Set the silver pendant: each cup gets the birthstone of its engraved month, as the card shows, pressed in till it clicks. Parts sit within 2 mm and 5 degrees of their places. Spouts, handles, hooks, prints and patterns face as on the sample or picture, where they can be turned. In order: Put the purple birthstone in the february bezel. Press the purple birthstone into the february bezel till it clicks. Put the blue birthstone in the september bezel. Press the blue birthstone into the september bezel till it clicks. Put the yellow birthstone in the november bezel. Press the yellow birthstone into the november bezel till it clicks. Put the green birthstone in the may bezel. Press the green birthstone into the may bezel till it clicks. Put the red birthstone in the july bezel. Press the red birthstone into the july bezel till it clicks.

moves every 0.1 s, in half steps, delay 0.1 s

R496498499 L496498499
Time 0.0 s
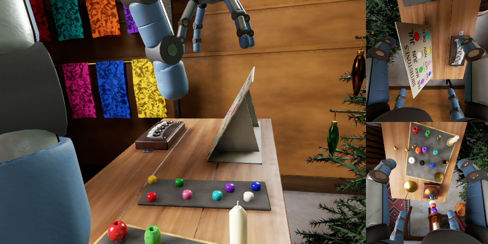C516 R474506284503600503559501420195t500390679i609500679m500609679r391500679e385444340 L522501437504600498411503455196t500610679i610500679m500390679r390500679e460437351

Le494510510
Le481528520
Le474538528
Le472540532
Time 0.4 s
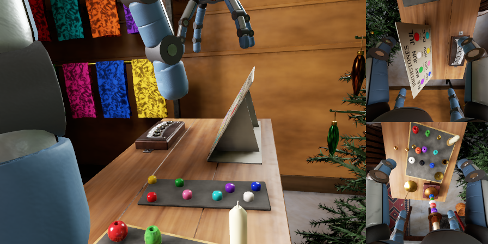C516 R474506284503600503559501420195t500390679i609500679m500609679r391500679e385444340 L522501437504600499411503455196t500610679i610500679m500390679r390500679e458440353

Le473538535
Le475534535
Le475530535
L498498499e475528535
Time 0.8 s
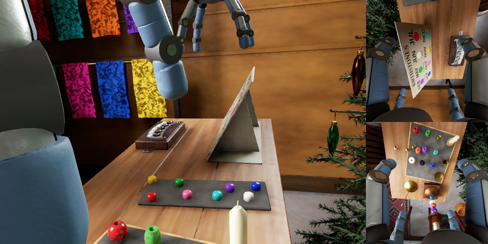C516 R474506284503600503559501420195t500390679i609500679m500609679r391500679e385444340 L521501437504600499411503455196t500610679i610500679m500390679r390500679e451449360

Le477528536
Le479526537
Le480522535
Le480520535
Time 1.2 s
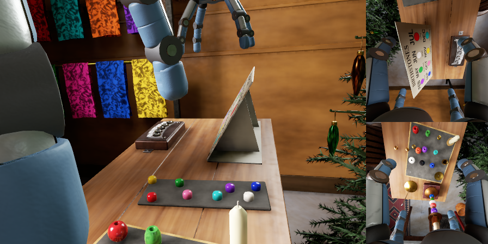C516 R474506284503600503559501420195t500390679i609500679m500609679r391500679e386444340 L522501437504600499411503455196t500610679i610500679m500390679r390500679e445456368

Le482518534
Le482516534
Le485514533
Le486512531
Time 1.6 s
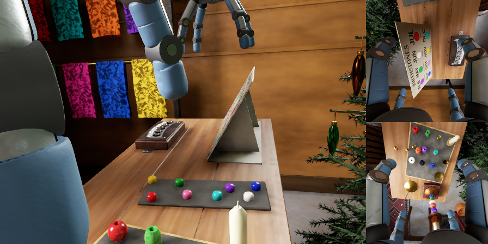C516 R474506284503600503559501420195t500390679i609500679m500609679r391500679e386444340 L522501437504600499411503455196t500610679i610500679m500390679r390500679e440460375

L496498494500500496500t500495500i495500500m500505500r505500500e480514524
L493500484503504488500t500490500i490500500m500510500r510500500e461520510
L491502473506506481500t500489500i488500500m500512500r512500500e436530503
L490504460508506473500t500491500i489500500m500511500r511500500e408538511
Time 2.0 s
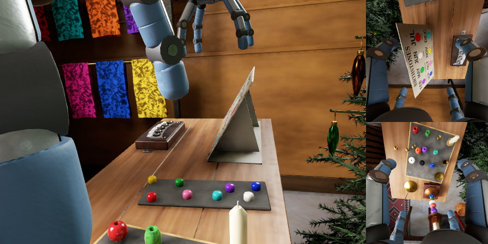C516 R474506284503600503559501420195t500390679i609500679m500609679r391500679e386444340 L522502435510600500410509457184t500602679i602500679m500398679r398500679e434464380

L490508449508508469500t500494500i489500500m500511500r511500500
L488508444508508469500t500495500i489500500m500511500r511500500
L489510442506508468500t500494500i489500500m500511500r511500500
L491510441504510469500t500493500i489500500m500511500r511500500
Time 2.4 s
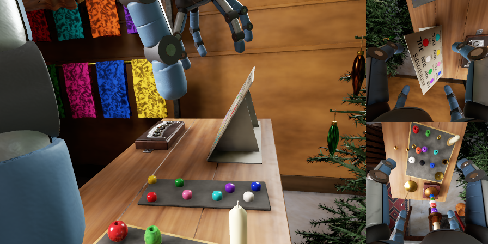C516 R474506284503600503559501420195t500390679i609500679m500609679r391500679e386444340 L521503423532595507413532463161t500593679i588500679m500412679r412500679e410473385

L492510443504510469500t500492500i489500500m500511500r511500500
L492512439501510470500t500492500i489500500m500511500r511500500e404502563
L490514434500510472500t500491500i488500500m500512500r512500500e417496553
L490516434499510476500t500491500i488500500m500512500r512500500
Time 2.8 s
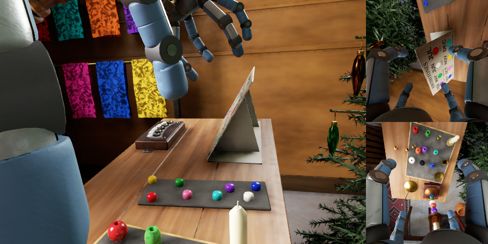C516 R474506284503600503559501420195t500390679i609500679m500609679r391500679e386444340 L520506410552585506419551470138t500583679i574500679m500426679r426500679e386475400

L490516434498510482500t500491500i488500500m500512500r512500500
L492520439498510488500t500491500i488500500m500512500r512500500
L494524439497510492500t500490500i488500500m500512500r512500500
L493528441495510496500t500488500i488500500m500512500r512500500
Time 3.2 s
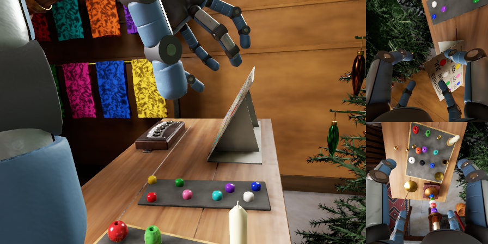C516 R474506284503600503559501420195t500390679i609500679m500609679r391500679e386444340 L519510396562579502424560475111t500571679i560500679m500440679r440500679e374474407

L495530442496510499500t500488500i487500500m500513500r513500500
L494534446498510499500t500488500i487500500m500513500r513500500
L492538450500510500500t500487500i487500500m500513500r513500500
L493544452499510504500t500487500i487500500m500513500r513500500
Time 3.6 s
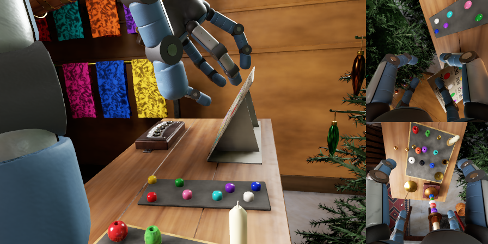C516 R474506284503600503559501420195t500390679i609500679m500609679r391500679e386444340 L518518383562578496423560480080t500555679i544500679m500456679r456500679e373473408

L495546457500510506500t500487500i487500500m500513500r513500500
L496550462501508509500t500487499i487500499m500513499r513500499
L496554466503508514500t500487499i493500499m500507499r507500499
L498556473505508519500t500488500i494500500m500506500r506500500
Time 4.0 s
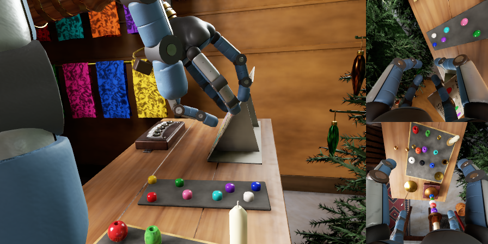C516 R474506284503600503559501420195t500390679i609500679m500609679r391500679e386444340 L518529374557582492418556485048t500538679i529500679m500471679r471500679e375474406

L498556478506508524500t500492500i499500500m500501500r501500500
L500560485508508529500t500497498i490500496m500510496r510500496
L500560489508508533500t500499500i499500500m500501500r501500500
L501554492508508533500t500498500i497500499m500503499r503500499
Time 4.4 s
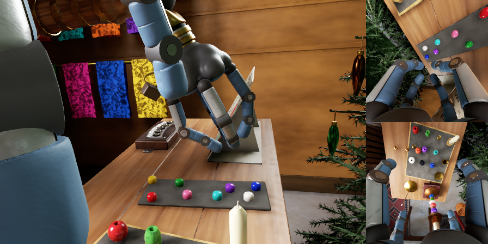C516 R474506284503600503559501420195t500390679i609500679m500609679r391500679e386444340 L517544370540592493408539493032t500529678i523500677m500477677r477500677e385475398

L500544494508508533500t500490497i490500495m500510495r510500495
L501534498510508534500t500483492i478500488m500522488r522500488
L501524498508508533500t500500501i505500502m500495502r495500502
L501514498506506528500
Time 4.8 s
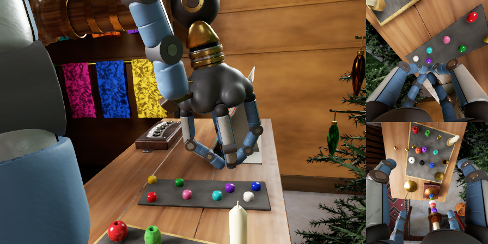C516 R474506284503600503559501420195t500390679i609500679m500609679r391500679e386444340 L517554369514599497401515501008t500516673i511501672m500489672r489501672e401474385

L500508500506504524500
L498504499503502514500
Lr498500501
hold
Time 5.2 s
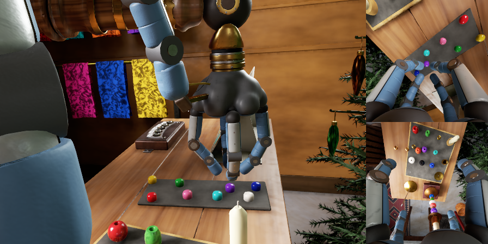C516 R474506284503600503559501420195t500390679i609500679m500609679r391500679e385444340 L517556369500600499400500504030t500525678i525500678m500475678r475500678e413471377

hold
hold
hold
hold
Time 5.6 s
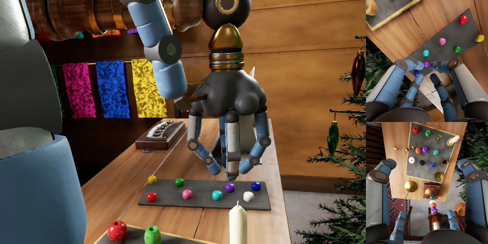C516 R474506284503600503559501420195t500390679i609500679m500609679r391500679e386444340 L517556369500600499400500504031t500525679i525500678m500475678r475500679e413471377

L496496499
hold
hold
hold
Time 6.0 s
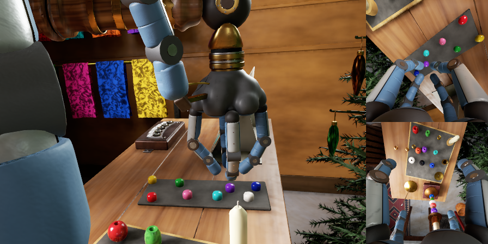C516 R474506284503600503559501420195t500390679i609500679m500609679r391500679e386444340 L517556369500600500400500504031t500525679i525500678m500475678r475500679e413471377

L497514497
L497532492502502501500
L497534492
L498528495
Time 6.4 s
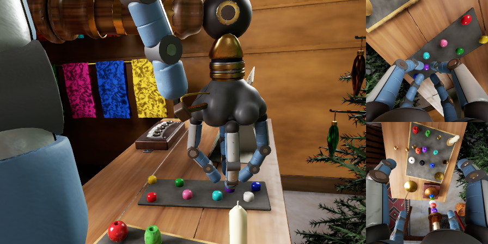C516 R474506284503600503559501420195t500390679i609500679m500609679r391500679e386444340 L517561368499600500400499505031t500525679i525500678m500475678r475500679e414471376

L496518499
L498510499
hold
L496504500
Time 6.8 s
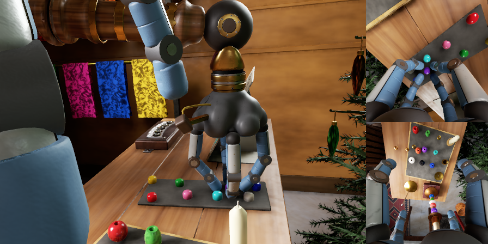C516 R474506284503600503559501420195t500390679i609500679m500609679r391500679e386444340 L517564368500600500400500505031t500525678i525500678m500475678r475500679e415471376

hold
Lt500500501i500500501m500500501
Lt500498501i498500501m500502501r502500501
L496502500t500496500i496500500m500504500r504500500
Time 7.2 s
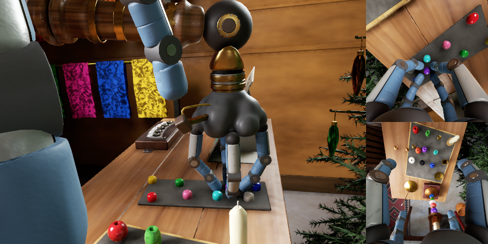C516 R474506284503600503559501420195t500390679i609500679m500609679r391500679e386444340 L517564368500600500400500505030t500525679i525500679m500475679r475500679e415471376

L496502500t500495500i495500500m500505500r505500500
Lt500495500i495500500m500505500r506500500
Lt500495500i495500500m500505500r505500500
Lt500495500i495500500m500505500r505500500
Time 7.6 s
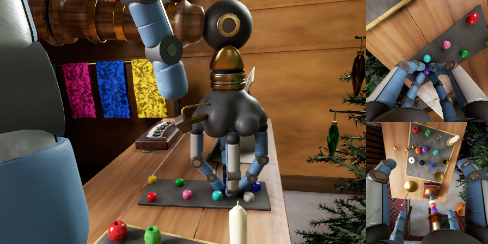C516 R474506284503600503559501420195t500390679i609500679m500609679r391500679e386444340 L517564368500600500400500505019t500519679i520500679m500480679r480500679e415471376

Lt500495500i495500500m500505500r505500500
Lt500499500i499500500m500501500r501500500
L496502500t500497498i495500497m500505497r505500497
Lt500495496i492500495m500508495r508500495
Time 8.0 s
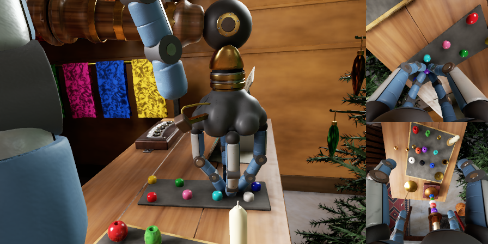C516 R474506284503600503559501420195t500390679i609500679m500609679r391500679e386444340 L517564368500600500400500505015t500516680i517500680m500482680r483500680e415471376

hold
Lr507500496
hold
L496488499
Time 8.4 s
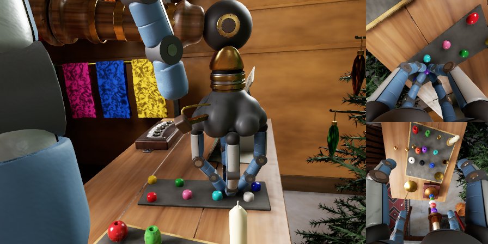C516 R474506284503600503559501420195t500390679i609500679m500609679r391500679e386444340 L517564368500600500400500505013t500516678i516500679m500483679r484500679e415471376

L496472500501498498500
L493450506499496491500
L487434512496496483500
L471432529496494477500
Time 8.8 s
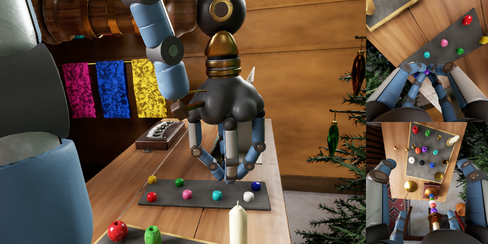C516 R474506284503600503559501420195t500390679i609500679m500609679r391500679e386444340 L516557368505600500400505503013t500516678i516501679m500483679r484500679e411472378

R496498500 L457434548496492473500
L450448560497492471500
L446466567497492469500e388500582
L441482571499492470500e380492569
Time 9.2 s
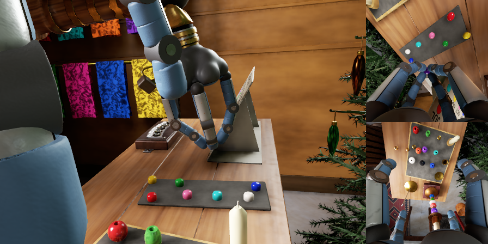C516 R474506284503600503559501420195t500390679i609500679m500609679r391500679e386444340 L508544379525597498403525497013t500516678i516501679m500483679r484500678e390476394

L436492574502490468500e373484553
L436498576503490471500e378476546
L437500583504490478500
L444500587509488484500
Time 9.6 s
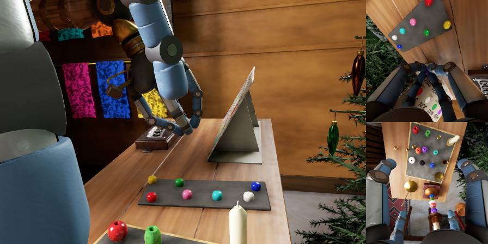C516 R474506284503600503559501420195t500390679i609500679m500609679r391500679e386444340 L496542396546589503411546491013t500516678i516501679m500483679r484500678e363472407

L450500592511488489500
L460498594510488496500
L466498596507488503500
L473498599507488509500
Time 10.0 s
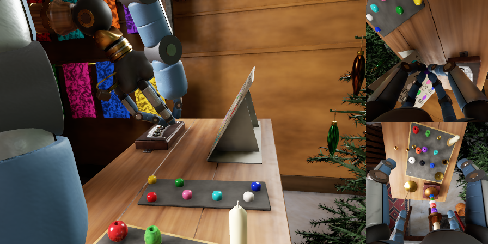C516 R474506284503600503559501420195t500390679i609500679m500609679r391500679e386444340 L486542418550586513415551486013t500516678i516501679m500483679r484500678e348467412

L480498600506486513500i493498497r506501497
L487498603503486519500
L492498602497488525500
L494496597491490529500
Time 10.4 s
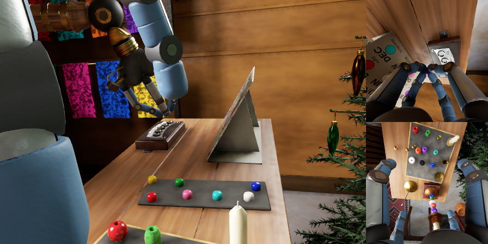C516 R474506284503600503559501420195t500390679i609500679m500609679r391500679e386444340 L482542441538591519411541479013t500516678i516500679m500483679r484500679e351468412

L495498584487490532500
L497498568486490529500
L497498546486490525500
L496498531487490523500
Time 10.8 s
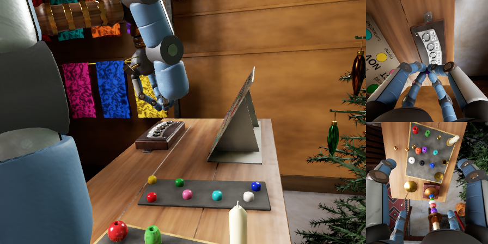C516 R474506284503600503559501420195t500390679i609500679m500609679r391500679e386444340 L481542459517598511407519470013t500516678i516500679m500483679r484500679e372474406

L497500523487492523500
L498502516487494521500
L499500508492496514500
hold
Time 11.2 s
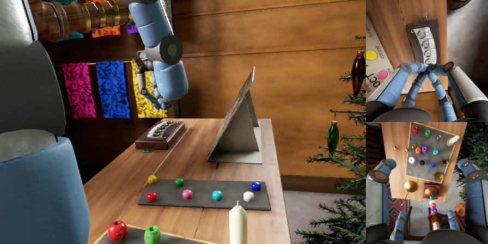C516 R474506284503600503559501420195t500390679i609500679m500609679r391500679e386444340 L480543463502600500407502464013t500516678i516500679m500483679r484500679e398475396

Li493499496m499507496
hold
hold
hold
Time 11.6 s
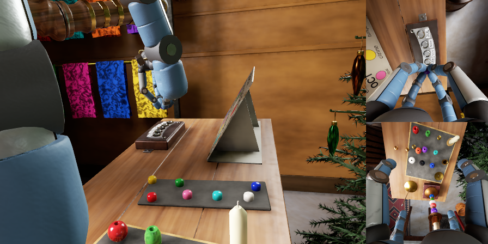C516 R474506284503600503559501420195t500390679i609500679m500609679r391500679e386444340 L480543463500600500407500463013t500516678i516500679m500483678r484500679e401475394

L497520501
L497540503
L497544501
L496540499
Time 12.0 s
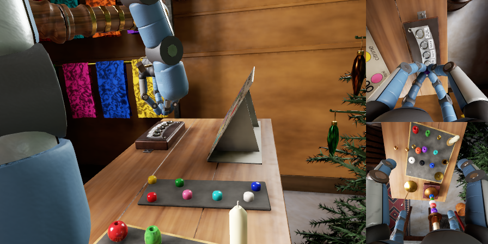C516 R474506284503600503559501420195t500390679i609500679m500609679r391500679e386444340 L480549464500600500407500463013t500516678i516500679m500483678r484500679e402474394

L496532499
L496520499
L496510499
L496508500
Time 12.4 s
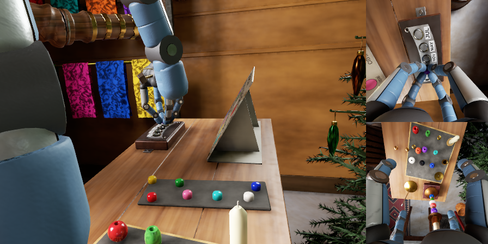C516 R474506284503600503559501420195t500390679i609500679m500609679r391500679e386444340 L480556464500600500407500463013t500516678i516500679m500483678r484500679e403474394

L498506499
L498504499
hold
hold
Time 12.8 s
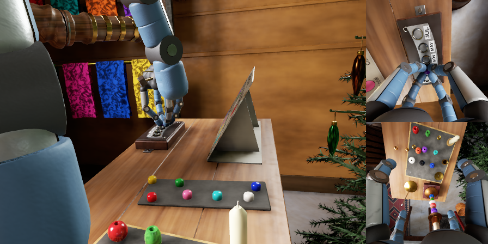C516 R474506284503600503559501420195t500390679i609500679m500609679r391500679e386444340 L480557464500600500407500463013t500516678i516500678m500483678r483501679e403474394

L496498499t500498499i497500498m500503498r503500498
L496496499t500501500i500501500m500501500r501500500
L498494499i501500500m500499500r499500500
Lt500502500i502500500m500499500r498500500
Lt500502500i502500500m500498500r498500500
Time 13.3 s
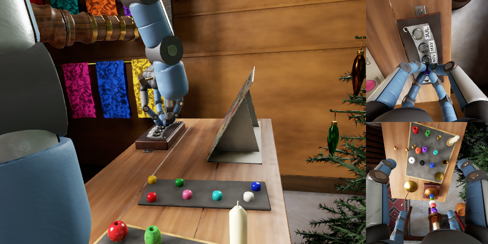C516 R474506284503600503559501420195t500390679i609500679m500609679r391500679e386444340 L480557464500600500407500463016t500518679i517500679m500482679r482500679e403474394

L496494499m500498500r498500500
L496488499t500502500i502500500
L498482499t500497500i497500500m500503500r503500500
L498482499t500495500i495500500m500505500r505500500
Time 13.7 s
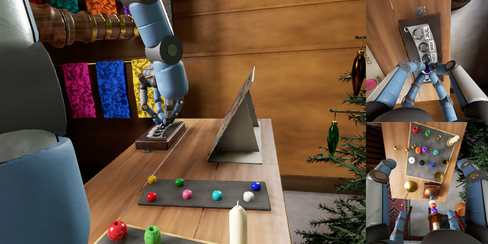C516 R474506284503600503559501420195t500390679i609500679m500609679r391500679e386444340 L480555464500600500407500463020t500520679i519500679m500480679r480500679e402474394

L498486499r505500500
Lt500495500i495500500m500505500r506500500
Lt500495500i495500500m500505500r506500500
Lt500495500i495500500m500505500r506500500
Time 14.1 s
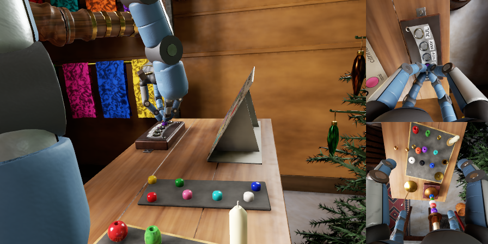C516 R474506284503600503559501420195t500390679i609500679m500609679r391500679e386444340 L480553464500600500407500463008t500513679i514500679m500486679r486500680e402474394

L496500499t500495500i494500500m500506500r507500499
L496502499t500494499i493500499m500507499e514498493
L498504499t500495498i494500497m500506497r508500497
L499508497t500493496i491500495m500509495r511500495
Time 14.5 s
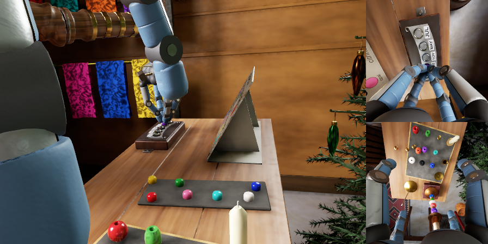C516 R474506284503600503559501420195t500390679i609500679m500609679r391500679e386444340 L480554464500600500407500463003t500511681i512500681m500488681r488500681e403474394

L496512499i491500495
L496516499t500491496i488500494m500512494r513500493
L496522499t500491496
hold
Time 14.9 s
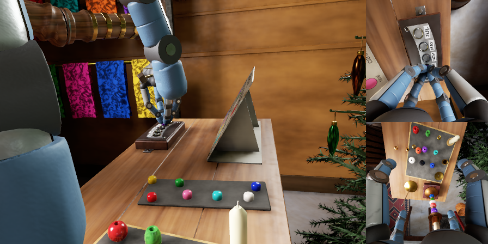C516 R474506284503600503559501420195t500390679i609500679m500609679r391500679e386444340 L480555464500600500407500463002t500510680i511500681m500489680r489500681e404474393

hold
hold
L500496496
L500472489
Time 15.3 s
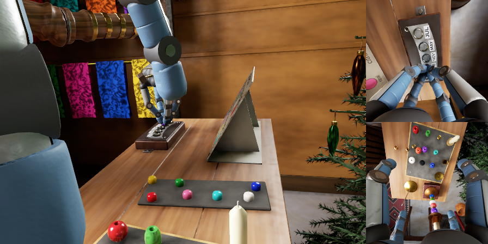C516 R474506284503600503559501420195t500390679i609500679m500609679r391500679e386444340 L480555464500600501407500463002t500510680i511499681m500488681r489499681e404474393

L506456468505500493500t500498497i494501495m500506495r507501495
L510446444510500487500t500507498i507501498m500494498r493500498
L510450426509502482500t500512499i514500499m500487499r486500498e393502541
L512462416510504476500t500512501i513500500m500487500e398494539
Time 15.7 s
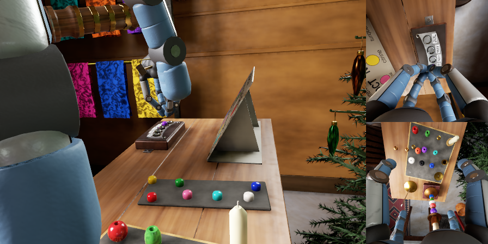C516 R474506284503600503559501420195t500390679i609500679m500609679r391500679e386444340 L483546456506600506407508463008t500514679i514500679m500486679r487500679e391475398

L517474408509504471500t500509500i509500500
L522478401506504468500i504500500
L524480396505504465500e420484522
L523482393503506465500
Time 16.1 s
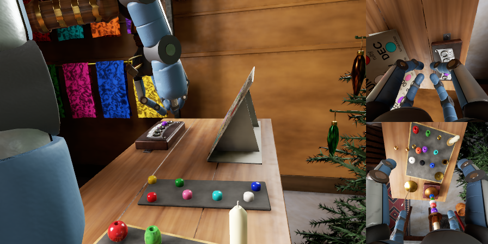C516 R474506284503600503559501420195t500390679i609500679m500609679r391500679e386444340 L488540436527595513410530467030t500525679i525500679m500475679r475500679e368473407

L521482392499508465500
L523484393493508469500
L528488397490506477500
L535490400490508483500
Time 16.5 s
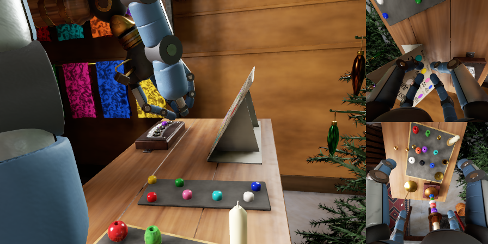C516 R474506284503600503559501420195t500390679i609500679m500609679r391500679e386444340 L495537412549587510418549471031t500525679i525500679m500475679r475500679e356470410

L544494401488508491500
L548500405487508499500
L555506410489506506500
L563512417492506514500
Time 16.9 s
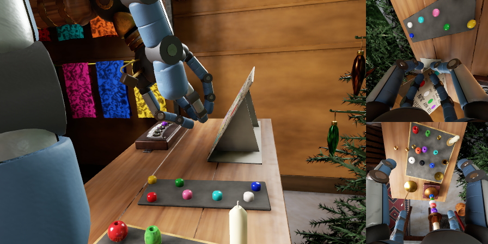C516 R474506284503600503559501420195t500390679i609500679m500609679r391500679e386444340 L505536391553585501419550471031t500525679i525500679m500475679r475500679e363472406

L567520423494506519500
L567528434497504525500
L563532443499504530500
L555538453502504533500
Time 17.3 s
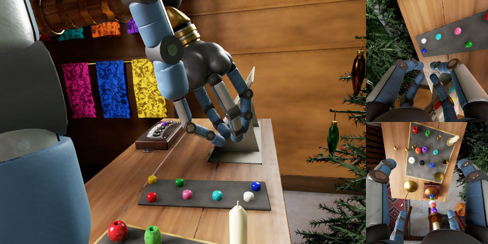C516 R474506284503600503559501420195t500390679i609500679m500609679r391500679e386444340 L520543375538592496411535472031t500525679i525500679m500475679r475500679e387476394

L544542464504502534500
L529538475505502532500
L517532485505504530500
L507524494506504528500
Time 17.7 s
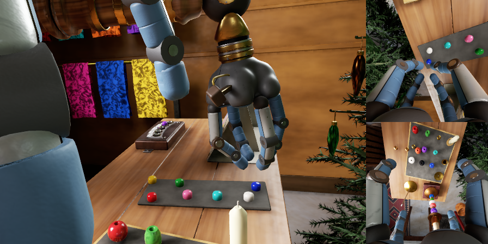C516 R474506284503600503559501420195t500390679i609500679m500609679r391500679e386444340 L529553368513599498404512475031t500525679i525500679m500475679r475500679e413472381

L501514496505502521500
L499506497502500512500
hold
hold
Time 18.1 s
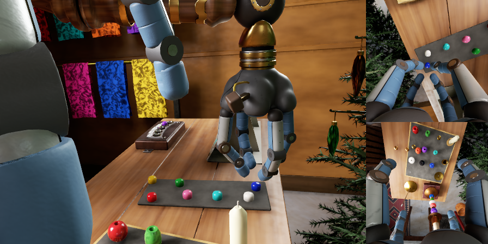C516 R474506284503600503559501420195t500390679i609500679m500609679r391500679e385444340 L530556367499600500403499476031t500525679i525500679m500475679r475500679e427467376

hold
hold
hold
L497514501
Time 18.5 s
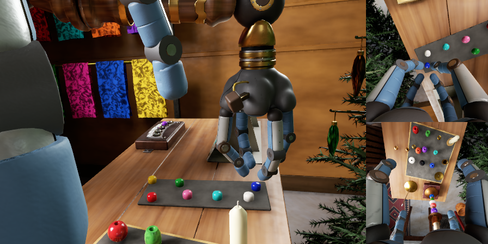C516 R474506284503600503559501420195t500390679i609500679m500609679r391500679e385444340 L529556367500600500403500476031t500525679i525500679m500475679r475500679e427467376

L497530503
L497532501
L496526500501500498500
L496518500
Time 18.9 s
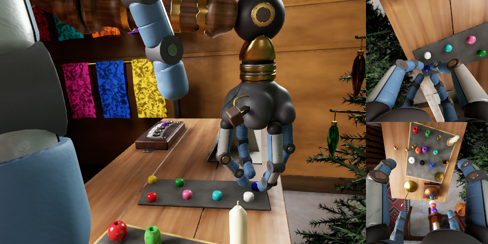C516 R474506284503600503559501420195t500390679i609500679m500609679r391500679e385444340 L530562367500600500403500476031t500525679i525500679m500475679r475500679e428466376

L496512499
hold
hold
Lt500498500i498500500m501503500r503500500
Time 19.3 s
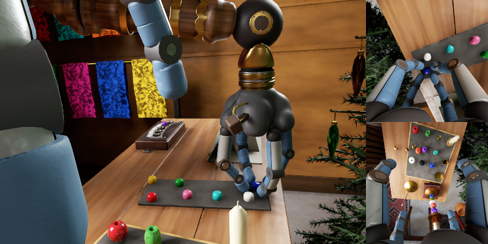C516 R474506284503600503559501420195t500390679i609500679m500609679r391500679e385444340 L529564367500600500403500476030t500525679i525500679m499475679r475500679e428466376

Lt500496500i495500500m501505500r505500500
Lt500496500
Lt500496500i495500500m500505500r505500500
Lt500496500i495500500m500505500r505500500
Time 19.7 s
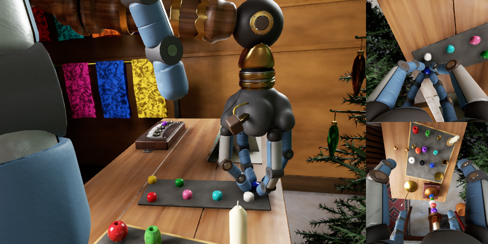C516 R474506284503600503559501420195t500390679i609500679m500609679r391500679e386444340 L530564367500600500403500476022t500521679i521500679m500480679r480500679e429466376

Lt500496500i495500500m500505500r505500500
Lt500496500i495500500m500505500r505500500
Lt500500499i499500499m500501499r501500499
Lt500497498i495500497m500506497r506500497
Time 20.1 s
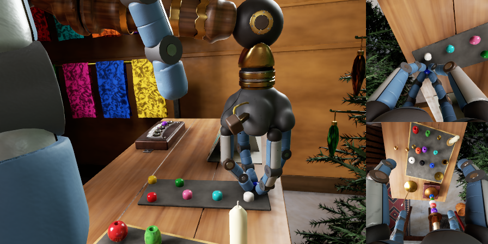C516 R474506284503600503559501420195t500390679i609500679m500609679r391500679e386444340 L530564367501600500403501476015t500518679i517500680m500484680r483500680e428466376

Lt500495497i492500495m500508495r508500495
Lm500507496
Lt500496498
Li493500497
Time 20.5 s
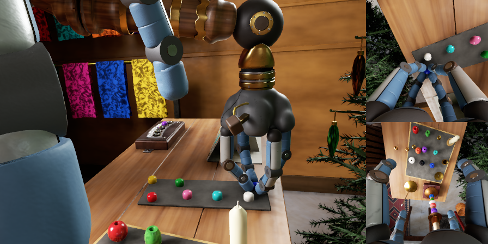C516 R474506284503600503559501420195t500390679i609500679m500609679r391500679e386444340 L530564367500600500403500476013t500517678i516500678m500484678r484500678e428466376

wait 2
L496486500
L495470502
L491448505499500491500
L483432510498500482500
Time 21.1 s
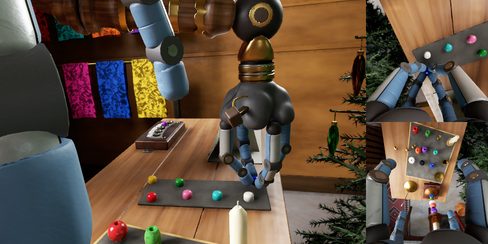C516 R474506284503600503559501420195t500390679i609500679m500609679r391500679e386444340 L529560368501600500403501476013t500517678i516500679m500484678r484500678e427467376

L467426523496500477500
L456428536496500473500
L444438549497500469500
L437450557499500470500
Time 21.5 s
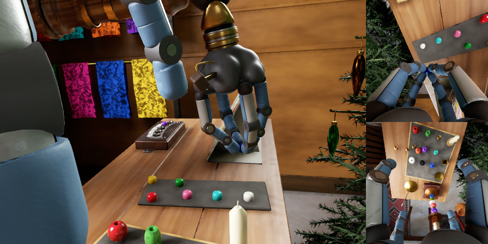C516 R474506284503600503559501420195t500390679i609500679m500609679r391500679e385444340 L523544374520598498405519476013t500517678i516500679m500484678r484500678e407473384

L433462566502500468500
L432472574504498467500
L431482582506498470500e372488550
L437488589508498473500
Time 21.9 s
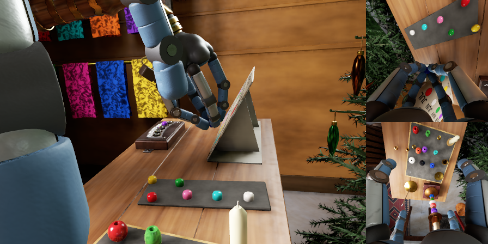C516 R474506284503600503559501420195t500390679i609500679m500609679r391500679e386444340 L509537389543590500412541476013t500517678i516500679m500485678r484500678e378475398

L446494593512498481500
L455500596515496489500
L462504597515496495500
L466508601515496500500i493501496r507499497
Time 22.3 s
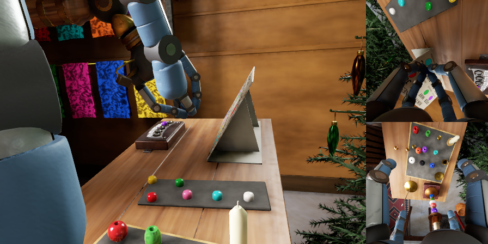C516 R474506284503600503559501420195t500390679i609500679m500609679r391500679e386444340 L498536410553584509418554479013t500517678i516500679m500485678r484500678e358471405

L471512600516494504500
L473514599514494508500
L473514599510496513500
L475512602505496519500
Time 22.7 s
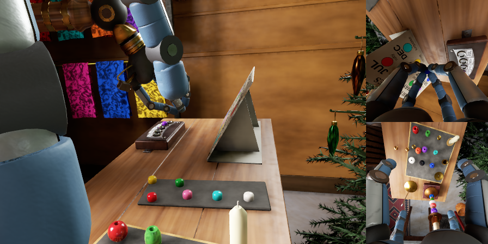C516 R474506284503600503559501420195t500390679i609500679m500609679r391500679e386444340 L493539434549585519417552482013t500517678i516500678m500485678r484500679e354470407

L478516603500496526500
L481518602496496531500
L483520590492498531500
L485522571491498529500
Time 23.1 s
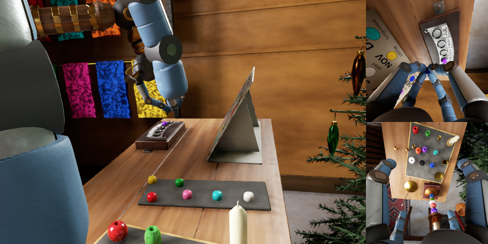C516 R474506284503600503559501420195t500390679i609500679m500609679r391500679e386444340 L487543457530593519408534479013t500517678i516500678m500485678r484500679e366473405

L487524559490498526500
L490524548488498525500
L491524533486498525500
L496524520485500522500
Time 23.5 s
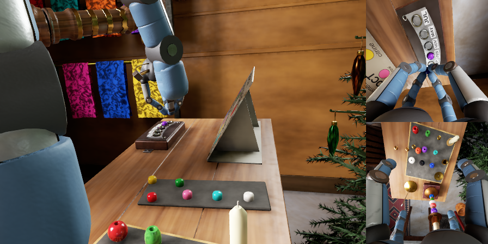C516 R474506284503600503559501420195t500390679i609500679m500609679r391500679e386444340 L484550469512599508404514477013t500517678i516500678m500485678r484500679e392475398

L499522513488500519500e603482496
L500518506493498512500
L497514503
L496508499501500503500
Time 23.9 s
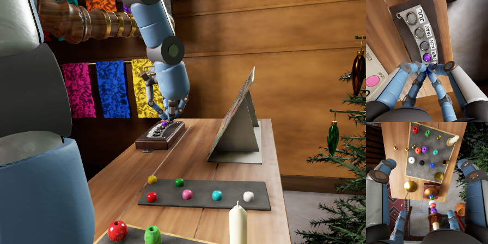C516 R474506284503600503559501420195t500390679i609500679m500609679r391500679e386444340 L484555471501600499403501476013t500517678i516500678m500485678r484500679e412472395

L496504499
L498504499
L498506499
hold
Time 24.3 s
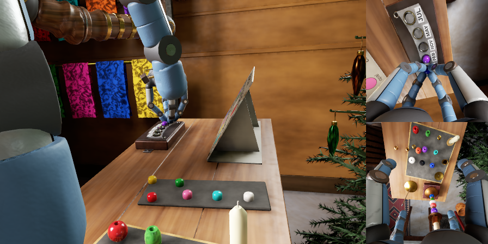C516 R474506284503600503559501420195t500390679i609500679m500609679r391500679e386444340 L484557471500600500403500476013t500517678i516500678m500485678r484500679e413472396

L498500499
Li493501497r508499496
Lm501505498
Li494501497r507499496
L496498499t500498499i497501498m500502499r503500498
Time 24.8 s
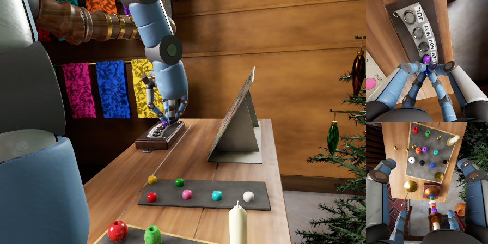C516 R474506284503600503559501420195t500390679i609500679m500609679r391500679e386444340 L484557471500600500403500476013t500517678i516500679m500485678r484500679e413472396

L496496499t500501500i500500499m500500499r499500500
Li501500500m500499500r499500500
L498496499t500502500i502500500m500498500r498500500
Lt500502500i502500500m500498500
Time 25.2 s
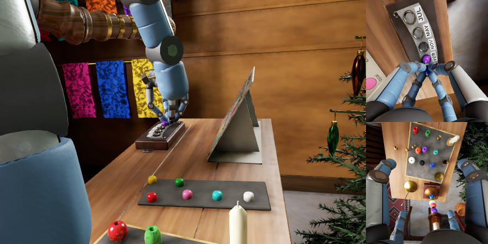C516 R474506284503600503559501420195t500390679i609500679m500609679r391500679e386444340 L484557471500600500403500476016t500518678i518500679m500483679r483500679e413472396

L497494497
L496488499m500498500r498500500
L496482499t500499500i500500501m500501500r501500500
L498482499t500496500i496500500m500504500r505500500
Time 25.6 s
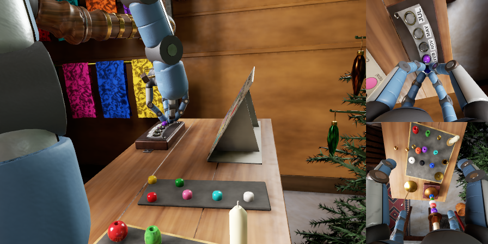C516 R474506284503600503559501420195t500390679i609500679m500609679r391500679e386444340 L484556471500600500403500476019t500520678i519500679m500481679r481500679e413472396

L498486499i495500500r505500500
L498490499t500496500i494500500m500505500r505500500
L496496499t500496500i495500500m500505500r505500500
Lt500496500i494500500m500505500r505500500
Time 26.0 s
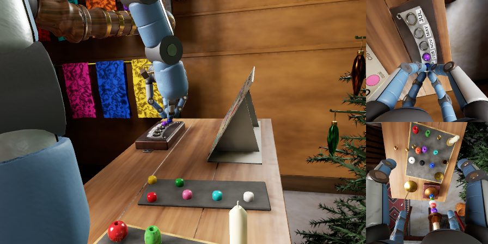C516 R474506284503600503559501420195t500390679i609500679m500609679r391500679e386444340 L484553471500600500403500476012t500516679i515500679m500485679r485500679e412472395

L498500499t500496501i494500500m500505500r506500500
L498502499t500495500i493500499m500506499r507500499
L496502499t500494500m500506499
L496506499t500497498m500505497
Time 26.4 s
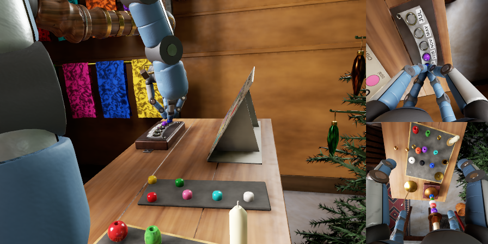C516 R474506284503600503559501420195t500390679i609500679m500609679r391500679e386444340 L484554471500600500403500476005t500513680i512500681m500488681r489500681e412472395

L498510499t500494496i490500495m500509495r510500495
L498514499t500493496i488500495m500510495r511500495
L497520497t500491496i486500494m500513494r514500494
L497520497
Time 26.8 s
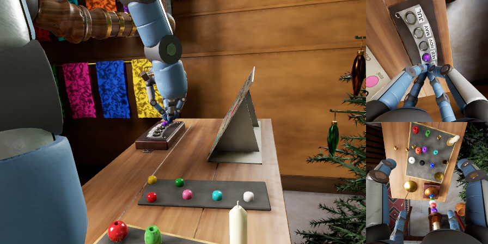C516 R474506284503600503559501420195t500390679i609500679m500609679r391500679e386444340 L484555472500600500403500476004t500512680i511501681m500489680r489501681e413472396

L496522499
L496522499
hold
hold
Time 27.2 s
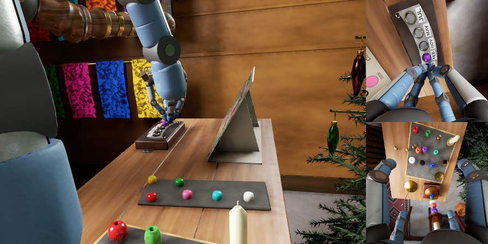C516 R474506284503600503560501420195t500390679i609500679m500609679r391500679e386444340 L484555472500600501403500476003t500512681i510501682m500490681r490501682e413472396

L495506496
L495482491r513499493
L494466472502500494500t500494496i491499494m500508494r510499494
L492458445506500490500t500505499i502499497m500497497r498499497
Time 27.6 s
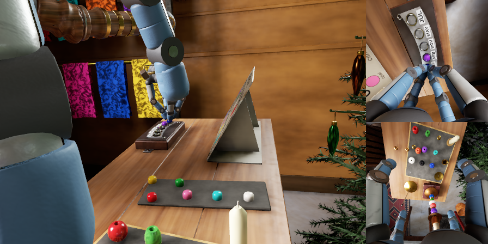C516 R475507284503600503559501420195t500390679i609500679m500609679r391500679e386444340 L484553470500600501403501476003t500512681i510501682m500489681r490501682e412472395

L487462430510500487500t500511499i512499498m500488498r488500498
L485474429509500482500t500512501i518500501m500487499r483500501
L488486433508500480500t500509499i512500499r487500499e385500523
L489494429509500478500t500504499i506500499e396494508
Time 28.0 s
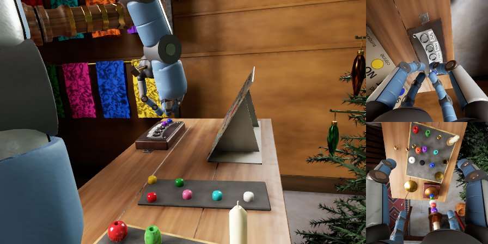C516 R474506283503600503559501420195t500390679i609500679m500609679r391500679e386444340 L483546456511599509404513476025t500523680i523500680m500479678r478500680e386475399

L491498415508500473500e388486505
L489498399506500468500m500499500r499500500e384480510
L486498393504502469500e392476513
L485500393498502471500e412474510
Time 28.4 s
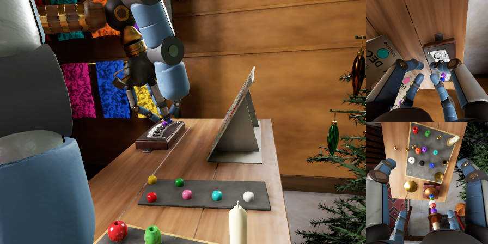C516 R474506284502600503559501420195t500390679i609500679m500609679r391500679e386444340 L482546437531594516409534478031t500525679i525500679m500475679r475500679e361473401

L486500393494504478500e436478509
L488500394491504486500e459484512
L492500396487504495500e482492508
L491502398484504502500
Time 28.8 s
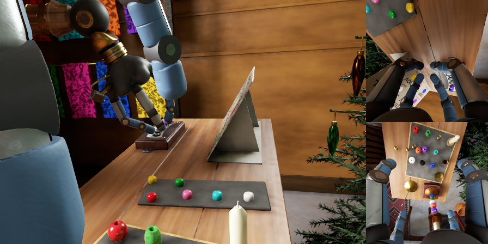C516 R474506284503600503559501420195t500390679i609500679m500609679r391500679e386444340 L480545413543589511413545478031t500525679i525500679m500475679r474500679e346468403

L490506399484502513500
L492512400486502525500
L496518412490502530500
L498522430493500534500
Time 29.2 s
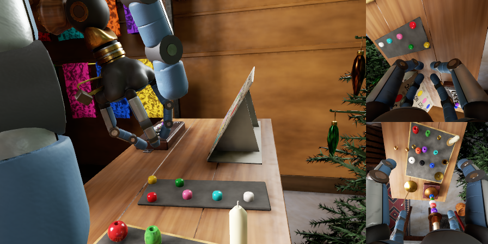C516 R474506284503600503559501420195t500390679i609500679m500609679r391500679e386444340 L478548391532595501408531475031t500525679i525500679m500475679r474500679e351469402

L500526452497500535500
L500526472499500534500
L501520486502500529500
L500514494502500522500
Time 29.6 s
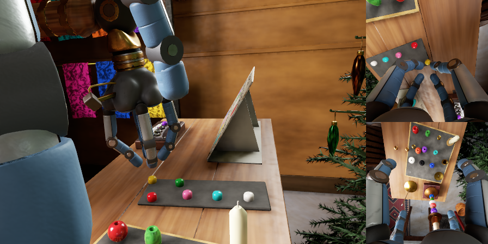C516 R474506284503600503559501420195t500390679i609500679m500609679r391500679e386444340 L478554382508600500404507474031t500525679i525500679m500475679r474500679e367474397

hold
hold
hold
L498498499500500500500
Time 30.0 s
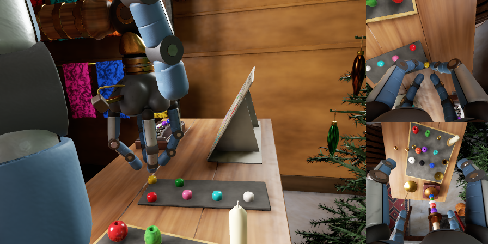C516 R474506284503600503559501420195t500390679i609500679m500609679r391500679e386444340 L478556381500600500403500474031t500525679i525500679m500475679r474500679e374475395

L498504499
L500518500
L501530498
L499532497
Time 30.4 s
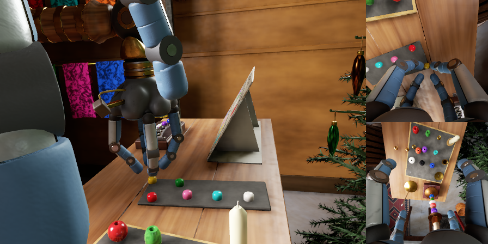C516 R474506284503600503559501420195t500390679i609500679m500609679r391500679e386444340 L478559381500600500403500474031t500525679i525500679m500475679r474500679e375475395

L498526499
L496518500
L496510500
L496504499
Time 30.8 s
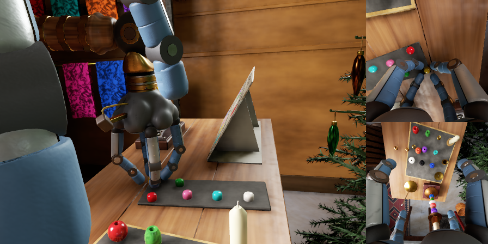C516 R474506284503600503559501420195t500390679i609500679m500609679r391500679e386444340 L478564381500600500403500474031t500525679i525500679m500475679r474500679e376475395

hold
Lt500497500i497500500m500503500r503500500
Lt500495500i496500500m500504500r505500500
Lt500495500m500504500r505500500
Lt500495500i496500500m500505500r505500500
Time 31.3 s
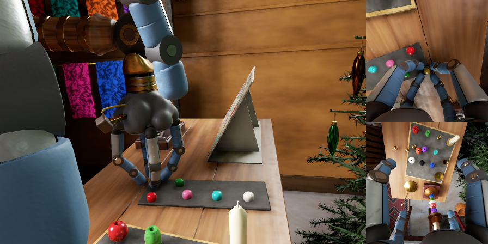C516 R474506284503600503559501420195t500390679i609500679m500609679r391500679e386444340 L478564381500600500403500474026t500523679i523500678m500477679r477500679e376475395

Lt500495500i496500500m500504500r505500500
Lt500495500i496500500m500504500r501500499
Lt500495500i496500500m500505500r500500499
Lt500499500i496500500m500500501
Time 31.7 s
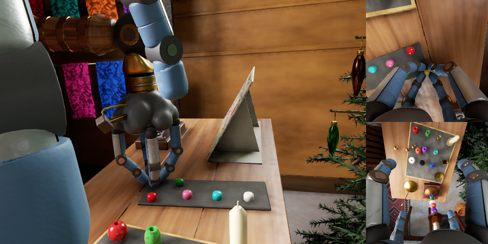C516 R474506284503600503559501420195t500390679i609500679m500609679r391500679e386444340 L478564381500600500403501474015t500517679i518500678m500482679r480500680e376475395

Li495500500m500499500
Lt500497498i498500499m500503498r502500499
L496502500t500493497i495500497m501508496r507500497
Lt500493497i495500497m501510496r508500497
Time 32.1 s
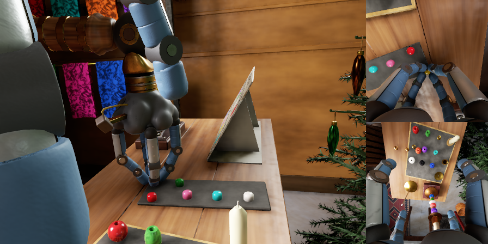C516 R474506284503600503559501420195t500390679i609500679m500609679r391500679e386444340 L478564381501600500403501474014t500516679i515500679m499482679r480500679e376475395

Li495500497m501508496r506500497
hold
Lm500508496
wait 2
L496486500
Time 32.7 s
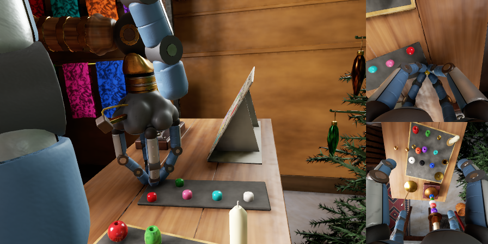C516 R474506284503600503559501420195t500390679i609500679m500609679r391500679e386444340 L478564381500600500403501474012t500514679i515500678m500483679r482500678e376475395

L496470500
L496448509498498493500
L496434522498496482500
L493434549500494474500
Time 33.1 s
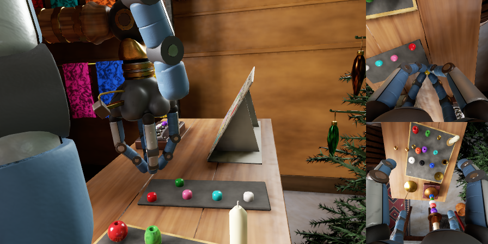C516 R474506284503600503559501420195t500390679i609500679m500609679r391500679e386444340 L478556383505600500404504473012t500514679i515500678m500483679r482500678e373475396

L493444577502492468500
L493464594505492465500
L494484603509490467500
L494496607511490472500e442480522
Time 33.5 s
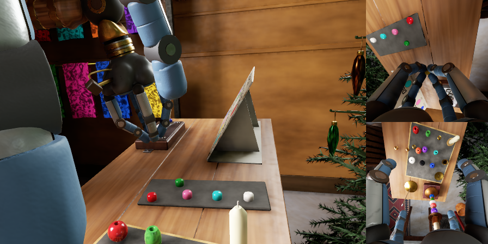C516 R474506284503600503559501420195t500390679i609500679m500609679r391500679e386444340 L478546401527596503409527468012t500514679i515500678m500483679r482500678e356471400

L495500605513490479500e461484523
L497498606513490488500
L498498607512490498500
L498498607505490509500
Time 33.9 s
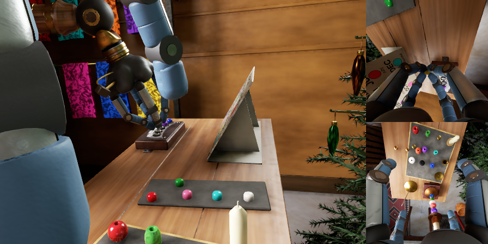C516 R474506284503600503559501420195t500390679i609500679m500609679r391500679e386444340 L478546425538592514416540464012t500514679i515500678m500483679r482500678e348468403

L499500605500490517500
L500506597494490526500
L500512586488490530500
L502518565486492531500
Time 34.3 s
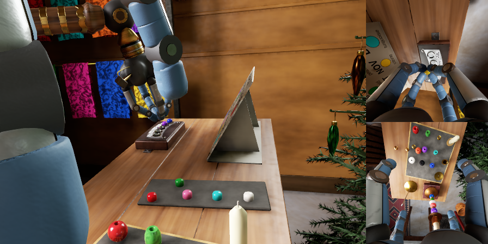C516 R474506284503600503559501420195t500390679i609500679m500609679r391500679e386444340 L477547447523597513413526458012t500514679i515500678m500483679r482500678e361472402

L500524543484492528500
L499524523486492525500
L498522510488494519500
L499518502
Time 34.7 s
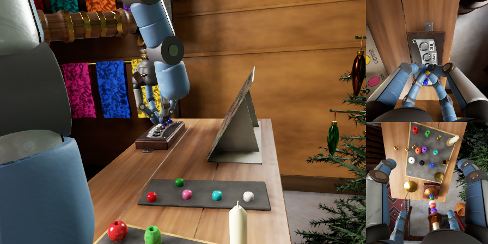C516 R474506284503600503559501420195t500390679i609500679m500609679r391500679e386444340 L477553456503600501413503451012t500514679i515500678m500483679r482500678e386475398

L498514499500500504500
L496510499
L496506499
L498506499
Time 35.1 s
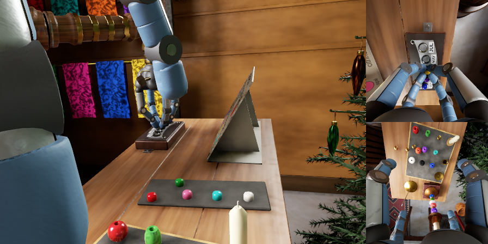C516 R474506284503600503559501420195t500390679i609500679m500609679r391500679e386444340 L477557456500600500413500451012t500514679i515500678m500483679r482500678e392475397

L498504499
L498502499
hold
hold
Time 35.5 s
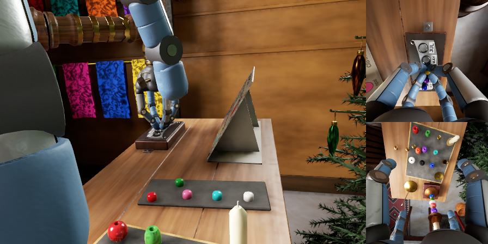C516 R474506284503600503559501420195t500390679i609500679m500609679r391500679e386444340 L477557456500600500413500451012t500514679i515500678m500483679r482500678e392475397

L498498499t500497499i498500499m501504498r502500499
L496496499t500501500i499500500m500501500r501500500
Li501500500m500499500r499500500
Lt500502500i502500500m500498500r498500500
L498496499t500502500m500498500r498500500
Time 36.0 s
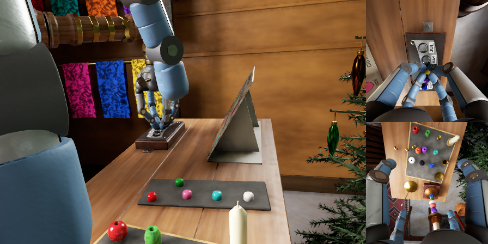C516 R474506284503600503559501420195t500390679i609500679m500609679r391500679e386444340 L477557456500600500413500451015t500516679i516500679m500482679r481500678e392475397

L498494499t500503500i503500500m500497500r497500500
L498488499t500504500r498500500
L497482501t500496500i498500501m500503500r502500501
L497482501t500494500i496500501m500505500r503500501
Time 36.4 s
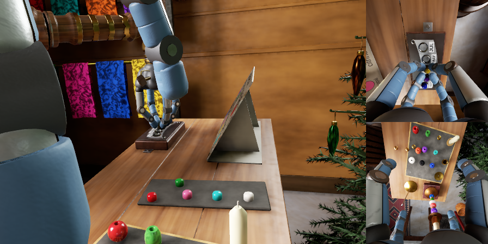C516 R474506284503600503559501420195t500390679i609500679m500609679r391500679e386444340 L477556456500600500413500451021t500520679i519500678m500479679r479500678e392475397

L498486499t500494499i495500500m500506500r504500500
L498492499t500494500i494500500m500506500r505500500
Lt500494500i494500500m500506500r505500500
L498500499t500495500i494500500m500506500r505500500
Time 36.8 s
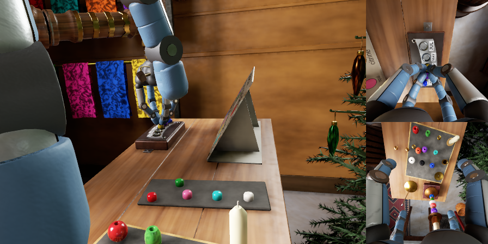C516 R474506284503600503559501420195t500390679i609500679m500609679r391500679e386444340 L477553456500600500413500451006t500512680i513500680m500486680r483500679e392475397

L498500499t500495499i493500499m500507499r506500500
L496502499m500507499r506500500
L496504499r507500499
L498508499t500495497i493501496m501506497r505500497
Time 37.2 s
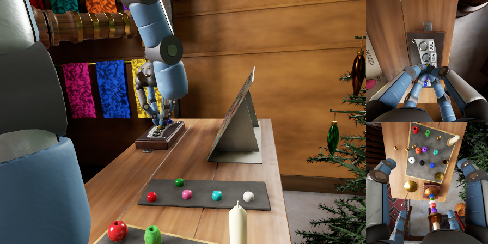C516 R474506284503600503559501420195t500390679i609500679m500609679r391500679e386444340 L477554456500600500413500451001t500510681i512499682m499489681r486500681e392475397

L498512499t500492496i487501494m501511494r509500495
L496518499t500490495i485500493m501512493r511500493
L496522499
L496522500
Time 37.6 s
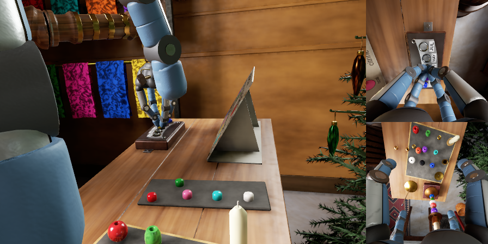C516 R474506284503600503559501420195t500390679i609500679m500609679r391500679e386444340 L478555456500600500413500451000t500509680i511499682m499490681r487500680e392475397

hold
hold
L496498499500498500500
L497474490t500492496
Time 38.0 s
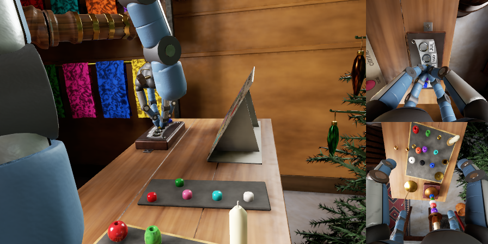C516 R474506284503600503559501420195t500390679i609500679m500609679r391500679e386444340 L477555456500600500413500451000t500509680i511499682m499489681r487500680e393475397

L505456459505500493500t500497497i493501494m501506495r505500496
L508450426509500484500t500507498i509501499m501493498r495500498
L507464402512500475500t500515499i512501497m501486499r488500499
L509482392510500470500t500515500i513501498m501485500
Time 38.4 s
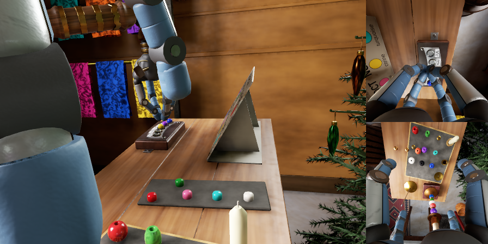C516 R475506284503600503559501420195t500390679i609500679m500609679r391500679e386444340 L480547446508600505414509450006t500512679i514500680m500487679r485500678e382475398

L512496389507500466500t500510500i509500499m500490500
L516502390503500465500
L516502390497502469500m500499500
L516500390493502476500
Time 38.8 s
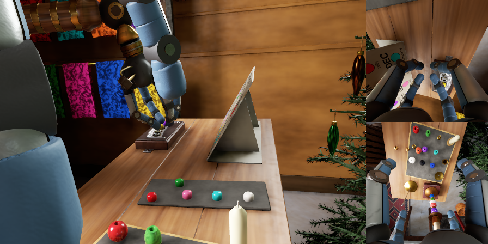C516 R474506284503600503559501420195t500390679i609500679m500609679r391500679e386444340 L484546422531594511419532451031t500525679i525500679m500475678r475500679e360472403

L516498390489502485500
L516498390488502493500
L519500392487502506500
L520506396487502516500
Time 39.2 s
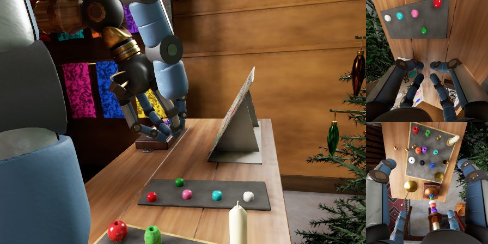C516 R474506284503600503559501420195t500390679i609500679m500609679r391500679e386444340 L488546397539592504421536449031t500525679i525500679m500475679r475500679e356471402

L518514410490502524500
L514522428494502532500
L511528451499500534500
L507528471502500533500
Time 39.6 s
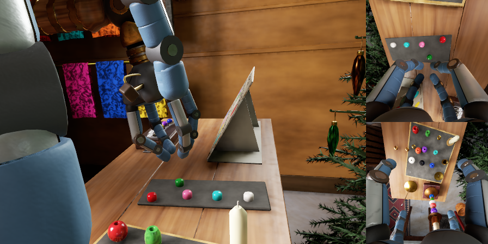C516 R474506284503600503559501420195t500390679i609500679m500609679r391500679e386444340 L492551379520598498416516448031t500525679i525500679m500475679r475500679e372474397

L501522486502500529500
L500516494502500522500
L498508499502500512500
L498500499500500504500
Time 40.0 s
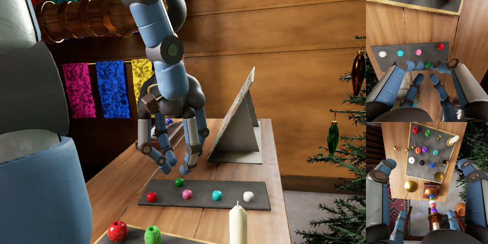C516 R474506284503600503559501420195t500390679i609500679m500609679r391500679e386444340 L492556376501600500414501448031t500525679i525500679m500475679r475500679e388475392

hold
hold
L498516499
L498532499
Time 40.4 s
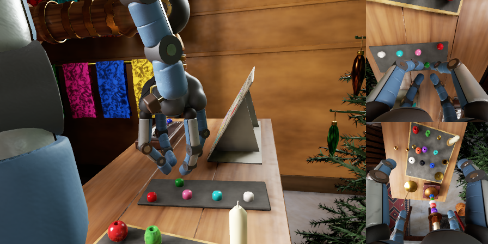C516 R474506284503600503559501420195t500390679i609500679m500609679r391500679e386444340 L492556376500600500414500448031t500525679i525500679m500475679r475500679e389475391

L498534499
L498528499
L498518499
L498510499
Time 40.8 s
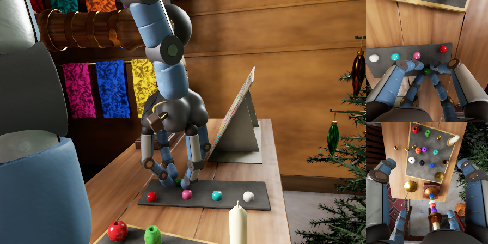C516 R474506284503600503559501420195t500390679i609500679m500609679r391500679e386444340 L492564376499600500414499448031t500525679i525500679m500475679r475500679e391475391

hold
L496502500
Lt500495500i496500500m500504500r505500500
hold
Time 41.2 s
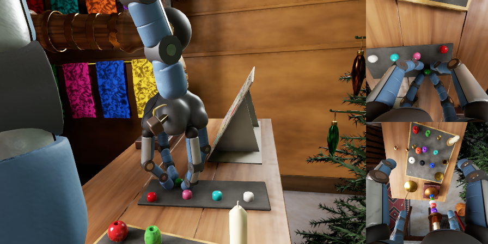C516 R474506284503600503559501420195t500390679i609500679m500609679r391500679e386444340 L493564376500600500414500448030t500525679i525500679m500475679r476500679e391475391

Lt500495500i495500500m500505500
L496502499t500495500i495500500m500505500r505500500
Li495500500m500505500r505500500
Lt500495500i495500500m500505500r505500500
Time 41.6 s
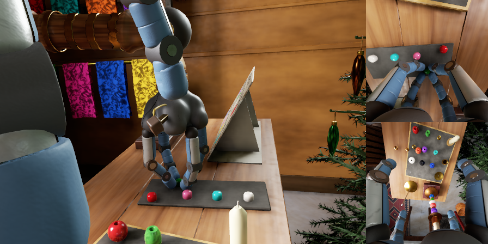C516 R474506284503600503559501420195t500390679i609500679m500609679r391500679e386444340 L493564376500600500414500448018t500518679i519500679m500481679r481500679e391475391

Lt500495500i495500500m500505500r505500500
Lt500499499i499500499m500502499r502500499
Lt500497497i494500496m500506496r506500496
Lt500495496i492500495m500508495r508500495
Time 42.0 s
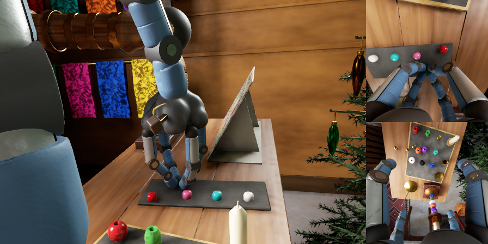C516 R474506284503600503559501420195t500390679i609500679m500609679r391500679e386444340 L493564376500600500414500448014t500516679i517500679m500483679r484500679e391475391

Li493500496r507500496
Lt500496498m499506497
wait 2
L496486499
L496470500501500498500
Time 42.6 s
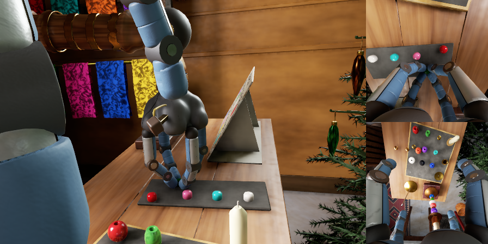C516 R474506284503600503559501420195t500390679i609500679m500609679r391500679e386444340 L492564376500600500414500448013t500516678i516500678m500484678r484500678e391475391

L494448509499498491500
L489434522498498482500
L481434548500498474500
L474444576500496468500
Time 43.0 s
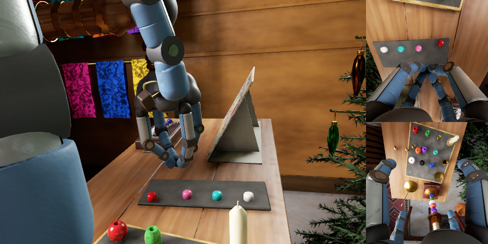C516 R474506284503600503559501420195t500390679i609500679m500609679r391500679e386444340 L492552380510600499415508448013t500516678i516500678m500484678r484500678e384475393

L471464594503496467500
L470484602507496466500
L472496603509494471500
L471500605513494479500
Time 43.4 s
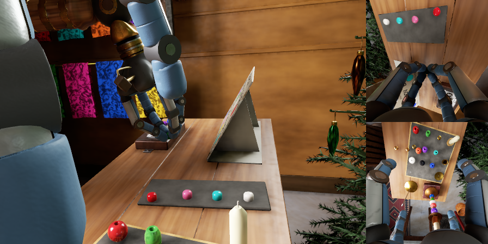C516 R474506284503600503559501420195t500390679i609500679m500609679r391500679e386444340 L487546401533594503421529446013t500516678i516500678m500484678r484500678e362473400

L472500603513494488500e459488516
L472500603512494498500e482494512
L474498604509494510500
L476500603505494519500
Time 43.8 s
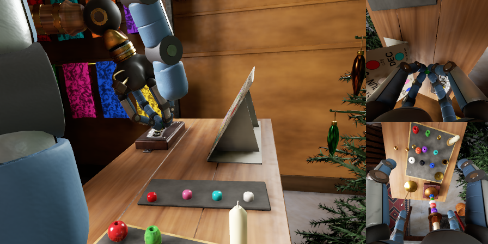C516 R474506284503600503559501420195t500390679i609500679m500609679r391500679e386444340 L481546424537592512425538445013t500516678i516500678m500484678r484500678e352470403

L479506595498494527500
L483512581492494531500
L488520562487494532500
L492524542486496531500
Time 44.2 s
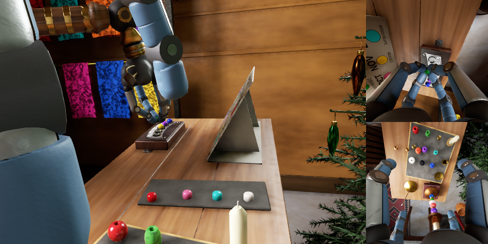C516 R474506284503600503559501420195t500390679i609500679m500609679r391500679e386444340 L477549444518598510422520441013t500516678i516500678m500484678r484500678e364473402

L495524524487496527500
L496524509490498520500
L497518501494498510500
L496514499
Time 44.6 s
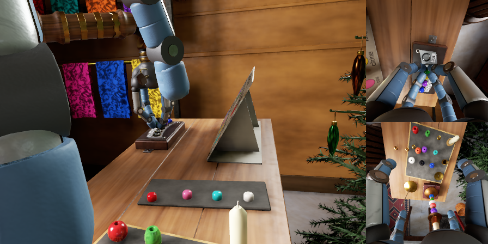C516 R474506284503600503559501420195t500390679i609500679m500609679r391500679e386444340 L476555449501600500421501439013t500516678i516500678m500484678r484500678e383475398

L496510499502500501500
L496506499
L499504497
L499504497
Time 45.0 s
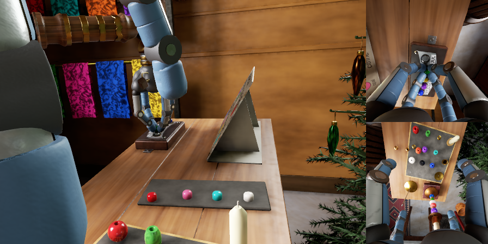C516 R474506284503600503559501420195t500390679i609500679m500609679r391500679e386444340 L476557449500600500421500438013t500516678i516500678m500484678r485500678e385475398

L498502499
hold
hold
L496500499t500498499i497500498m500504498r503500498
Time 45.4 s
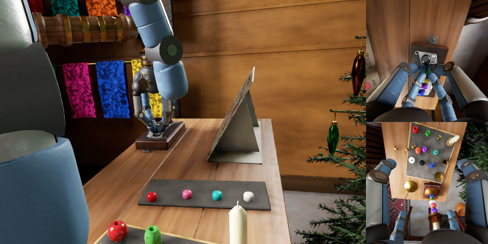C516 R474506284503600503559501420195t500390679i609500679m500609679r391500679e386444340 L476557449500600500421500438013t500516678i516500678m500484678r485500678e385475398

L496498499t500501500i499500500m500501500r501500500
Li501500500m500499500r499500500
L496496499t500502500i502500500m500498500r498500500
Lt500502500i502500500m500498500r497500500
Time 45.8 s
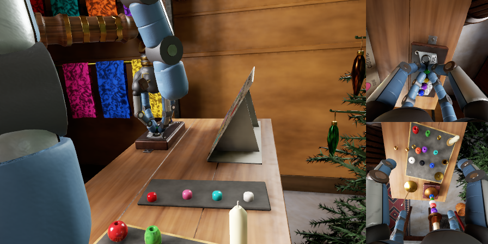C516 R474506284503600503559501420195t500390679i609500679m500609679r391500679e386444340 L476557449500600500421500438015t500517678i518500679m500482679r484500678e385475398

L498494499r498500500
L498488499
L498482499t500498500i498500500m500503500r502500500
L498482499t500496500i496500500m500505500r504500500
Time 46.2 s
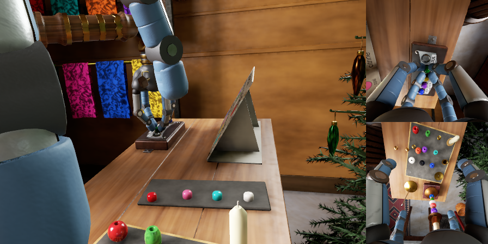C516 R474506284503600503559501420195t500390679i609500679m500609679r391500679e386444340 L476556449500600500421500438019t500519678i519500679m500481679r481500678e385475398

L498486499i495500500m500505500
Lt500496500i495500500m500506499r504500500
Lt500496501i495500500m500506500r504500501
L496500499t500496500i495500500m500505500r504500500
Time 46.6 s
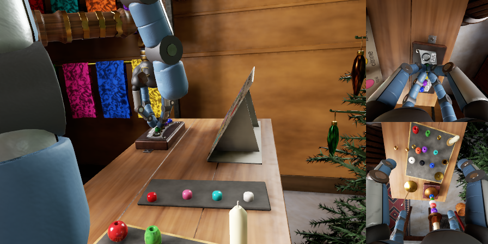C516 R474506284503600503559501420195t500390679i609500679m500609679r391500679e386444340 L476553449500600500421500438008t500514679i514500679m500487679r486500679e384475398

Lt500495500i494500500m500505500r505500500
L498502499t500494499i493500499m500506499r507500499
L499504497t500494499r507500499
L498508499t500495497i491500496m500509496r508500496
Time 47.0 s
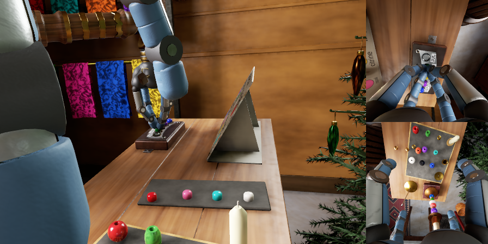C516 R474506284503600503559501420195t500390679i609500679m500609679r391500679e386444340 L476554449500600500421500438003t500511680i512500681m500489681r488500681e385475398

L496512499t500494497i490500495m500510495r509500495
L496518499t500491495i487500493m500514493r512500493
L494522498m500513494
L494522498
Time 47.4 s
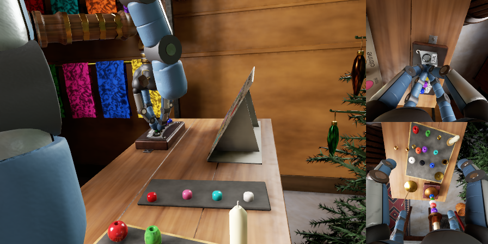C516 R474506284503600503559501420195t500390679i609500679m500609679r391500679e386444340 L476555449501600501421501438001t500511680i511500681m500490681r488500681e385475398

hold
hold
L494500498
L493476491t500493496i490499495m500509495r509499495
L495458464503500493500t500498499i497500498m500503497r504500498
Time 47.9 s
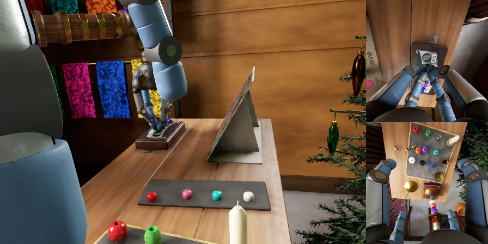C516 R474507284503600503559501420195t500390679i609500679m500609679r391500679e386444340 L476555449500600501421501438001t500511680i511500681m500490681r488500681e385475398

L498450435509500484500t500502499i501500499m500498498r499500499
L494464412510500476500t500508500i505500498m500493499r495500499
L494480401510500470500t500509499i510500498m500487500r490500498
L498494398507500466500t500512500i513500500m500486500r488500499
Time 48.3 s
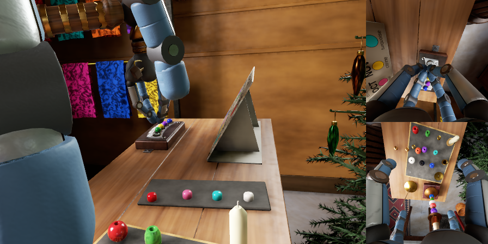C516 R474506284503600503559501420195t500390679i609500679m500609679r391500679e386444340 L477547436511599506422512439007t500514680i513500680m500487680r486500680e369474401

L500500397501500464500t500508499i510500500m500491499
L500500397496502466500
L500500397493504469500
L501500399490502477500
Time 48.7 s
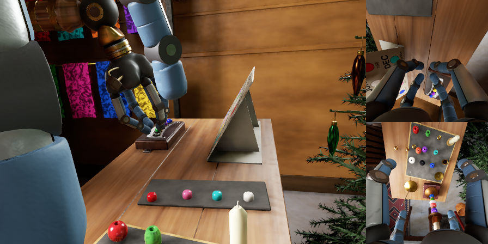C516 R474506284503600503559501420195t500390679i609500679m500609679r391500679e386444340 L477546414535593509428533439030t500525679i525500679m500475679r475500679e349469404

L501498399488502487500
L502498397486504497500
L503498400485504505500e524510499
L505502401488504515500
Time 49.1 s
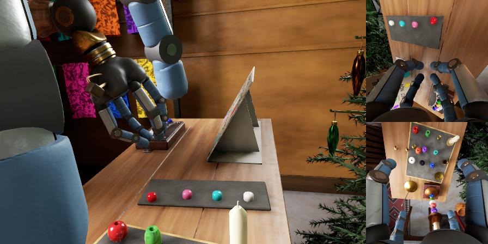C516 R474506284503600503559501420195t500390679i609500679m500609679r391500679e386444340 L478546391544590501430535438031t500525679i525500679m500475679r475500679e345467403

L504508403490504524500
L505516416495502530500
L505524433499500534500
L505528455503500536500
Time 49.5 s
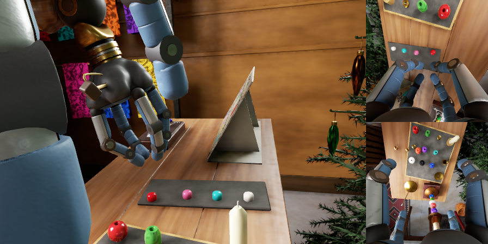C516 R474506284503600503559501420195t500390679i609500679m500609679r391500679e386444340 L479548371529595495425519437031t500526679i525500679m500475679r475500679e358472400

L504526474506500533500
L501522487508500529500
L500516496506500522500
L498506499502500512500
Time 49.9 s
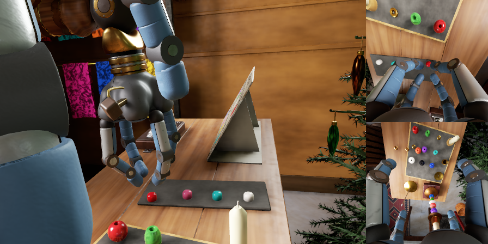C516 R474506284503600503559501420195t500390679i609500679m500609679r391500679e386444340 L480555364505600499422503437031t500526679i525500679m500475679r475500679e376475394

hold
hold
hold
L498516499
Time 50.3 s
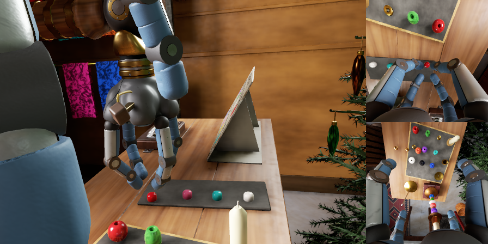C516 R474506284503600503559501420195t500390679i609500679m500609679r391500679e386444340 L479556364500600500422500437031t500526679i525500679m500475679r475500679e379476393

L498532499
L498534499
L498528499
L496520499
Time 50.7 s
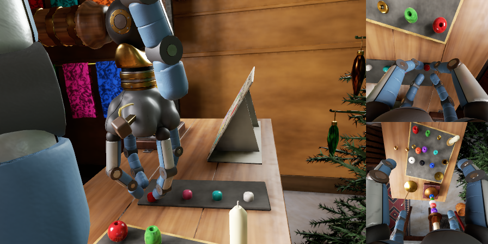C516 R474506284503600503559501420195t500390679i609500679m500609679r391500679e386444340 L480562364500600500422500437031t500526679i525500679m500475679r475500679e380476393

L496510499
L498502499
Lt500498500i497500500m500502500r503500500
L498502499t500495500i495500500m500505500r505500500
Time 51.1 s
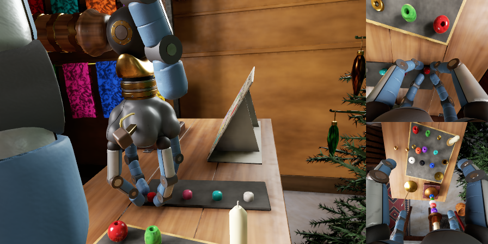C516 R474506284503600503559501420195t500390679i609500679m500609679r391500679e386444340 L479564364500600500422500437031t500526679i525500679m500475679r475500679e380476392

Li495500500
Lt500495500i495500500m500505500r505500500
Lt500495500i495500500m500505500r505500500
Lt500500501i495500500m500505500r505500500
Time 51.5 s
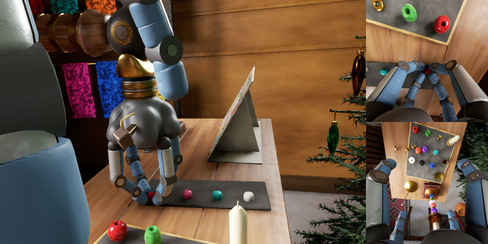C516 R474506284503600503559501420195t500390679i609500679m500609679r391500679e386444340 L480564364500600500422500437021t500520679i520500679m500480679r480500679e381476392

Lt500501500i495500500m500505500r505500500
Li499500500m500505500r500499500
Lt500495498i496500498m500504498r504499498
Lt500492497i492499495m500507495r508499495
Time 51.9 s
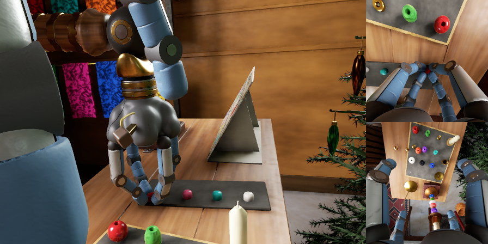C516 R474506284503600503559501420195t500390679i609500679m500609679r391500679e386444340 L480564364500600500422500437017t500520679i517501680m500484680r483501679e381476392

hold
Li493499496
Lm500507496
Lt500497498
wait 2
L496488500
L496472500
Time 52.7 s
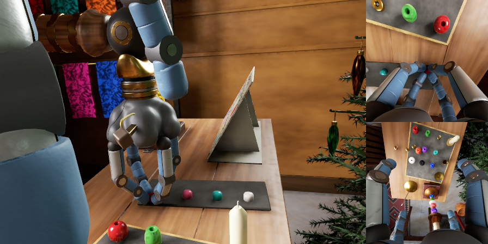C516 R474506284503600503559501420195t500390679i609500679m500609679r391500679e386444340 L480564364500600500422500437013t500517678i516500678m500484678r484500678e380476392

L497452507499498491500
L495440517496498483500
L490436541495498474500
L488442564495496468500
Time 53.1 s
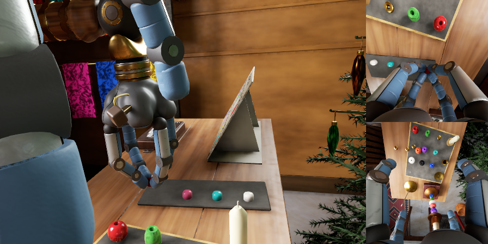C516 R474506284503600503559501420195t500390679i609500679m500609679r391500679e386444340 L480555366506600498423504437013t500517678i516500678m500484678r484500678e374475394

L486460583499496465500
L489480593503496467500
L489492597506496468500
L489498597509494471500e433474523
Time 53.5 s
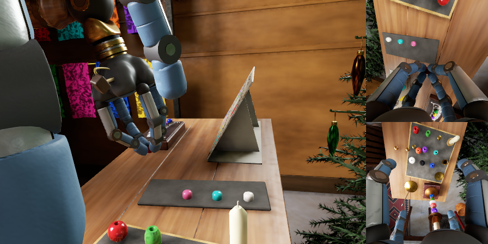C516 R474506284503600503559501420195t500390679i609500679m500609679r391500679e386444340 L478546383530595497428521434013t500517678i516500678m500484678r484500678e354471400

L492500596513494479500e455480527
L492500596513494488500e475488520
L492498596513494499500
L492498596512494507500
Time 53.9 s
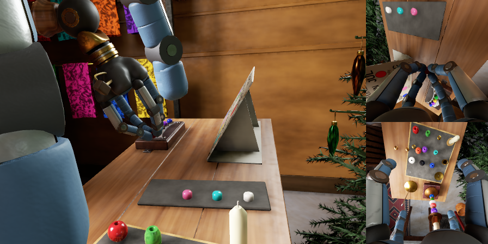C516 R474506284503600503559501420195t500390679i609500679m500609679r391500679e386444340 L478546405544590506434537434013t500517678i516500678m500484678r484500678e343466405

L495500595506494517500
L495502595501494524500
L498506587497494529500
L498514575493494534500
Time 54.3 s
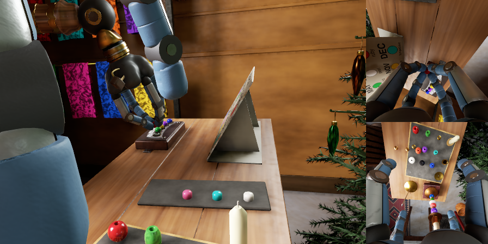C516 R474506284503600503559501420195t500390679i609500679m500609679r391500679e386444340 L476546426533594512433532433013t500517678i516500678m500484678r484500678e350469405

L499520556489496532500
L500522537487496532500
L499522519489496528500
L500520506492498520500
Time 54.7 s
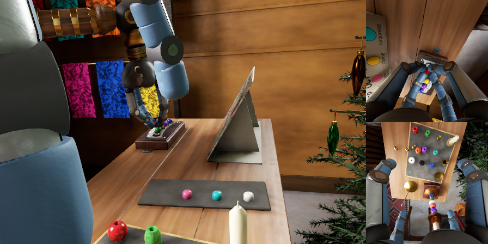C516 R474506284503600503559501420195t500390679i609500679m500609679r391500679e386444340 L475551440510599504430510429013t500517678i516500678m500484678r484500678e370474401

L499518502496500511500
L498514499t500496498i493498496r507499496
L496508499
L496506499
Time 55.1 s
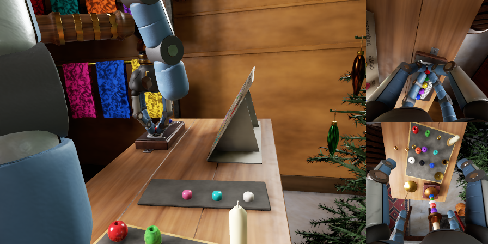C516 R474506284503600503559501420195t500390679i609500679m500609679r391500679e386444340 L475556441500600500430500429013t500517678i516500678m500484678r484500678e380475399

L498506499
L498504499m500506497
L498504499
hold
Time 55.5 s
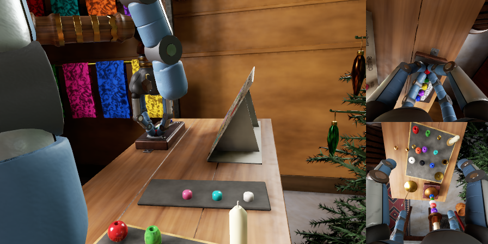C516 R474506284503600503559501420195t500390679i609500679m500609679r391500679e386444340 L475557441500600500430500429013t500516678i517500678m500484678r484499678e380475399

hold
L496498499t500498499i495499498m500504498r505499498
L496496499t500499499i498500499m500502499r502500499
Lt500501500i501500500m500499500r499500500
Lt500501500r499500500
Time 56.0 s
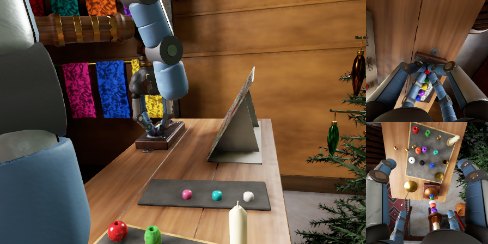C516 R474506284503600503559501420195t500390679i609500679m500609679r391500679e386444340 L475557441500600500430500429014t500517678i517500679m500483679r483499678e380475399

L496496499t500502500i502500500m500498500r498500500
L496494499
L498486499t500501500
L498480499t500499501i498500500m500503500r502501500
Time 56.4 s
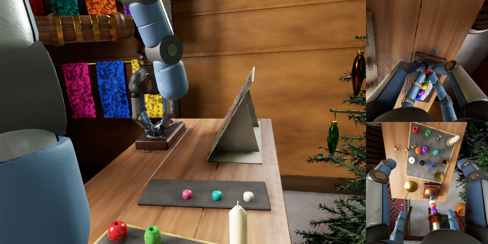C516 R474506284503600503559501420195t500390679i609500679m500609679r391500679e386444340 L475557440500600500430500429018t500519678i519500679m500481679r481499678e380475399

L498482499t500497501i496500500m500505500r504501500
L496488499t500496501i495500500
Lt500495500i495500500m500505500r504500500
Lt500495500i495500500m500505500r504500500
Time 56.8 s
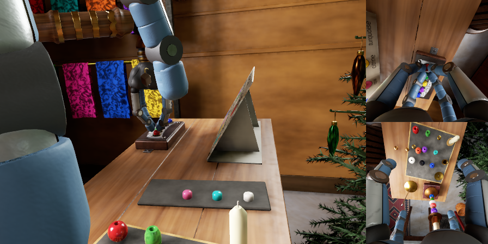C516 R474506284503600503559501420195t500390679i609500679m500609679r391500679e386444340 L475553440500600500430500429011t500515679i515500679m500485679r485500679e379475399

L498500499t500495500i495500500m500505500r504500500
Lt500495500i494500500m500506500r505500500
L498502499t500494499i493500499m500506499r506500500
L498504499r507500499
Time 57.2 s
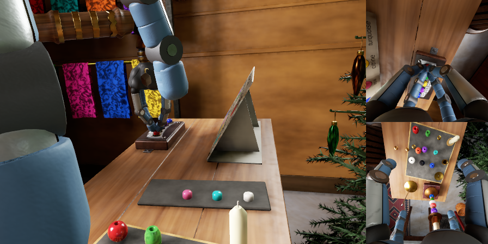C516 R474506284503600503559501420195t500390679i609500679m500609679r391500679e386444340 L475554440500600500430500429003t500511680i512500681m500488681r487500680e380475399

L498508499i493500496m500508496r506500497
L496512499t500492496i488500494m500512494r510500494
L496518500t500491495i487500493m500513493r511500493
L496522500
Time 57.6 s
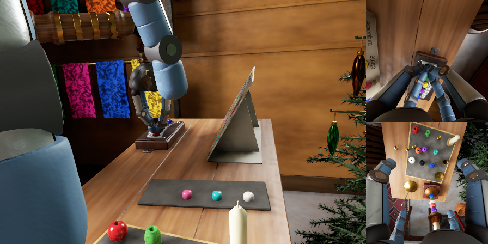C516 R474506284503600503559501420195t500390679i609500679m500609679r391500679e386444340 L476555440500600500430500429001t500510681i511500681m499489681r488500680e380475399

L494522500
L494522500m501512494
hold
hold
L494502500
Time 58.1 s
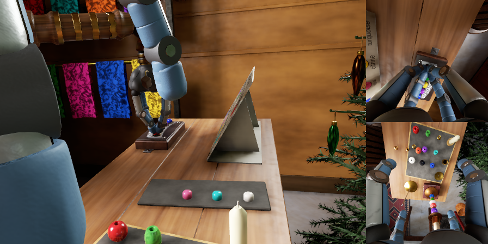C516 R474506284503600503559501420195t500390679i609500679m500609679r391500679e386444340 L476555440501600500430501429001t500511680i511500680m499490680r488501680e380475399

L494480500500500500500i489500494r511499494
L494450504505498493500t500502498i499500497m501501497r500500497
L490424509512500485500t500520500i519500500m501481501r483500499
L484420519518500477500t500532499i529500499m501470499r469500499
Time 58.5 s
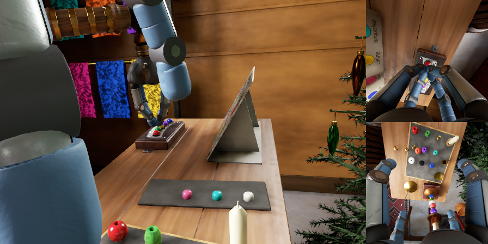C516 R475506284502600503559501420195t500390679i609500679m500609679r391500679e386444340 L475548442504600503431505428004t500512679i512500680m500489680r487501679e377475399

L483422528521500470500t500524500i525500500m500470500
L484432535521500468500t500516499i520500500m500479499r481500501
L486444535521500468500e415474520
L488458530521500468500i506500500
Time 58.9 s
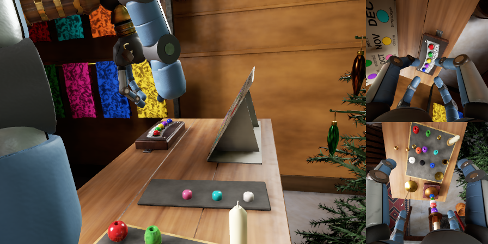C516 R474506284503600503559501420195t500390679i609500679m500609679r391500679e386444340 L473532449525595519434531431065t500542679i541500679m500458679r458500679e359472403

L491470522521500469500
L491476518519500473500e431470518
L491482512515502478500e443470529
L494490504e468480522
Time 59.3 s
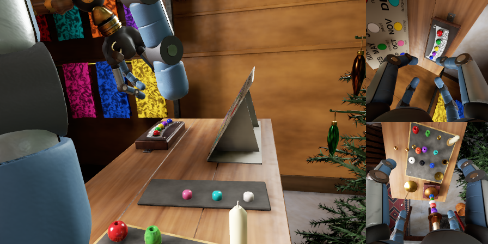C516 R474506284503600503559501420195t500390679i609500679m500609679r391500679e386444340 L472526454544584532443553437070t500544679i544500679m500455679r456500679e341465407

L496496500e491494507
L498498499501500498500
hold
hold
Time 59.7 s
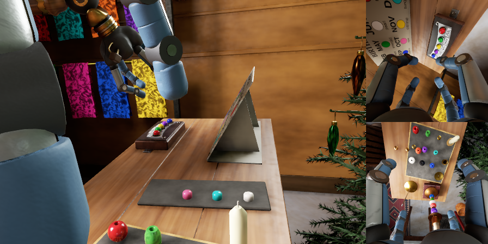C516 R474506284503600503559501420195t500390679i609500679m500609679r391500679e386444340 L472525455547582533445557439070t500544679i544500679m500455679r456500679e337463409

hold
hold
L494498500
hold
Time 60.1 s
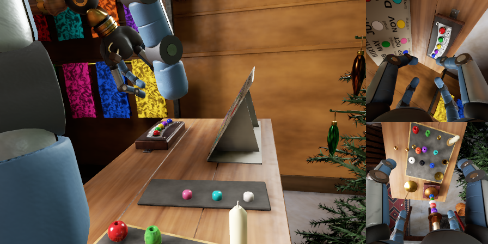C516 R474506284503600503559501420195t500390679i609500679m500609679r391500679e386444340 L472525455547582533445557439070t500544679i544500679m500455679r456500679e337463409

hold
hold
hold
hold
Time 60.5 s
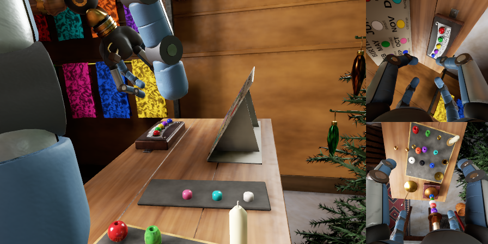C516 R474506284503600503559501420195t500390679i609500679m500609679r391500679e386444340 L472525455547582533445557439070t500544679i544500679m500455679r456500679e337463409

hold
hold
hold
hold
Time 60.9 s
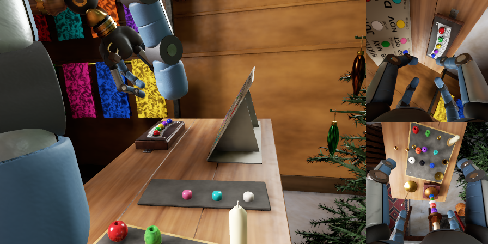C516 R474506284503600503559501420195t500390679i609500679m500609679r391500679e386444340 L472525455547582533445557439070t500544679i544500679m500455679r456500679e337463409

done
